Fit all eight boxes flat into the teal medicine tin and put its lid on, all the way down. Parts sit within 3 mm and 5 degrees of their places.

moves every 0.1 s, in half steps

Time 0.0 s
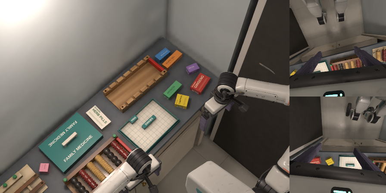C561 R567822400500600500423500436128e636746372 L495828335500600500423500436128e445772280

hold
B502500496
B509500486
B517500473
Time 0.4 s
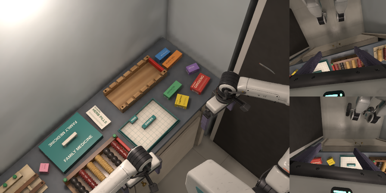C561 R569822401500600500421500438128e637746372 L495827338500600500421500438128e444772284

B526499460
R501502502 B533498448
R503502501 L502500504 B539498439
B543498432
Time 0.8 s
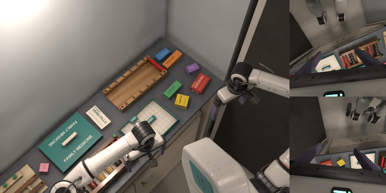C561 R582822411500600500412500452128e643746371 L499828361500600500412500452128e439772312

B545497427
B546496425
R503500501 B546496427
B544497430
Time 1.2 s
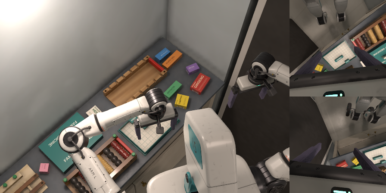C561 R601822421500600500404500473128e652746367 L509828391500600500404500473128e441772356

B539498436
B534498445
B528499456
L499500498 B520499467
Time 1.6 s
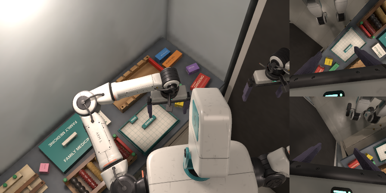C561 R616822425500600500401500488128e659746364 L521828410500600500401500488128e448772389

R497498499 B512500480
B504500494
R497498499 B500500507
B499500517
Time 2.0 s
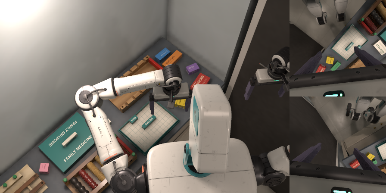C561 R617822426500600500401500489128e659746364 L521828411500600500401500489128e450772395

B500500527
R499502503 L498500501 B500500536
B500500545
R497500499 L497500499 B500500553
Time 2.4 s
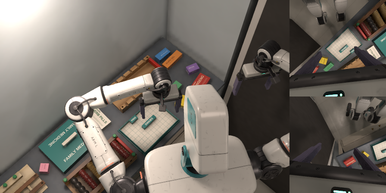C561 R606822433500600500402500479128e654746376 L512828408500600500402500479128e442772384

B501500560
R498500501 B501500567
B500500572
B500500576
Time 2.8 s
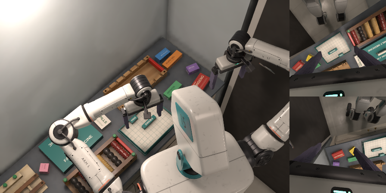C561 R578822444500600500409500458128e640745397 L493828399500600500409500458128e431772362

B500500578
B500500579
B500500579
L499500498 B500500578
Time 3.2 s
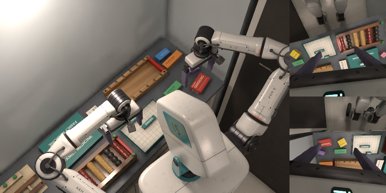C561 R548822449500600500422500437128e619745418 L475828385500600500422500437128e425772334

B500500576
B500500572
B500500567
B500500560
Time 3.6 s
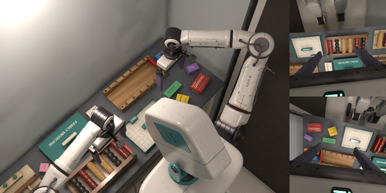C561 R520822447500600500437500422128e596745432 L463828368500600500438500422128e425772308

B500500553
L501500502 B500500545
B500500536
R503500501 B500500526
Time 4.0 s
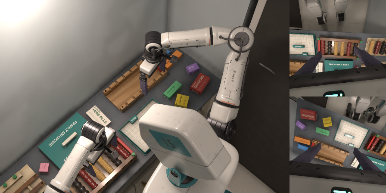C561 R504822443500600500448500415128e580745438 L458828358500600500448500415128e428772291

B500500516
R503500501 L501500502
hold
hold
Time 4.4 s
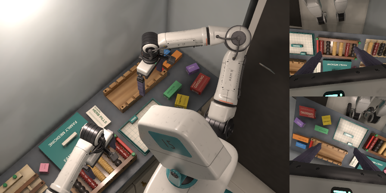C561 R503822442500600500449500414128e577746439 L457828357500600500450500414128e429772288

hold
hold
R505506502500504500460
R514512507500510500460
R534522518500526500460
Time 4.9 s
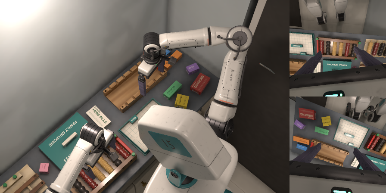C561 R505824443500600500444500417128e579747440 L457828357500600500450500414128e429772288

R554532529500542500500
R575542538500556500460
R589548545500568500473e580552499
R591552546499572498500e579548491
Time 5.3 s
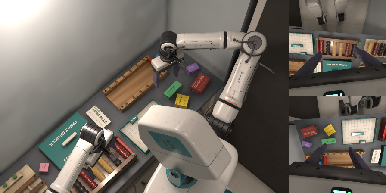C561 R519832451499600500417499444088e594756441 L457828357500600500450500414128e429772288

R589556547501570497500e569528477
R592560548501570497500e556500463
R596562548501574497500e544480455
R597560550501574497500e530474459
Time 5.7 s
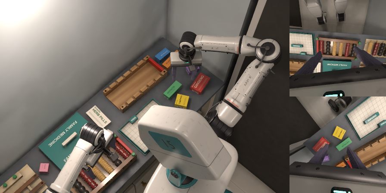C561 R539845461499600499400499495074e607758434 L457828356500600500450500414128e429772288

R596560548501574497500
R589556545501568497500
R577552539502558499500
R555544527502540499500
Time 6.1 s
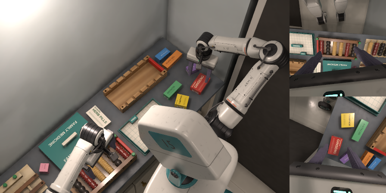C561 R560859471500600500412500548074e610755429 L457828357500600500450500414128e429772288

R531536517502524499500
R515528509499512498500
R505518502
hold
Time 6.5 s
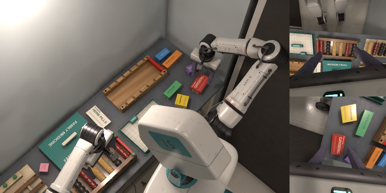C561 R562864473500600499416500555074e609757430 L457828357500600500450500414128e429772288

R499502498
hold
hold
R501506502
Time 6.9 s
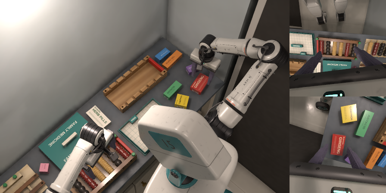C561 R562864473500600500416500554074e609757430 L457828357500600500450500414128e429772288

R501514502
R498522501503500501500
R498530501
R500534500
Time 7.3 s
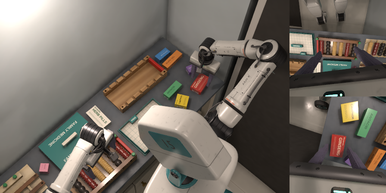C561 R562870473500600501416499554074e609758432 L457828356500600500450500414128e429772288

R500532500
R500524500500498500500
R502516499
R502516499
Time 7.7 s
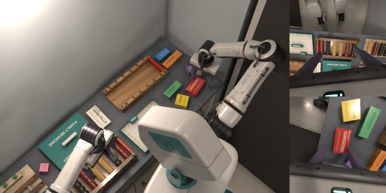C561 R562873473499600502416498554073e608760433 L457828356500600500450500414128e429772288

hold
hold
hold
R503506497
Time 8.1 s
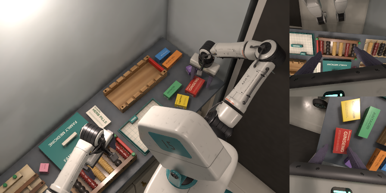C561 R562873473498600502416497554073e608760433 L457828356500600500450500414128e429772288

R503500497
R502490499
R499480498
R488476492
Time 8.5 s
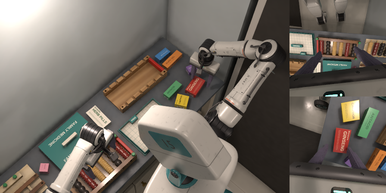C561 R562870473500600501416499554074e608759433 L457828357500600500450500414128e429772288

R476482484
R471498484
R474510485
R483520490
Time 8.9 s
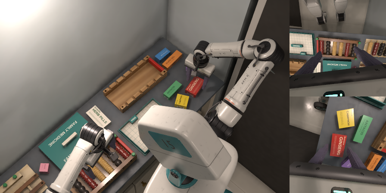C561 R556870469500600501416500554074e607759434 L457828357500600500450500414128e429772288

R494524496
R499522498
R500516500
R501508502
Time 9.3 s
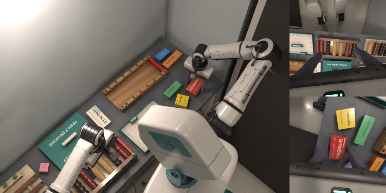C561 R556874469500600501416500554074e606762436 L457828357500600500450500414128e429772288

hold
R500500500
hold
R500500500500500500480
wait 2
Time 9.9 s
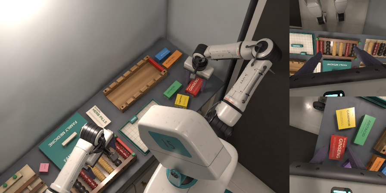C561 R556874469500600501416500554059e606762436 L457828357500600500450500414128e429772288

hold
R500498500
R500486500
R499470498
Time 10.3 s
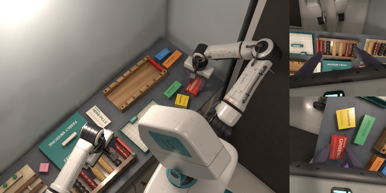C561 R556873469500600500416500554056e606761435 L457828357500600500450500414128e429772288

R496452495500496500500
R489442489500488500500
R475448472500474500500
R461462454500458500500
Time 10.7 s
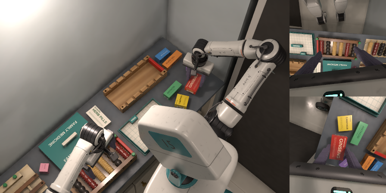C561 R553862466500600501411499545056e608757431 L457828357500600500450500414128e429772288

R445482436499440498500
R434494426500430500500
R430500421498426501500
R431500419498424501500
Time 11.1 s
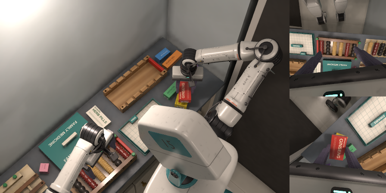C561 R540860451500600501400500496056e606761435 L457828357500600500450500414128e429772288

R432502420500426500500
R436502425500430500500e463590557
R451502445498448501500
R469502468498470501500e482574529
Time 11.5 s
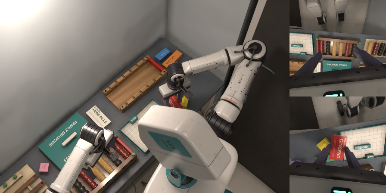C561 R527860435500600501414501449056e600778446 L457828357500600500450500414128e429772288

R478502479499480503500e481548517
R483502481500482500500
R481502482500482500500
R481502480498482501500
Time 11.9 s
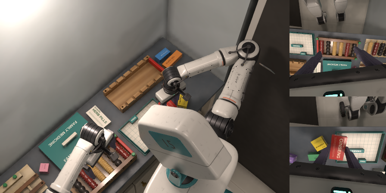C561 R523860432500600501422501438056e594779449 L457828357500600500450500414128e429772288

R481504480499482503500
R483510481501482502500
R487512484500486500500
R492510492
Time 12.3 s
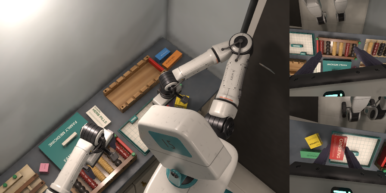C561 R519862427500600501431500427056e586770450 L457828356500600500450500414128e429772288

R497506499
hold
hold
R500500500
hold
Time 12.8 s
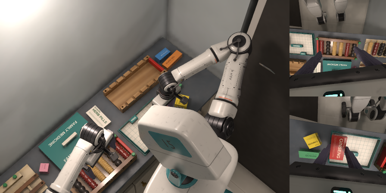C561 R519863427500600500432500427056e586770450 L457828357500600500450500414128e429772288

R500502500
R500506500
R500512500
R500516500
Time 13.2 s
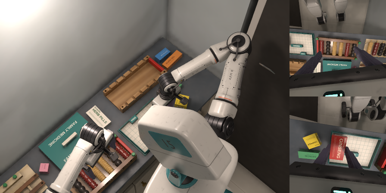C561 R519864427500600500432500427056e585770450 L457828357500600500450500414128e429772288

R500522500
R500524500
R502524499
R502522499
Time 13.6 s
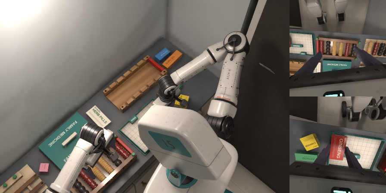C561 R519869427500600500432500427056e583771451 L457828357500600500450500414128e429772288

R502520499
R500514500
hold
R500502500
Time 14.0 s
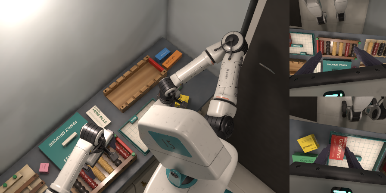C561 R519873427500600500432500427056e581771452 L457828357500600500450500414128e429772288

hold
hold
R500502500500500500510
hold
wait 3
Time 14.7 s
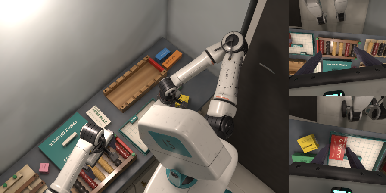C561 R519873427499600500432500427066e582771452 L457828357500600500450500414128e429772288

hold
R500492500
R500482500
R499470503500502500500
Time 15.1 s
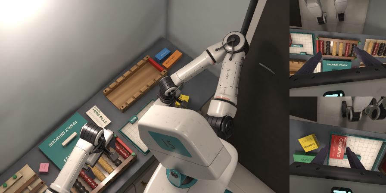C561 R519871427499600500431500427066e582771451 L457828357500600500450500414128e429772288

R499460509500504500500
R498458527500514500500
R496466552503528501500
R494478578503542501500
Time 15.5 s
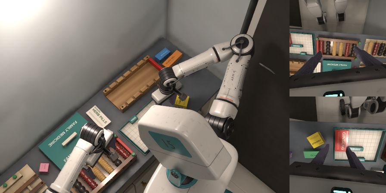C561 R518862435499600501421500438066e589772450 L457828356500600500450500414128e429772288

R493490601503554501500
R491498612505560502500
R490502615505562502500
R493502616506564500500
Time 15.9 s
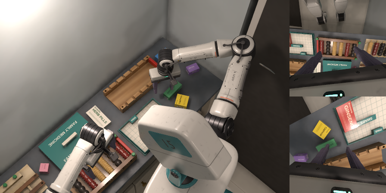C561 R517862459499600504402500480066e590774450 L457828357500600500450500414128e429772288

R493500618506564500500
R491498617506562500500
R491500617506562500500
R491500617506562500500
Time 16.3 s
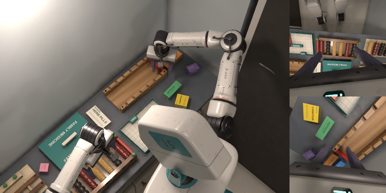C561 R515862485503600507404501527066e579769451 L457828357500600500450500414128e429772288

R492500614506562500500
R493500607506558500500
R494502598506552498500
R494506578506542498500
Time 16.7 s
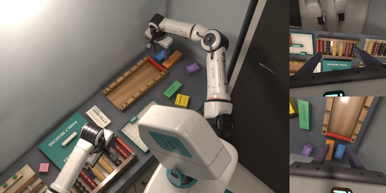C561 R514862507508599508423501564066e563769453 L457828357500600500450500414128e429772288

R495508550504526498500
R498506527502512499500
R500504511503504501500
R501504502
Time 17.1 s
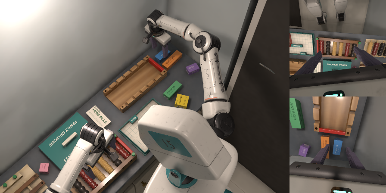C561 R513863512508599508430500571066e556773454 L457828357500600500450500414128e429772288

hold
hold
hold
R500504500500500500480
R498510501
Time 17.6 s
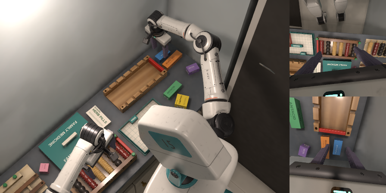C561 R514864512508599509430499571066e556772454 L457828357500600500450500414128e429772288

R498516501
R501522502
R503526503
R503528503
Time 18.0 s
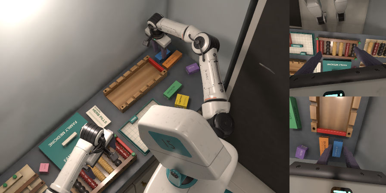C561 R514869513508599509430500571046e555775454 L457828357500600500450500414128e429772288

R503528501
R503524501
R501518502
R501512502
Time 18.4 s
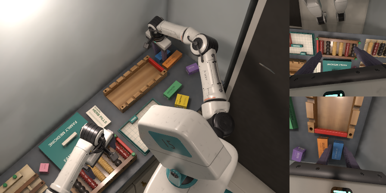C561 R514874513508599509430500571046e554777455 L457828357500600500450500414128e429772288

hold
hold
hold
R500500500500500500487
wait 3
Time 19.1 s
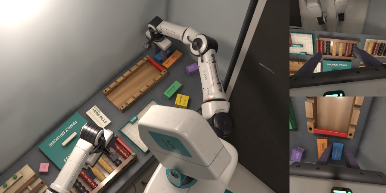C561 R514874513508599509430499571040e554778455 L457828357500600500450500414128e429772288

hold
hold
R500492500
R500474500
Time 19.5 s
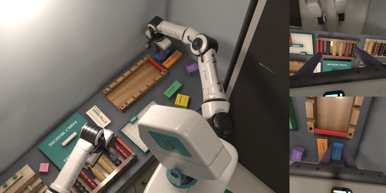C561 R514873513508599509430499571036e554777455 L457828357500600500450500414128e429772288

R501452497
R500434489
R496434471499500498500
R494446446
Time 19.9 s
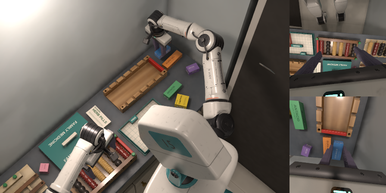C561 R514860509508599509430500571036e558770453 L457828357500600500450500414128e429772288

R492466421
R489484398
R487496386498498501500
R487500382
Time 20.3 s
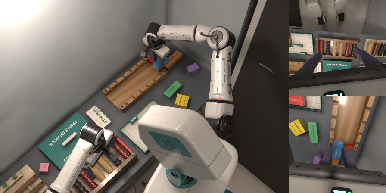C561 R511857486508599510429499570036e567761450 L457828357500600500450500414128e429772288

R488502379497498499500
R488502379
R488500379
R487500382
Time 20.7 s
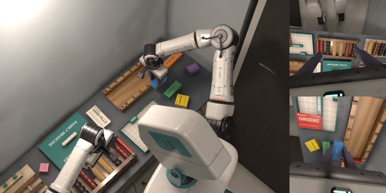C561 R509857460508599510428499570036e568754446 L457828357500600500450500414128e429772288

R487500382498498501500
R486500380
R488502379497498499500e466490492
R486502380e465514509
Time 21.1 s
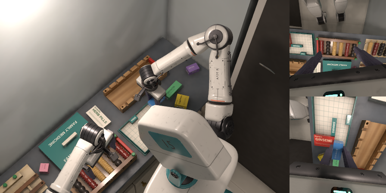C561 R506857434509599510428499569036e562748443 L457828356500600500450500414128e429772288

R487504386e461524515
R488510399e451524512
R490518420498498501500e451522508
R493524447
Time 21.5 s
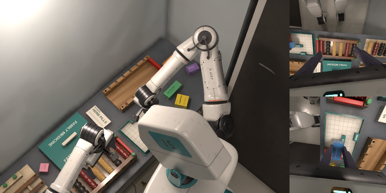C561 R504859415508599510427499568036e552752445 L457828356500600500450500414128e429772288

R495526472
R497522488
R499514498
hold
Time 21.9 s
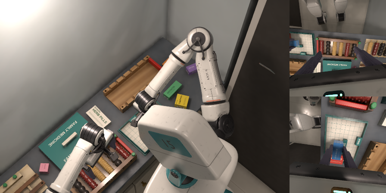C561 R503863413508599509427500568036e547754444 L457828357500600500450500414128e429772288

hold
hold
R500504500
R500508500
R500514500
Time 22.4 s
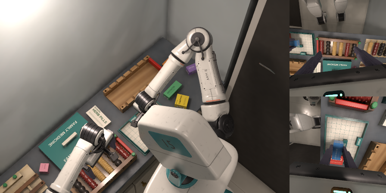C561 R503864413508599509427500568036e546754445 L457828357500600500450500414128e429772288

R500520500
R500524500
R500526500
R500524500
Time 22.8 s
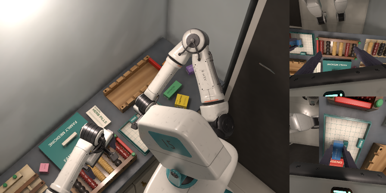C561 R503870413508599509427500568036e543756445 L457828357500600500450500414128e429772288

R499520503
R499516503
R501510502
R500504500
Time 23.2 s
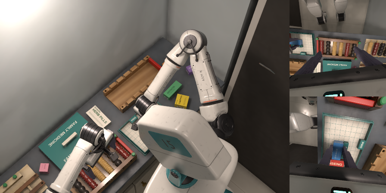C561 R503873413508599509427500568036e541758445 L457828357500600500450500414128e429772288

hold
hold
R500502500500500500518
hold
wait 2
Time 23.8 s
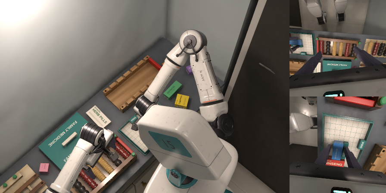C561 R503873413508599509427500568054e541758445 L457828357500600500450500414128e429772288

hold
hold
R500494500
R500484500
R501470502
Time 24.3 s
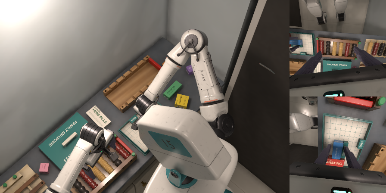C561 R503871413508599509427500568054e542757445 L457828357500600500450500414128e429772288

R502458510
R505458528498500501500
R513466555e576510520
R519478581496500502500
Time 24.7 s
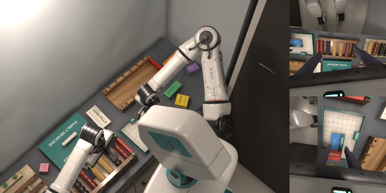C561 R505862422507599508427500568054e554756447 L457828356500600500450500414128e429772288

R524492603496498502500
R527498615499498503500
R527500619499498503500
R527502621499498503500
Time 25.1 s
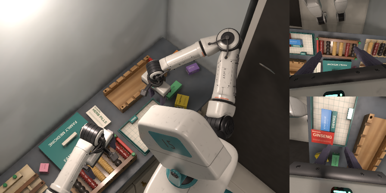C561 R511862446504600504426500567054e575765451 L457828357500600500450500414128e429772288

R528502623498498501500
R528500623498500501500
R528500623501500502500e525532502
R526500624501498502500e512526503
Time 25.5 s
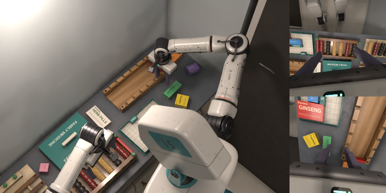C561 R517862472502600502425500567054e585774451 L457828357500600500450500414128e429772288

R526500624499498503500e493512505
R525500615
R522502604501498502500
R515504583
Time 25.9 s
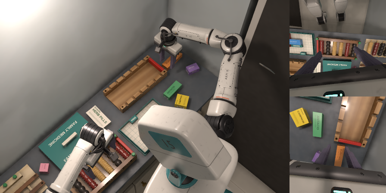C561 R522862496501600500425501566054e581775453 L457828357500600500450500414128e429772288

R508506555
R504506529503500501500
R503506512
R502504504500500500500
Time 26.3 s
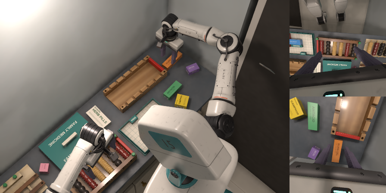C561 R523864501500600500424500565054e578775454 L457828357500600500450500414128e429772288

hold
hold
hold
R498506501
R498514501
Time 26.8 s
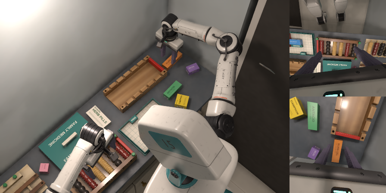C561 R523864501500600500424500565054e577775454 L457828357500600500450500414128e429772288

R500524500
R501530497
R500534500
R500534500
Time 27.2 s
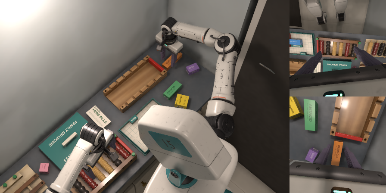C561 R523870501500600500424500565054e576777454 L457828357500600500450500414128e429772288

R500526500
R500516500
R500508500
hold
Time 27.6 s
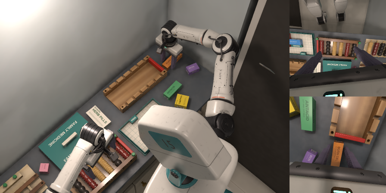C561 R523875501500600500424500565054e574778455 L457828357500600500450500414128e429772288

hold
hold
R500500500500500500479
hold
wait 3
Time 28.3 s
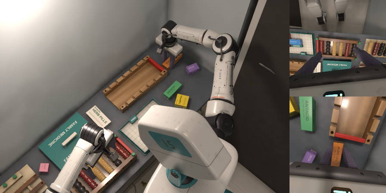C561 R523875501500600500424500565037e574778455 L457828357500600500450500414128e429772288

hold
R500488500
R500466500
R498442496
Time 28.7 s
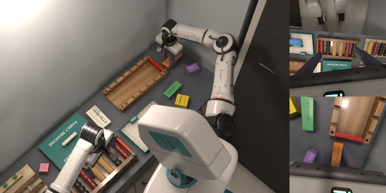C561 R523871501500600500424500565036e576777454 L457828357500600500450500414128e429772288

R498420490
R495416472e532482489
R489432444e538490488
R485456417500502500500e541502489
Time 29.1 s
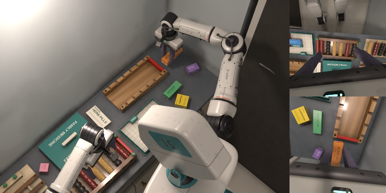C561 R522855495500600501424499565036e582774452 L457828357500600500450500414128e429772288

R482482397e537508491
R479498385e528514495
R477500379e518510497
R476500378497502499500e506498498
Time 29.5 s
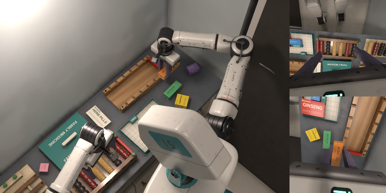C561 R517853471500600502425499566036e589776450 L457828357500600500450500414128e429772288

R476500378
R476500378
R476500378
R476502378498502501500
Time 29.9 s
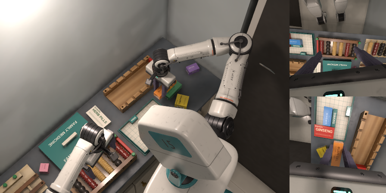C561 R512852444501600502426499567036e585769450 L457828357500600500450500414128e429772288

R476502378
R476502378
R475500378496502502500e418446487
R477506384e407454481
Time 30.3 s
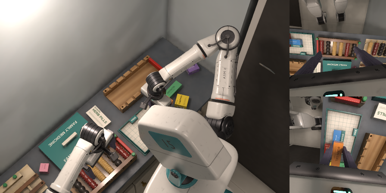C561 R507852418500600502427499568036e570756447 L457828357500600500450500414128e429772288

R479518394e402464479
R482530416e413492489
R487542445e428516500
R493544468e449520502
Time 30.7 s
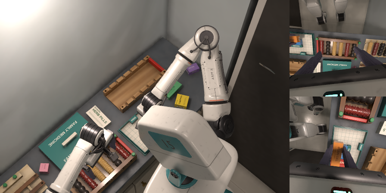C561 R504858401500600502427499568036e551753445 L457828356500600500450500414128e429772288

R496534486
R498522496
hold
hold
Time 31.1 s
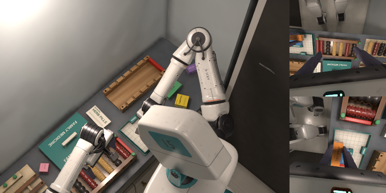C561 R504864399500600501427500568036e546755445 L457828357500600500450500414128e429772288

hold
R497504499
R497508499
R500516500
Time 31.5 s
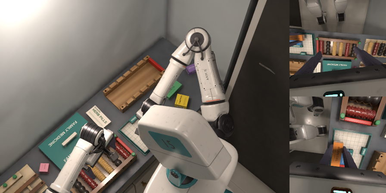C561 R503865399500600501427499568036e545755445 L457828357500600500450500414128e429772288

R500520500
R500524500
R500524500
R500524500
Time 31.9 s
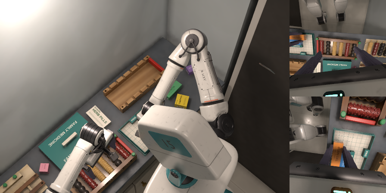C561 R503870399500600501427500568036e542757445 L457828357500600500450500414128e429772288

R500522500
R500516500
R500510500
hold
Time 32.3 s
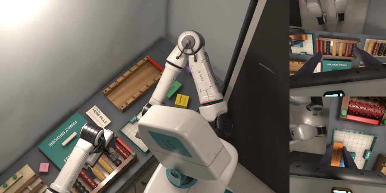C561 R504873399500600501427500568036e540759445 L457828357500600500450500414128e429772288

hold
R500502500500500500518
hold
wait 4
R500498500
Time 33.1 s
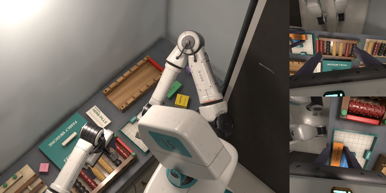C561 R504874399500600500427500568054e539759445 L457828357500600500450500414128e429772288

R500490500
R500480500
R502468506500502500500
R507462517
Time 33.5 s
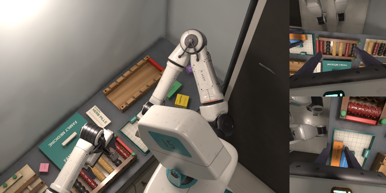C561 R504869399500600501427499569054e543757445 L457828357500600500450500414128e429772288

R518466538499504498500
R531476563499508498500
R541488587500510500500e625536528
R550496603502512499500e638558524
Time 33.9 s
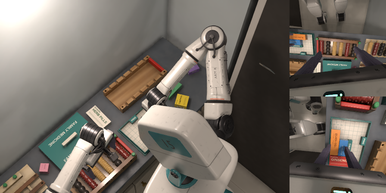C561 R510864412500600500431500572054e564760450 L457828356500600500450500414128e429772288

R553500610502512499500
R552500608502512499500
R547502595502510499500
R539502581504508498500
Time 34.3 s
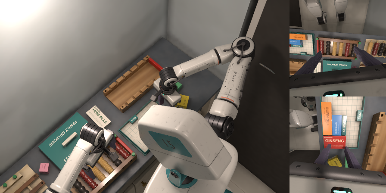C561 R520864434499600499437500578054e593781450 L457828357500600500450500414128e429772288

R536500576503508497500e551644481
R544500588503510497500e537642469
R555502605503514497500e533602464
R558502612503514497500e525554472
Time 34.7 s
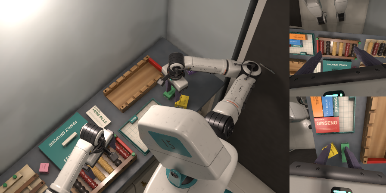C561 R528864450499600499442500581054e603811444 L457828357500600500450500414128e429772288

R559500614503514497500e519514483
R557500615503514497500e512496493
R555500614504512498500e504488500
R549500605504512498500e500488504
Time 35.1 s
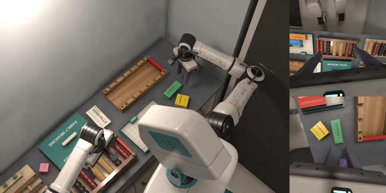C561 R541864476499600498451501587054e606812441 L457828357500600500450500414128e429772288

R544498594504512498500e495484509
R533496568e495480509
R521498543504504498500e498484505
R509498522e499494503
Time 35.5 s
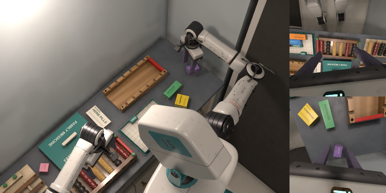C561 R548864491499600499456500590054e605809443 L457828357500600500450500414128e429772288

hold
R502498504
hold
hold
hold
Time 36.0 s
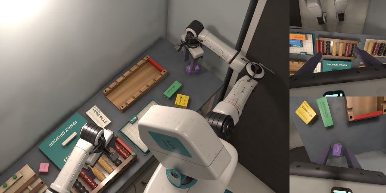C561 R549864492500600500456500590054e605809443 L457828357500600500450500414128e429772288

R500506500
R500514500
R500524500
R500530500500502500500
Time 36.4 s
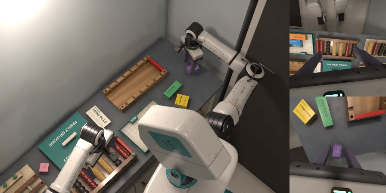C561 R549867492500600500456500590054e605810443 L457828357500600500450500414128e429772288

R500534500
R500534500
R500526500
R500516500
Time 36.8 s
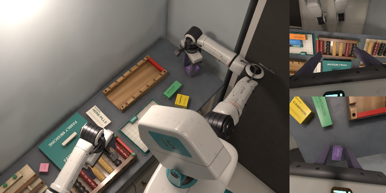C561 R549874492500600500457500590054e605811442 L457828357500600500450500414128e429772288

R500508500
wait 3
R500500500500500500479
hold
hold
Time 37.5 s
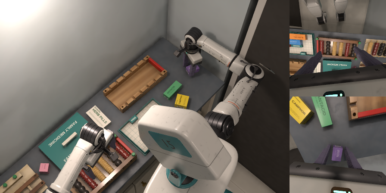C561 R549875492500600500457500590054e605811442 L457828357500600500450500414128e429772288

hold
hold
hold
R500492500
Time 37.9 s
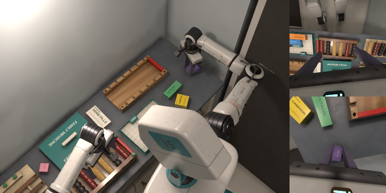C561 R549875492500600500457500590036e605811442 L457828357500600500450500414128e429772288

R500478500
R497462499
R495446493500502500500
R484444477499510498500
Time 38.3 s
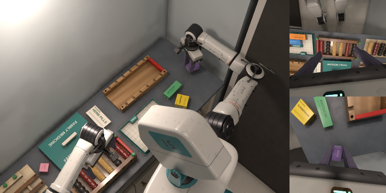C561 R548867491500600500457500590036e605810443 L457828357500600500450500414128e429772288

R468454455499518498500
R451472436500528500500
R439488417500536500500
R432498407498538501500
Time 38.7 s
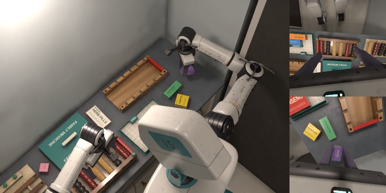C561 R538860478501600501476499597036e603808444 L457828357500600500450500414128e429772288

R429500404498540501500
R429500404499542503500
R429500404499542503500
R428500402497540503500e438374522
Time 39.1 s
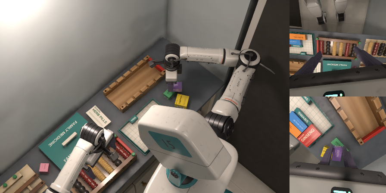C561 R523860457501600502506498600036e597790449 L457828357500600500450500414128e429772288

R428500402497540503500e417382515
R426502401497542503500e402402509
R426500403499542503500e392418502
R427500400499542503500
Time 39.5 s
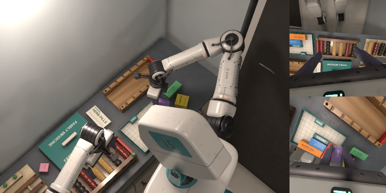C561 R508860436501600501537498593036e576767451 L457828357500600500450500414128e429772288

R426500401497542503500
R431502408497538503500
R436506416496534502500
R449510435498528501500
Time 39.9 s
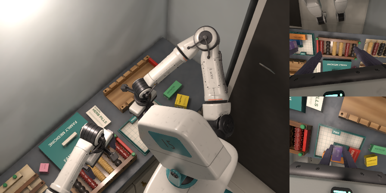C561 R494861416501600501561499579036e551755446 L457828356500600500450500414128e429772288

R465512458499518503500
R482512477499510503500e475508498
R492510492e492518508
R496508500e499514509
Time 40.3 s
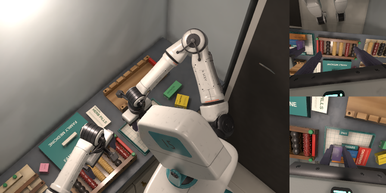C561 R489863410501600500569499573036e542756444 L457828357500600500450500414128e429772288

hold
hold
hold
R500504500
R500508500
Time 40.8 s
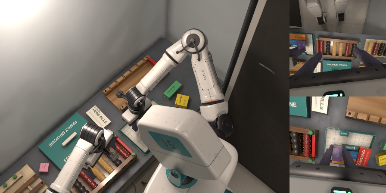C561 R489864410500600500568500573036e542757445 L457828357500600500450500414128e429772288

R498514501
R500520500
R500524500
R500524500
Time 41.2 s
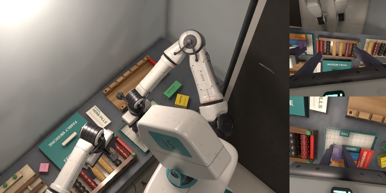C561 R489868410501600500569499573036e540758445 L457828357500600500450500414128e429772288

R500524500
R502522499
R501516502
R501512502
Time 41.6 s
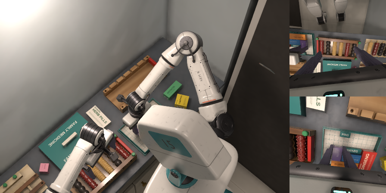C561 R489873411501600500568499573036e538760445 L457828357500600500450500414128e429772288

hold
hold
R500502500500500500540
R500502500500500500540
R500502500498500501540
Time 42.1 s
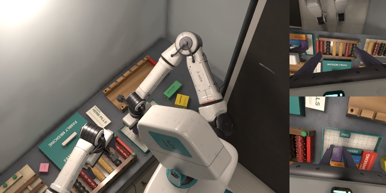C561 R489873411500600500569499573042e537760445 L457828356500600500450500414128e429772288

R500502500498500501540
R500500500500500500540
R500500500502500499538
R500500500
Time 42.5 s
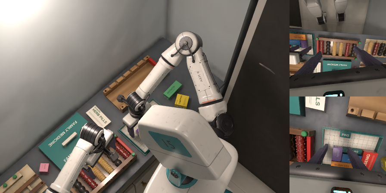C561 R489873410500600500569500573076e537760445 L457828357500600500450500414128e429772288

hold
hold
hold
R497498497
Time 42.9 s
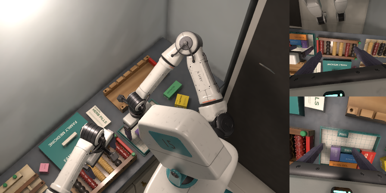C561 R489873411501600500569499573113e538760445 L457828357500600500450500414128e429772288

R497490497
R500482500
R504470505
R511462515
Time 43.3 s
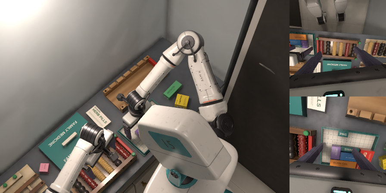C561 R489869411500600500568500573114e540758445 L457828356500600500450500414128e429772288

R526466537500498500500
R545476559e590512527
R560488579
R568496595500498500500
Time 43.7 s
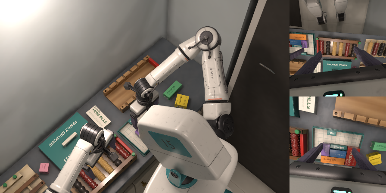C561 R498864423500600500568500573114e558760450 L457828357500600500450500414128e429772288

R575500601
R576500602502498499500e629568506
R577500604501498497500e618588498
R576502602501498497500
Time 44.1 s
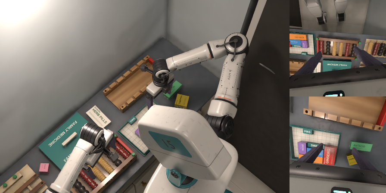C561 R512863442499600499567501575114e587776451 L457828357500600500450500414128e429772288

R570502594
R560502581503498497500
R544502557503498497500
R528500536
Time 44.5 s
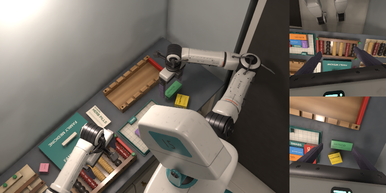C561 R526864461499600499565501576114e600802447 L457828357500600500450500414128e429772288

R514498518
hold
hold
R501500502
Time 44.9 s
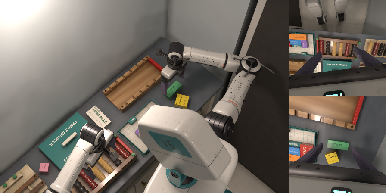C561 R528864463500600500565500576114e601804446 L457828357500600500450500414128e429772288

hold
hold
R500506500
R500514500
R500524500e502496499
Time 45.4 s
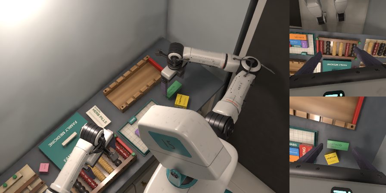C561 R528865464500600500565500576114e601804446 L457828357500600500450500414128e429772288

R500530500
R500534500
R498532501
R500526500
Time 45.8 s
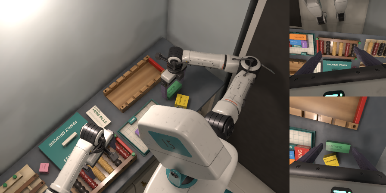C561 R528872464501600500565500576114e601803446 L457828357500600500450500414128e429772288

R500518500
hold
hold
R500500500
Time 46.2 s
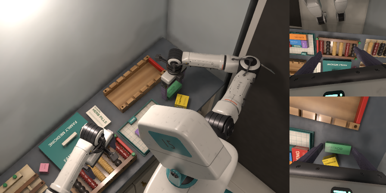C561 R528875464500600500565500576114e601803446 L457828357500600500450500414128e429772288

hold
R500500500500500500480
hold
hold
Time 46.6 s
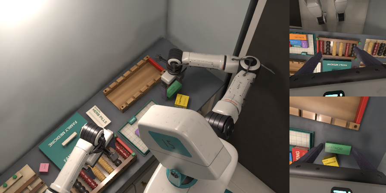C561 R528875464500600500565500576112e601803446 L457828357500600500450500414128e429772288

hold
hold
hold
R500496500
R500478500
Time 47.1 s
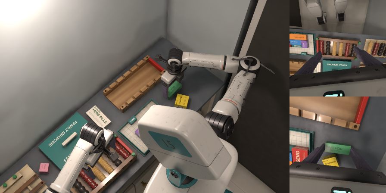C561 R528874464500600500565500576096e601803446 L457828357500600500450500414128e429772288

R499456498
R496430495500496500500
R492414486500490500500
R480422463500476500500
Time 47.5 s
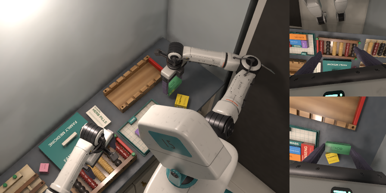C561 R527860462500600500563500578096e600801447 L457828357500600500450500414128e429772288

R465442439500460500500
R452468418499446498500e461384516
R443488402499436498500e443376513
R439500391498432501500e422384507
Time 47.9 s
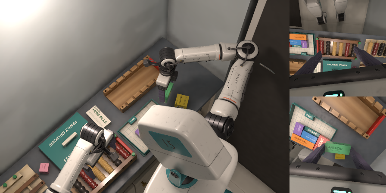C561 R518852446501600501529499596096e592779450 L457828357500600500450500414128e429772288

R438502389498430501500e409398501
R439502391498430501500
R438502389496430502500
R437502388496430502500
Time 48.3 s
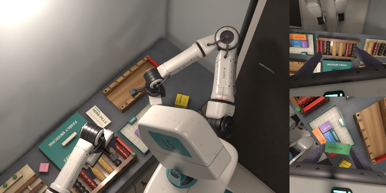C561 R505852422501600502477499597096e569759449 L457828357500600500450500414128e429772288

R438504389496430502500
R443512400496436502500e387480474
R451524414496444502500e398498476
R463536439496460502500e421510482
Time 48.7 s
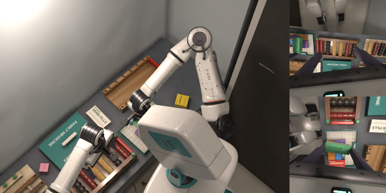C561 R493855401501600501435500576096e543752443 L457828356500600500450500414128e429772288

R477542462497476503500e446518490
R489538483e470522500
R496530495498498501500e485522506
R498516501
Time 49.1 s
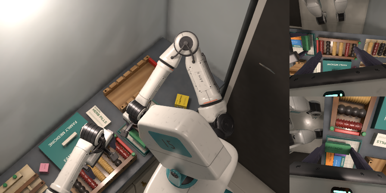C561 R490863396501600501427500568096e535756441 L457828357500600500450500414128e429772288

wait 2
R500500500
hold
R497500499
R494500496e494508502
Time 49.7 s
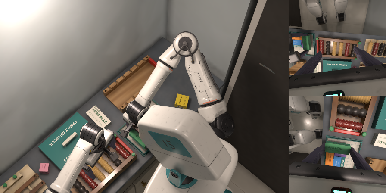C561 R490864396500600500427500569096e534757442 L457828357500600500450500414128e429772288

R495504493500498500500e491514504
R496508495e492516506
R498514496e492518506
R499520498e492520506
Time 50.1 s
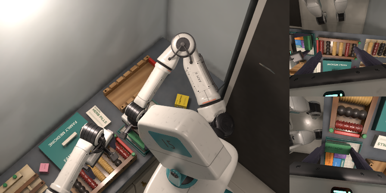C561 R489865395501600500427500568096e533760443 L457828357500600500450500414128e429772288

R500524500e492520506
R500524500e492520506
R502524499e491520504
R502522499e493518505
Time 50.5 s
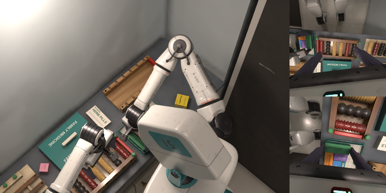C561 R489871395501600500427500568096e530765444 L457828357500600500450500414128e429772288

R500516500e495514504
R500510500e497510503
hold
R500502500
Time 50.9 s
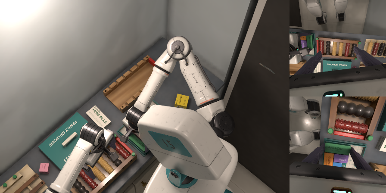C561 R489873395500600500427500568096e530767444 L457828357500600500450500414128e429772288

hold
hold
R500500500500500500510
hold
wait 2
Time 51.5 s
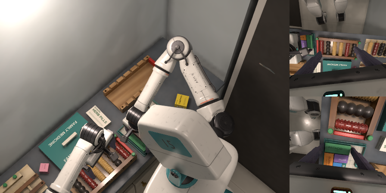C561 R489873395500600500427500568106e530767444 L457828357500600500450500414128e429772288

hold
hold
R500492500
R502478499
R503458503500502500500
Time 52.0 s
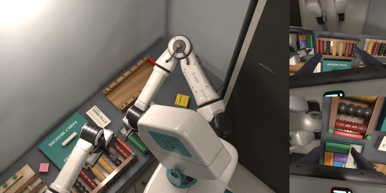C561 R489870395500600500427500568106e531766444 L457828357500600500450500414128e429772288

R505442507500504500500
R518440521500512500500
R535450542500522500500e579490523
R552468561500532500500e602508531
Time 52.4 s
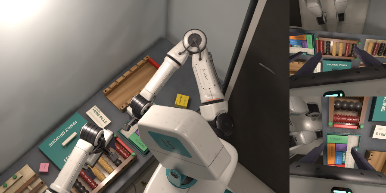C561 R495858401500600500436500577106e543761447 L457828356500600500450500414128e428772288

R565488577500542500500e616522529
R573498584499548498500e631538527
R576500587501550497500e639556520
R579502588502550499500
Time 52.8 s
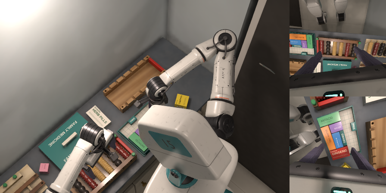C561 R510857419499600499467500594106e572769453 L457828357500600500450500414128e429772288

R581502588502550499500
R581500588501550497500
R580500586503550497500
R577506580503546497500e577626452
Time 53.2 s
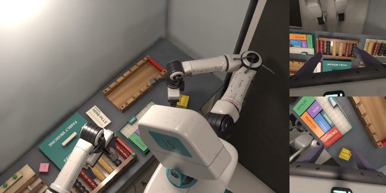C561 R527857437499600499503501600106e600796447 L457828357500600500450500414128e429772288

R574512573503542497500e561598448
R562518559503534497500e542564456
R541524539503522497500e524538470
R520524522503512497500e511520485
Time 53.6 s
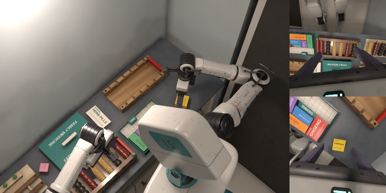C561 R538861448499600499525501597106e610813438 L457828357500600500450500414128e429772288

R508520509e504506494
R502514504
hold
hold
hold
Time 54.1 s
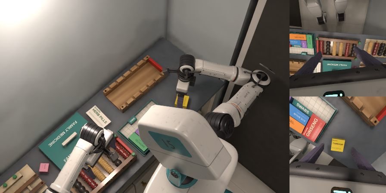C561 R539864448500600500526500597106e611814437 L457828357500600500450500414128e429772288

R500506500500500500468
R500514500
R501524502
R500530500
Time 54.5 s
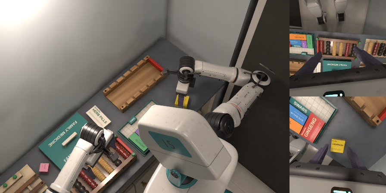C561 R539868448500600500526500597074e611815436 L457828357500600500450500414128e429772288

R500532500
R500532500
R500526500
R500518500
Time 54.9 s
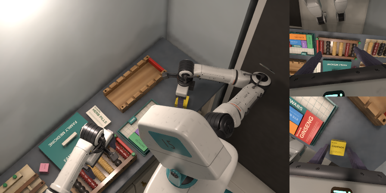C561 R539874448500600500526500597074e612815435 L457828357500600500450500414128e429772288

hold
R500502500
hold
hold
R500500500500500500480
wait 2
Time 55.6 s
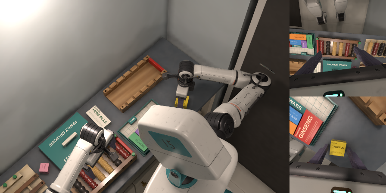C561 R539875448500600500526500597074e612816435 L457828357500600500450500414128e429772288

hold
hold
hold
R500488500500500500497
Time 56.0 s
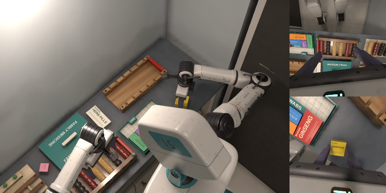C561 R539874448500600500526500597056e612816435 L457828357500600500450500414128e429772288

R500466500
R497442499500502500500
R491420495
R476416484500504500500
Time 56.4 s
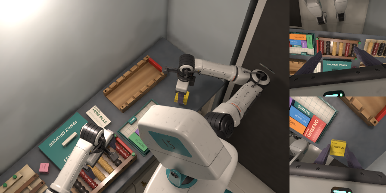C561 R538860448500600500527500596056e610814437 L457828357500600500450500414128e429772288

R455432471499510498500
R433456459499516498500
R415482449500520500500
R406496442500522500500e408358543
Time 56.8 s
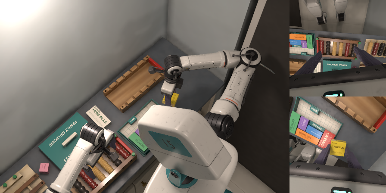C561 R522852438501600501539499592056e598792449 L457828357500600500450500414128e429772288

R401500440498522501500e384364528
R397502437497522503500e370388512
R397502437499522503500e369412499
R397502437499522503500
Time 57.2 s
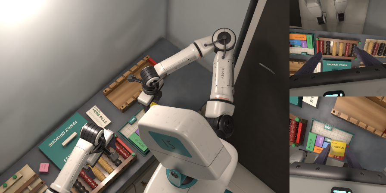C561 R501852425502600501553498585056e570766452 L457828357500600500450500414128e429772288

R397502437499522503500
R403508441497522503500
R412518446497520503500
R430530458499514503500e415504479
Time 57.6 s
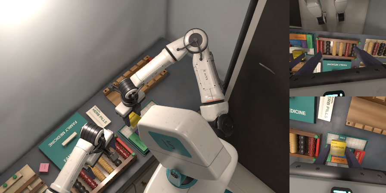C561 R481855413501600500566499575056e544758446 L457828357500600500450500414128e429772288

R454542474499508503500
R477544488499506503500
R491536495
R497522499
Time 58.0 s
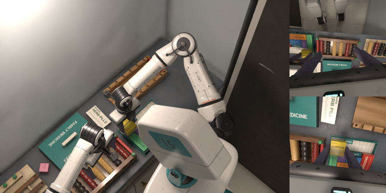C561 R477863410501600500568499573056e534761444 L457828357500600500450500414128e429772288

hold
hold
hold
R498504501
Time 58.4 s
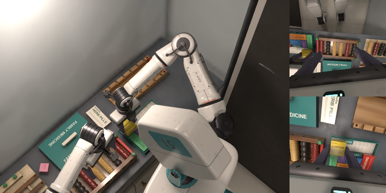C561 R477864410500600500568500573056e534761444 L457828357500600500450500414128e429772288

R498510501
R500516500
R500520500
R500524500
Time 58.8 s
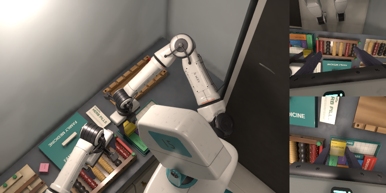C561 R476867410501600500568500573056e532762444 L457828357500600500450500414128e429772288

R500524500
R500524500
R500522500e495516504
R500516500
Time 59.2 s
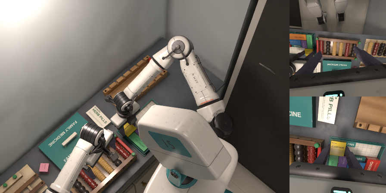C561 R477872410501600500568500573056e530765444 L457828356500600500450500414128e429772288

R500510500
hold
hold
R500502500500500500510
R500500500
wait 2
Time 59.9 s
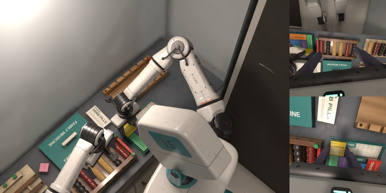C561 R476873410500600500568500573056e530766444 L457828357500600500450500414128e429772288

hold
hold
R500496500
R500478500
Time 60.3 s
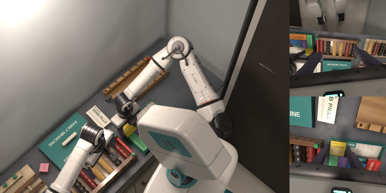C561 R476873410500600500568500573066e530766444 L457828357500600500450500414128e429772288

R500454500
R500428500e529472501
R502412504e535468500
R507420512e540472503
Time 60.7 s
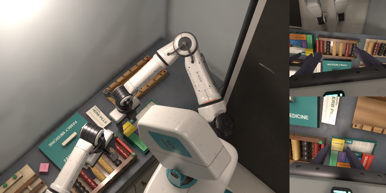C561 R477859410500600500568500573066e536760444 L457828357500600500450500414128e429772288

R515440526e545484509
R533468553
R547490576
R552502587
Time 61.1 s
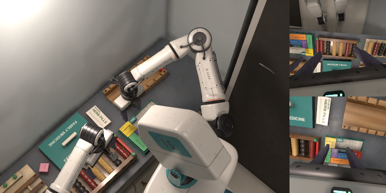C561 R483850421500600500568500573066e549759448 L457828356500600500450500414128e429772288

R551502585e577530524
R537500562
R523500538
R510500518
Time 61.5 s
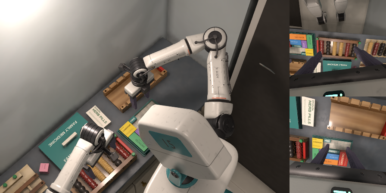C561 R492850435500600499568500573066e562764451 L457828357500600500450500414128e429772288

R502500506
hold
hold
B500500499
B500500492
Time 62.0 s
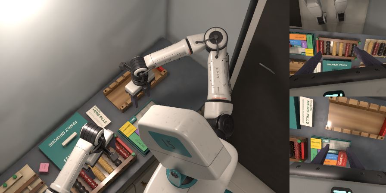C561 R492850436500600500569500573066e563764451 L457828357500600500449500414128e429772288

B500500478
L501500502 B500500463
B500500450
R503500501 B500500440
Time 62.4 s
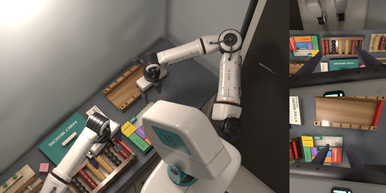C561 R507850441500600500577500564066e576764449 L462828367500600500439500421128e426772300

B500500432
L503500501 B500500429
B500500430
R500500500 L500500500 B500500435
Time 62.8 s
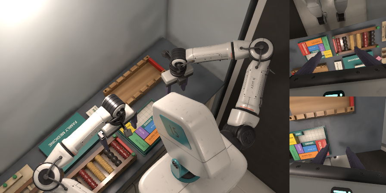C561 R533850446500600500589500546066e602764439 L475828384500600500424500435128e424772326

B500500443
B500500454
B500500467
R497500499 B500500483
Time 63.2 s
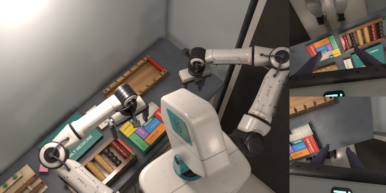C561 R549850446500600500594500535066e619764429 L483828392500600500416500446128e426772343

L497500499
hold
R498500501
hold
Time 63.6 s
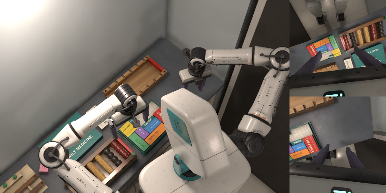C561 R549850446500600500594500534066e619764429 L483828392500600500416500446128e426772344

hold
hold
L495500498500496500460
L485500495500490500460
L466500491500474500460
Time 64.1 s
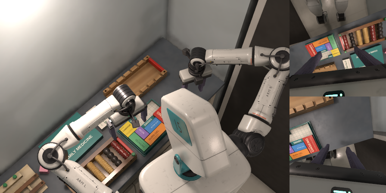C561 R549850446500600500594500534066e619764429 L481828391500600500418500443128e425772342

L444500485500456500500
L422500479500440500460
L408500474500430500462
L401504472500426500500
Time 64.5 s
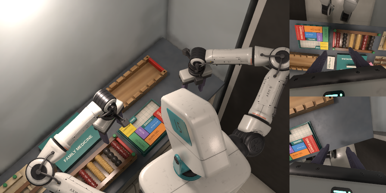C561 R549850446500600500594500534066e619764429 L463828386500600500455501411073e418774330

L399510471498424501500
L401520470498424501500e475508426
L401528472500424500500
L401534472501424502500
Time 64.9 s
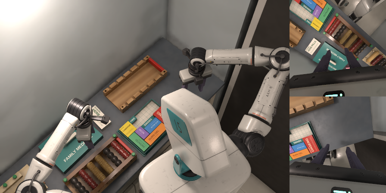C561 R549850446500600500594500534066e619764429 L441833380501600500512500401054e412777313

L400542473501424502500
L400548473500424500500
L401550470498424501500
L401552472498424501500
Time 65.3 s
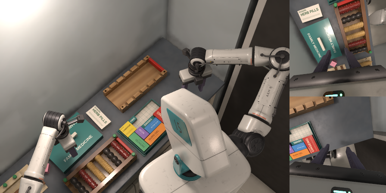C561 R549850446500600500594500534066e619764429 L419843374501600500565499424054e409783301

L401554472501424502500
L401554472501424502500
L401550472501426502500e500512478
L409548475501432502500
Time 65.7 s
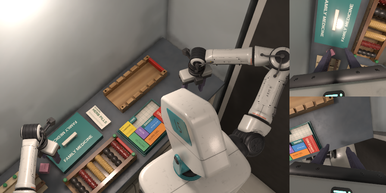C561 R549850446500600500594500534066e619764429 L397855368501600500596499471054e409787294

L423544478501442502500
L446538486501460502500
L468530492501476502500
L486520497
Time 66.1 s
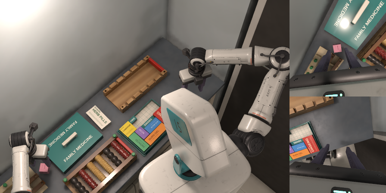C561 R549850446500600500594500534066e619764429 L387863365500600500600500498054e409790293

L497514499498498501500
L501506502
L501502502500500500500
hold
hold
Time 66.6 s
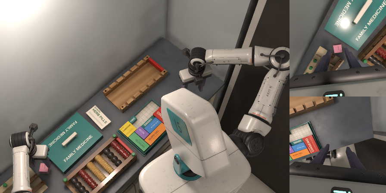C561 R549850446500600500594500534066e619764429 L387864365500600500600500499054e409790293

L500506500
L500514500
L500524500
L502530499500502500500
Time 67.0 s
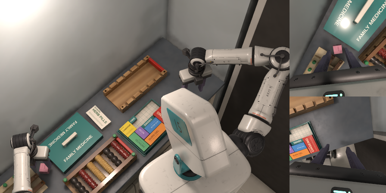C561 R549850446500600500594500534066e619764429 L387868365500600500600500498054e409791293

L500532500
L500532500
L500526500
L500518500
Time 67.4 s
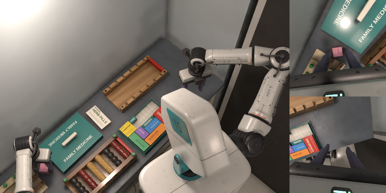C561 R549850446500600500594500534066e619764429 L387874365500600500600500498054e409793294

hold
L500502500
hold
hold
L498500501501500502480
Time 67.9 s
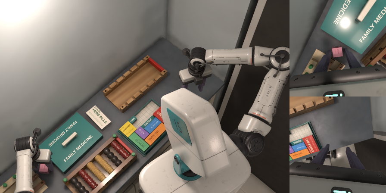C561 R549850446500600500594500534066e619764429 L387875365500600500600500498054e409794294

hold
hold
hold
hold
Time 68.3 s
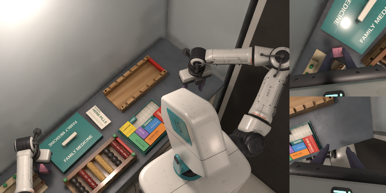C561 R549850446500600500594500534066e619764429 L387875365499600500600501498037e409794294

hold
L502498499
L500494500500504500500
L500492500500512500500
L500494500499524498500
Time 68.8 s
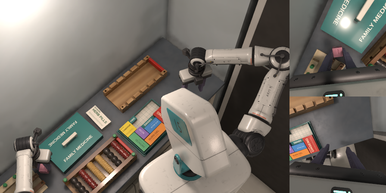C561 R549850446500600500594500534066e619764429 L387874365499600500600501494036e409793294

L500496500499534498500
L500498500500538500500
L500500500500538500500
L499504498500536500500
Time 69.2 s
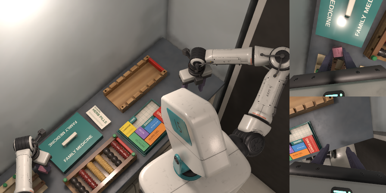C561 R549850446500600500594500534066e619764429 L387873365500600500594500467036e409794294

L500508500500528500500
L500508500500516500500
L500506500500508500500e498494501
hold
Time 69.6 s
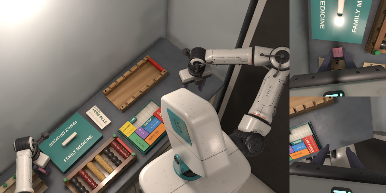C561 R549850446500600500594500534066e619764429 L387875365500600500589500453036e409793294

hold
hold
L500500500500500500512
hold
hold
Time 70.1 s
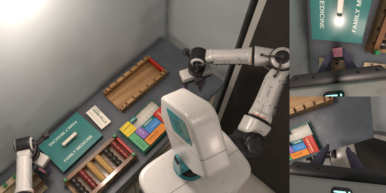C561 R549850446500600500594500534066e619764429 L387875365500600500588500453037e409793294

hold
hold
hold
L501500502
hold
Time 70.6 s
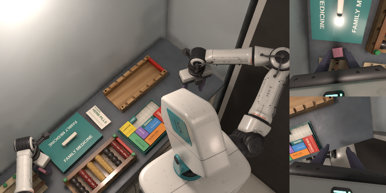C561 R549850446500600500594500534066e619764429 L387875365500600500588500453048e409793294

L502500506
L507500510
L508500514
L507500512
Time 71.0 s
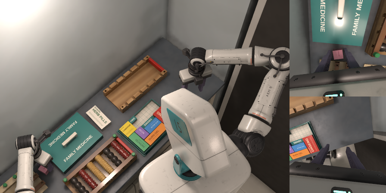C561 R549850446500600500594500534066e619764429 L388875367500600500588500453048e409793296

L503500507
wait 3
L500500500500500500485
hold
hold
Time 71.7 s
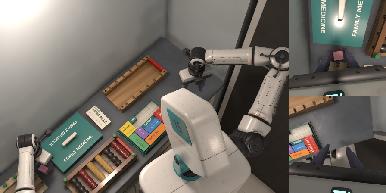C561 R549850446500600500594500534066e619764429 L389875368500600500588500453045e409793296

hold
hold
hold
L500488500
L500466500
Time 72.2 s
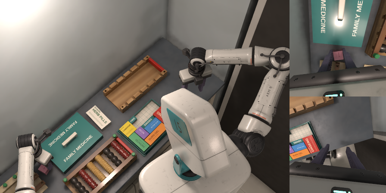C561 R549850446500600500594500534066e619764429 L389874368500600500588500453036e409793296

L503440503
L509420505
L525418513500502500500
L548432525500504500500
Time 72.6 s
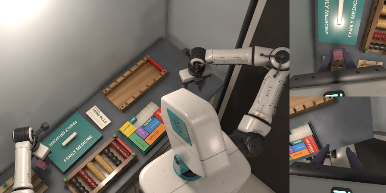C561 R549850446500600500594500534066e619764429 L391858369500600501588500453036e409789296

L572456537500506500500
L591482546499506498500e501484539
L601496553499508498500
L603500554500508500500
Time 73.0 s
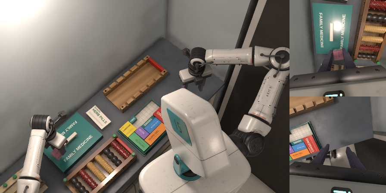C561 R549850446500600500594500534066e619764429 L410852379500600500586500448036e409785303

L605502553500508500500
L605502553500508500500
L606500555499508498500
L604500556501508497500e523490579
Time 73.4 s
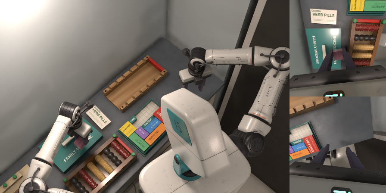C561 R549850446500600500594500534066e619764429 L433853390500600500582500443036e411785319

L604500556502508499500e529486579
L606498555502508499500
L605500553499508498500
L603500554499508498500
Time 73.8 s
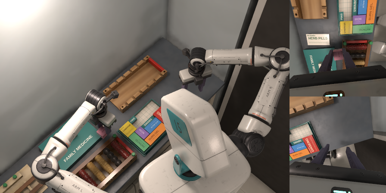C561 R549850446500600500594500534066e619764429 L456853402500600500579500438036e419783337

L603500554502508499500
L605500553502506499500
L600506551502506499500
L589516547502508499500
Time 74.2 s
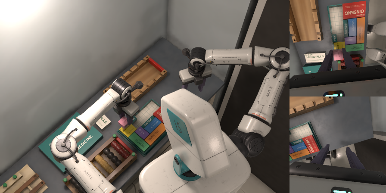C561 R549850446500600500594500534066e619764429 L478853414500600500575500434036e433783354

L568528537502506499500
L544540523
L523542512502502499500
L507536506
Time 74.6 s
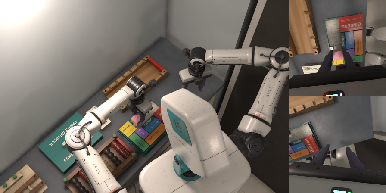C561 R549850446500600500594500534066e619764429 L489861420500600500573500432036e441787362

L501522502
hold
hold
hold
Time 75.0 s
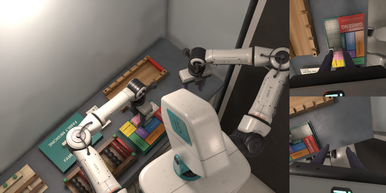C561 R549850446500600500594500534066e619764429 L489864420500600500573500432036e441789362

L500504500
L498508501
L498514501
L500520500
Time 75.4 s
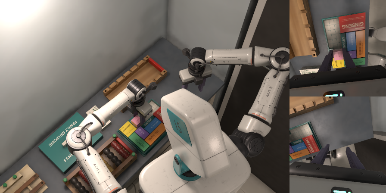C561 R549850446500600500594500534066e619764429 L489866420500600501573500432036e441790362

L500524500
L500524500
L500524500
L500522500
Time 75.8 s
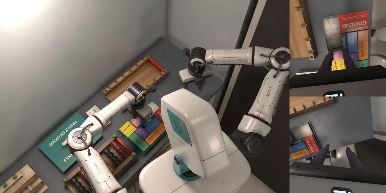C561 R549850446500600500594500534066e619764429 L489871420500600501573500432036e441792362

L500516500
L500510500
L500506500
hold
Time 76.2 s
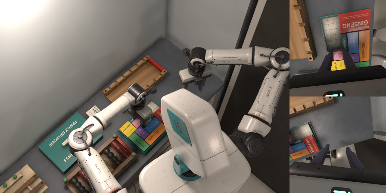C561 R549850446500600500594500534066e619764429 L489873420500600501573500432036e442794362

hold
L500500500500500500514
hold
hold
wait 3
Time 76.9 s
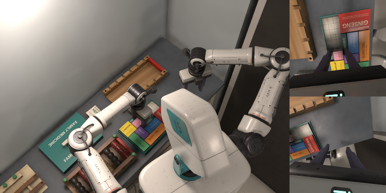C561 R549850446500600500594500534066e619764429 L489873420500600501573500432050e442794362

L500494500
L500482500
L498470501500502500500
L494458500500506500500
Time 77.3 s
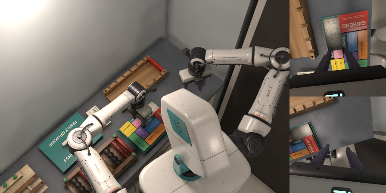C561 R549850446500600500594500534066e619764429 L489869420500600501572500431050e441792362

L482456503500516500500
L463464505498532501500
L445478508498550501500
L431490512500564500500
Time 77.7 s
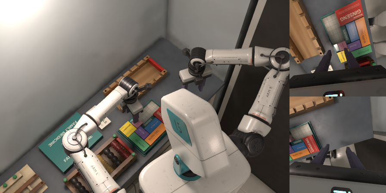C561 R549850446500600500594500534066e619764429 L480862421500600500549500413050e438788360

L423498513500572500500
L420502512500574500500
L420502512500576500500e480500483
L420500512500576500500
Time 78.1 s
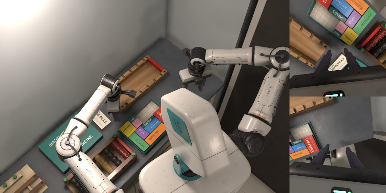C561 R549850447500600500594500534066e619764429 L462861424501600500496500400050e433789355

L420500512501576502500
L422502511501576502500
L425502512500570500500
L433504511500564500500
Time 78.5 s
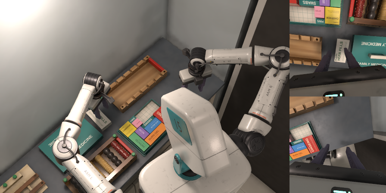C561 R549850446500600500594500534066e619763429 L445862427501600500445500416050e431790353

L447504509501552502500
L466506506501534502500
L484508503501518502500
L494506502
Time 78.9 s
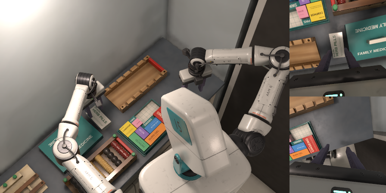C561 R549850446500600500594500534066e619763429 L439863428501600500428500431050e431791353

L498504501
hold
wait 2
L500502500500500500520
L500506500
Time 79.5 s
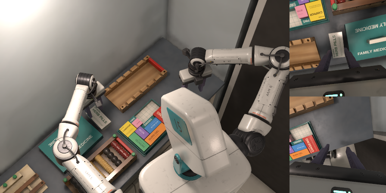C561 R549850446500600500594500534066e619763429 L439864428500600500428500431050e431792353

L500512500
L500518500
L500520500
L500522500
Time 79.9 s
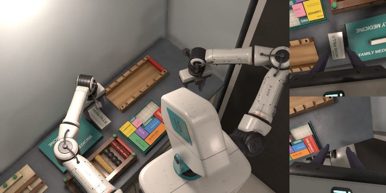C561 R549850446500600500594500534066e619763429 L439867428500600500428500431070e431793353

L500524500
L500524500
L500522500
L500518500
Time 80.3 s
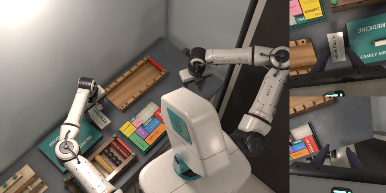C561 R549850446500600500594500534066e619763429 L439872428500600500428500431070e431796354

L500512500
L500508500
hold
L500502500
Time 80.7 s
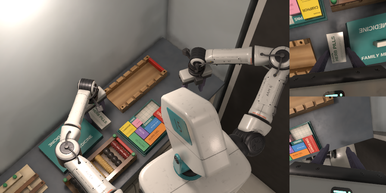C561 R549850446500600500594500534066e619763429 L439875428500600500428500431070e431797354

hold
hold
L500500500500500500483
hold
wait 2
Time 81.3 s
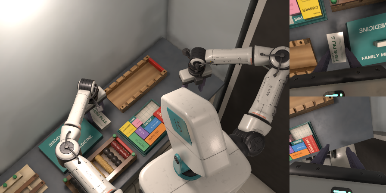C561 R549850446500600500594500534066e619763429 L439875428500600500428500431056e431797354

hold
hold
L500490500
L500472500
L503452501500498500500
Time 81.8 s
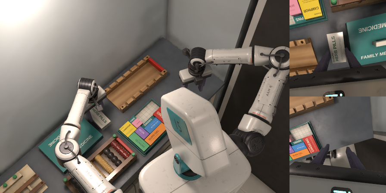C561 R549850446500600500594500534066e619763429 L439872428500600500428500431056e431796353

L507434501498494501500
L522432501500482500500
L543444504500466500500
L562466502500450500500
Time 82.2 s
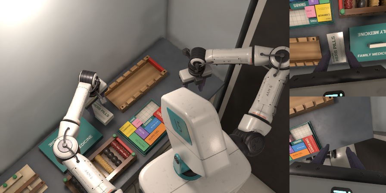C561 R549850446500600500594500534066e619763429 L444859428500600500438500421056e432789354

L580486503499436498500
L587498505499428498500
L590500507500426500500
L592500507500426500500
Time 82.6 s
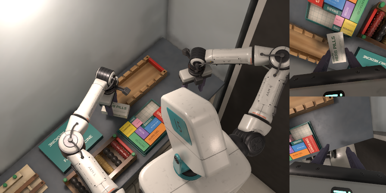C561 R549850446500600500594500534066e619763429 L462857429500600500485500401056e437788359

L591500505499424498500
L591500505499424498500
L591500505500426500500
L587502505500430500500
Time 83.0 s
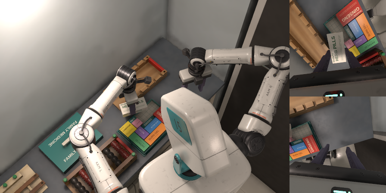C561 R549850446500600500594500534066e619763429 L482857430500600500540500408056e446787365

L578508504502436499500
L558518504502448499500
L538524503501466497500
L519524503499484498500
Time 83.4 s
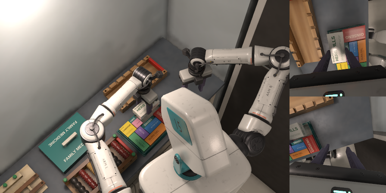C561 R549850446500600500594500534066e619763429 L495860431500600500572500430056e453789369

L506520500500494500500
L502514499
hold
hold
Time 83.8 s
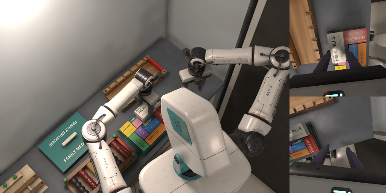C561 R549850446500600500594500534066e619763429 L496864431500600500574500432056e454790369

hold
L500502500
L500508500
L500514500
L500520500
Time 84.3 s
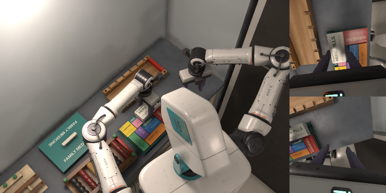C561 R549850446500600500594500534066e619763429 L496866431500600500573500432056e454791369

L500524500
L500524500
L500522500
L500520500
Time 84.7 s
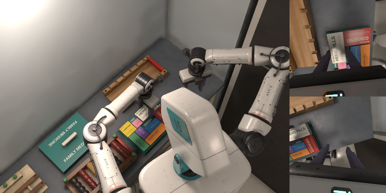C561 R549850446500600500594500534066e619763429 L496871431500600500573500432056e454794369

L500516500
L500512500
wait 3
L500500500500500500510
hold
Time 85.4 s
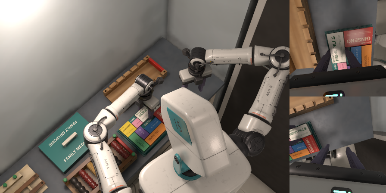C561 R549850446500600500594500534066e619763429 L496873431500600500573500432056e454795369

L500498500
hold
hold
hold
L500492500
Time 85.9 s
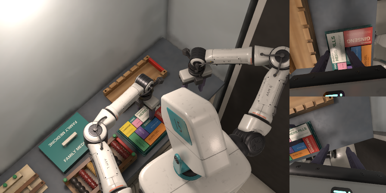C561 R549850446500600500594500534066e619763429 L496873431500600500573500432066e454795369

L500476500
L497458499
L490440496
L471438488
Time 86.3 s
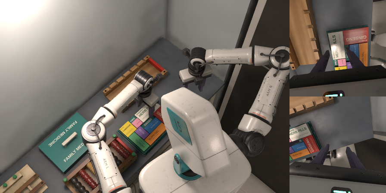C561 R549850446500600500594500534066e619763429 L496866431500600500573500432066e453790369

L449448478
L423468467e435474458
L402486459
L391498453
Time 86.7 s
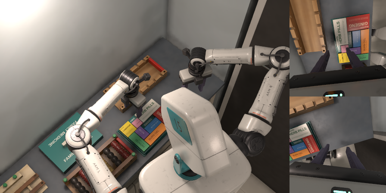C561 R549850446500600500594500534066e619763429 L480856424500600501573500432066e439785360

L388500452
L388500450
L386502451498498501500
L386502452
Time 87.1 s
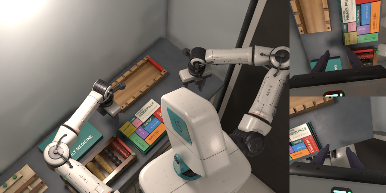C561 R549850446500600500594500534066e619763429 L455856414501600501574500433066e424785345

L388500452
L388500452
L386500452
L392500455
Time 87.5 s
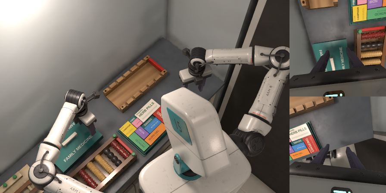C561 R549850446500600500594500534066e619763429 L430857403501600500574500433066e415787329

L402500459
L426500468e488496462
L453500481
L476498490
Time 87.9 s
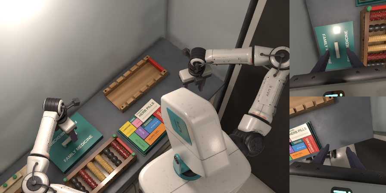C561 R549850446500600500594500534066e619763429 L414856396501600500574500433066e412786321

L490500496
L497500499500498500500
hold
hold
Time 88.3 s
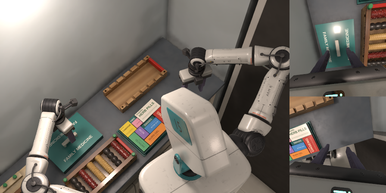C561 R549850446500600500594500534066e619763429 L412856395501600500574500433066e412786320

L500510500500500500474
L500520500
L500530500
L500538500
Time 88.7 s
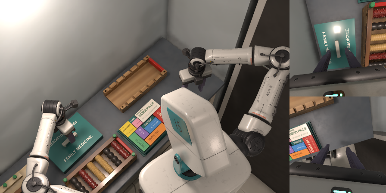C561 R549850446500600500594500534066e619763429 L412860395501600500574500433045e412788320

L500542500
L500542500
L500534500501500502500
L500522500
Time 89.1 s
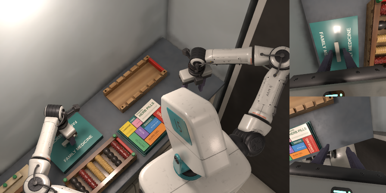C561 R549850446500600500594500534066e619763429 L412869395500600500575500433040e412792321

L500510500
L500504500
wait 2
L500500500500500500460
hold
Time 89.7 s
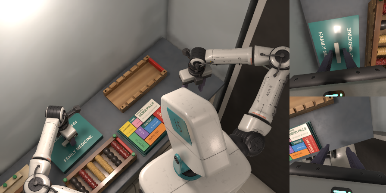C561 R549850446500600500594500534066e619763429 L412870395500600500574500433040e412792321

hold
hold
hold
hold
L500488500
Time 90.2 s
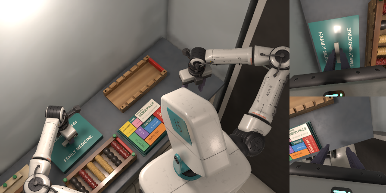C561 R549850446500600500594500534066e619763429 L412870395500600500575500433015e412792321

L500466500
L503438503
L510416502
L528414505
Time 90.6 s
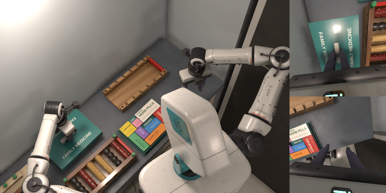C561 R549850446500600500594500534066e619763429 L413859396500600501574500433015e412788320

L553430512
L580456520e512470529
L602480526
L614496528
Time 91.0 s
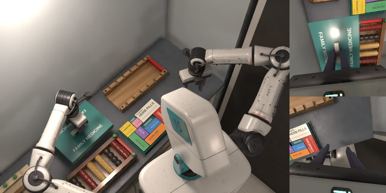C561 R549850446500600500594500534066e619763429 L429848400500600500575501433015e414782326

L618500526499502498500
L618500526
L618500528
L618500528
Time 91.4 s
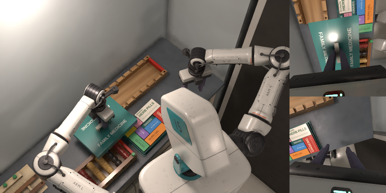C561 R549850446500600500594500534066e619763429 L455848406500600500574500433015e421781339

L616498529
L616498527
L616500527e562490565
L611506527502502499500
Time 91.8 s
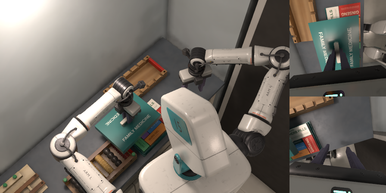C561 R549850446501600500594500534066e619763429 L481848412500600500574500433015e433780354

L600514525
L577528517
L550540511
L525540507
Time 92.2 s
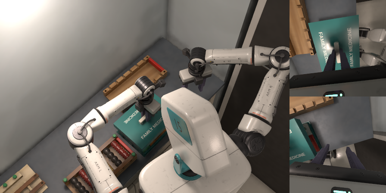C561 R549850446500600500594500534066e619763429 L498854416500600500574500432015e444782363

L510532502
L500520500
L497508499
hold
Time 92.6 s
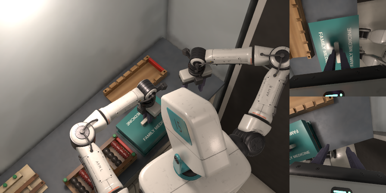C561 R549850446500600500594500534066e619763429 L499859416500600500574500432015e445785364

hold
L500502500
L500506500
L500510500
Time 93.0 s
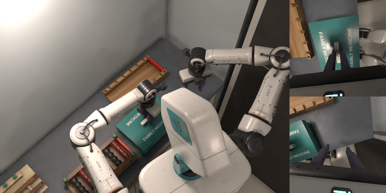C561 R549850446500600500594500534066e619763429 L499860416500600500573500432015e445785364

L500512500
L500516500
L500518500
L500520500
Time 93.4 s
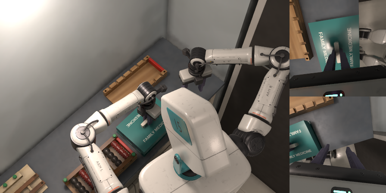C561 R549850446500600500594500534066e619763429 L499864416500600500573500432015e445787364

L500520500
L500518500
L500514500
L500510500
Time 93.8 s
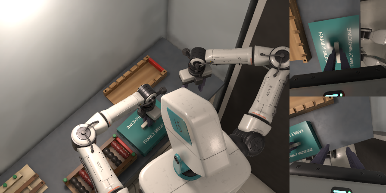C561 R549850446500600500594500534066e619763429 L499868416500600500573500432015e445789365

L500508500
hold
hold
L500500500
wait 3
L500500500500500500525
L500502500
hold
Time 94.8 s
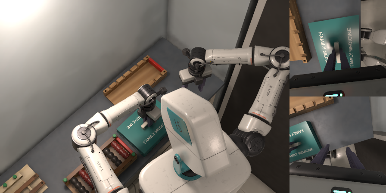C561 R549850446500600500594500534066e619763429 L499868416500600500574500432015e445790365

L500504500
hold
hold
L500494500
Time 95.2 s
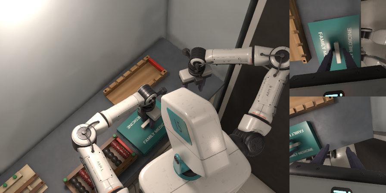C561 R549850446500600500594500534066e619763429 L499869416500600500574500432040e445790365

L500484500
L499470498
L500450494
L499434487
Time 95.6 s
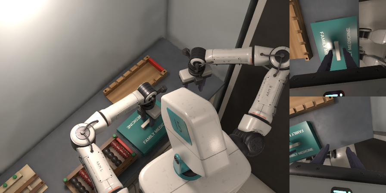C561 R549850446500600500594500534066e619763429 L499862415500600500574500432040e444786364

L496426471
L495422458
L495426452
L496438454
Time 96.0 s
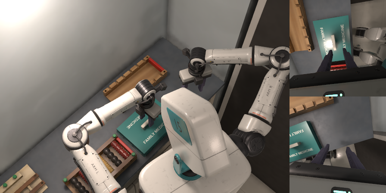C561 R549850446500600500594500534066e619763429 L498848409500600501574501432040e440778359

L495456463
L496472476
L498488490
hold
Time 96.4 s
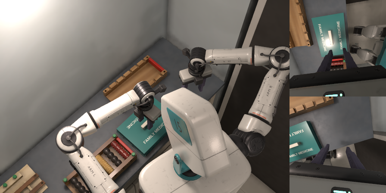C561 R549850446500600500594500534066e619763429 L497839402500600501574500432040e437774356

hold
hold
L500500500
hold
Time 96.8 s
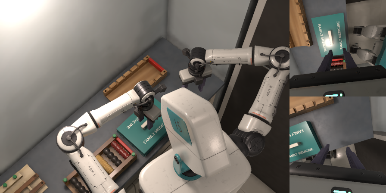C561 R549850446500600500594500534066e619763429 L497839402500600500574500432040e437774357

hold
hold
hold
hold
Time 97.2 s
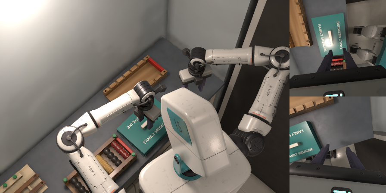C561 R549850446500600500594500534066e619763429 L497839402500600500574500432040e437774357

done
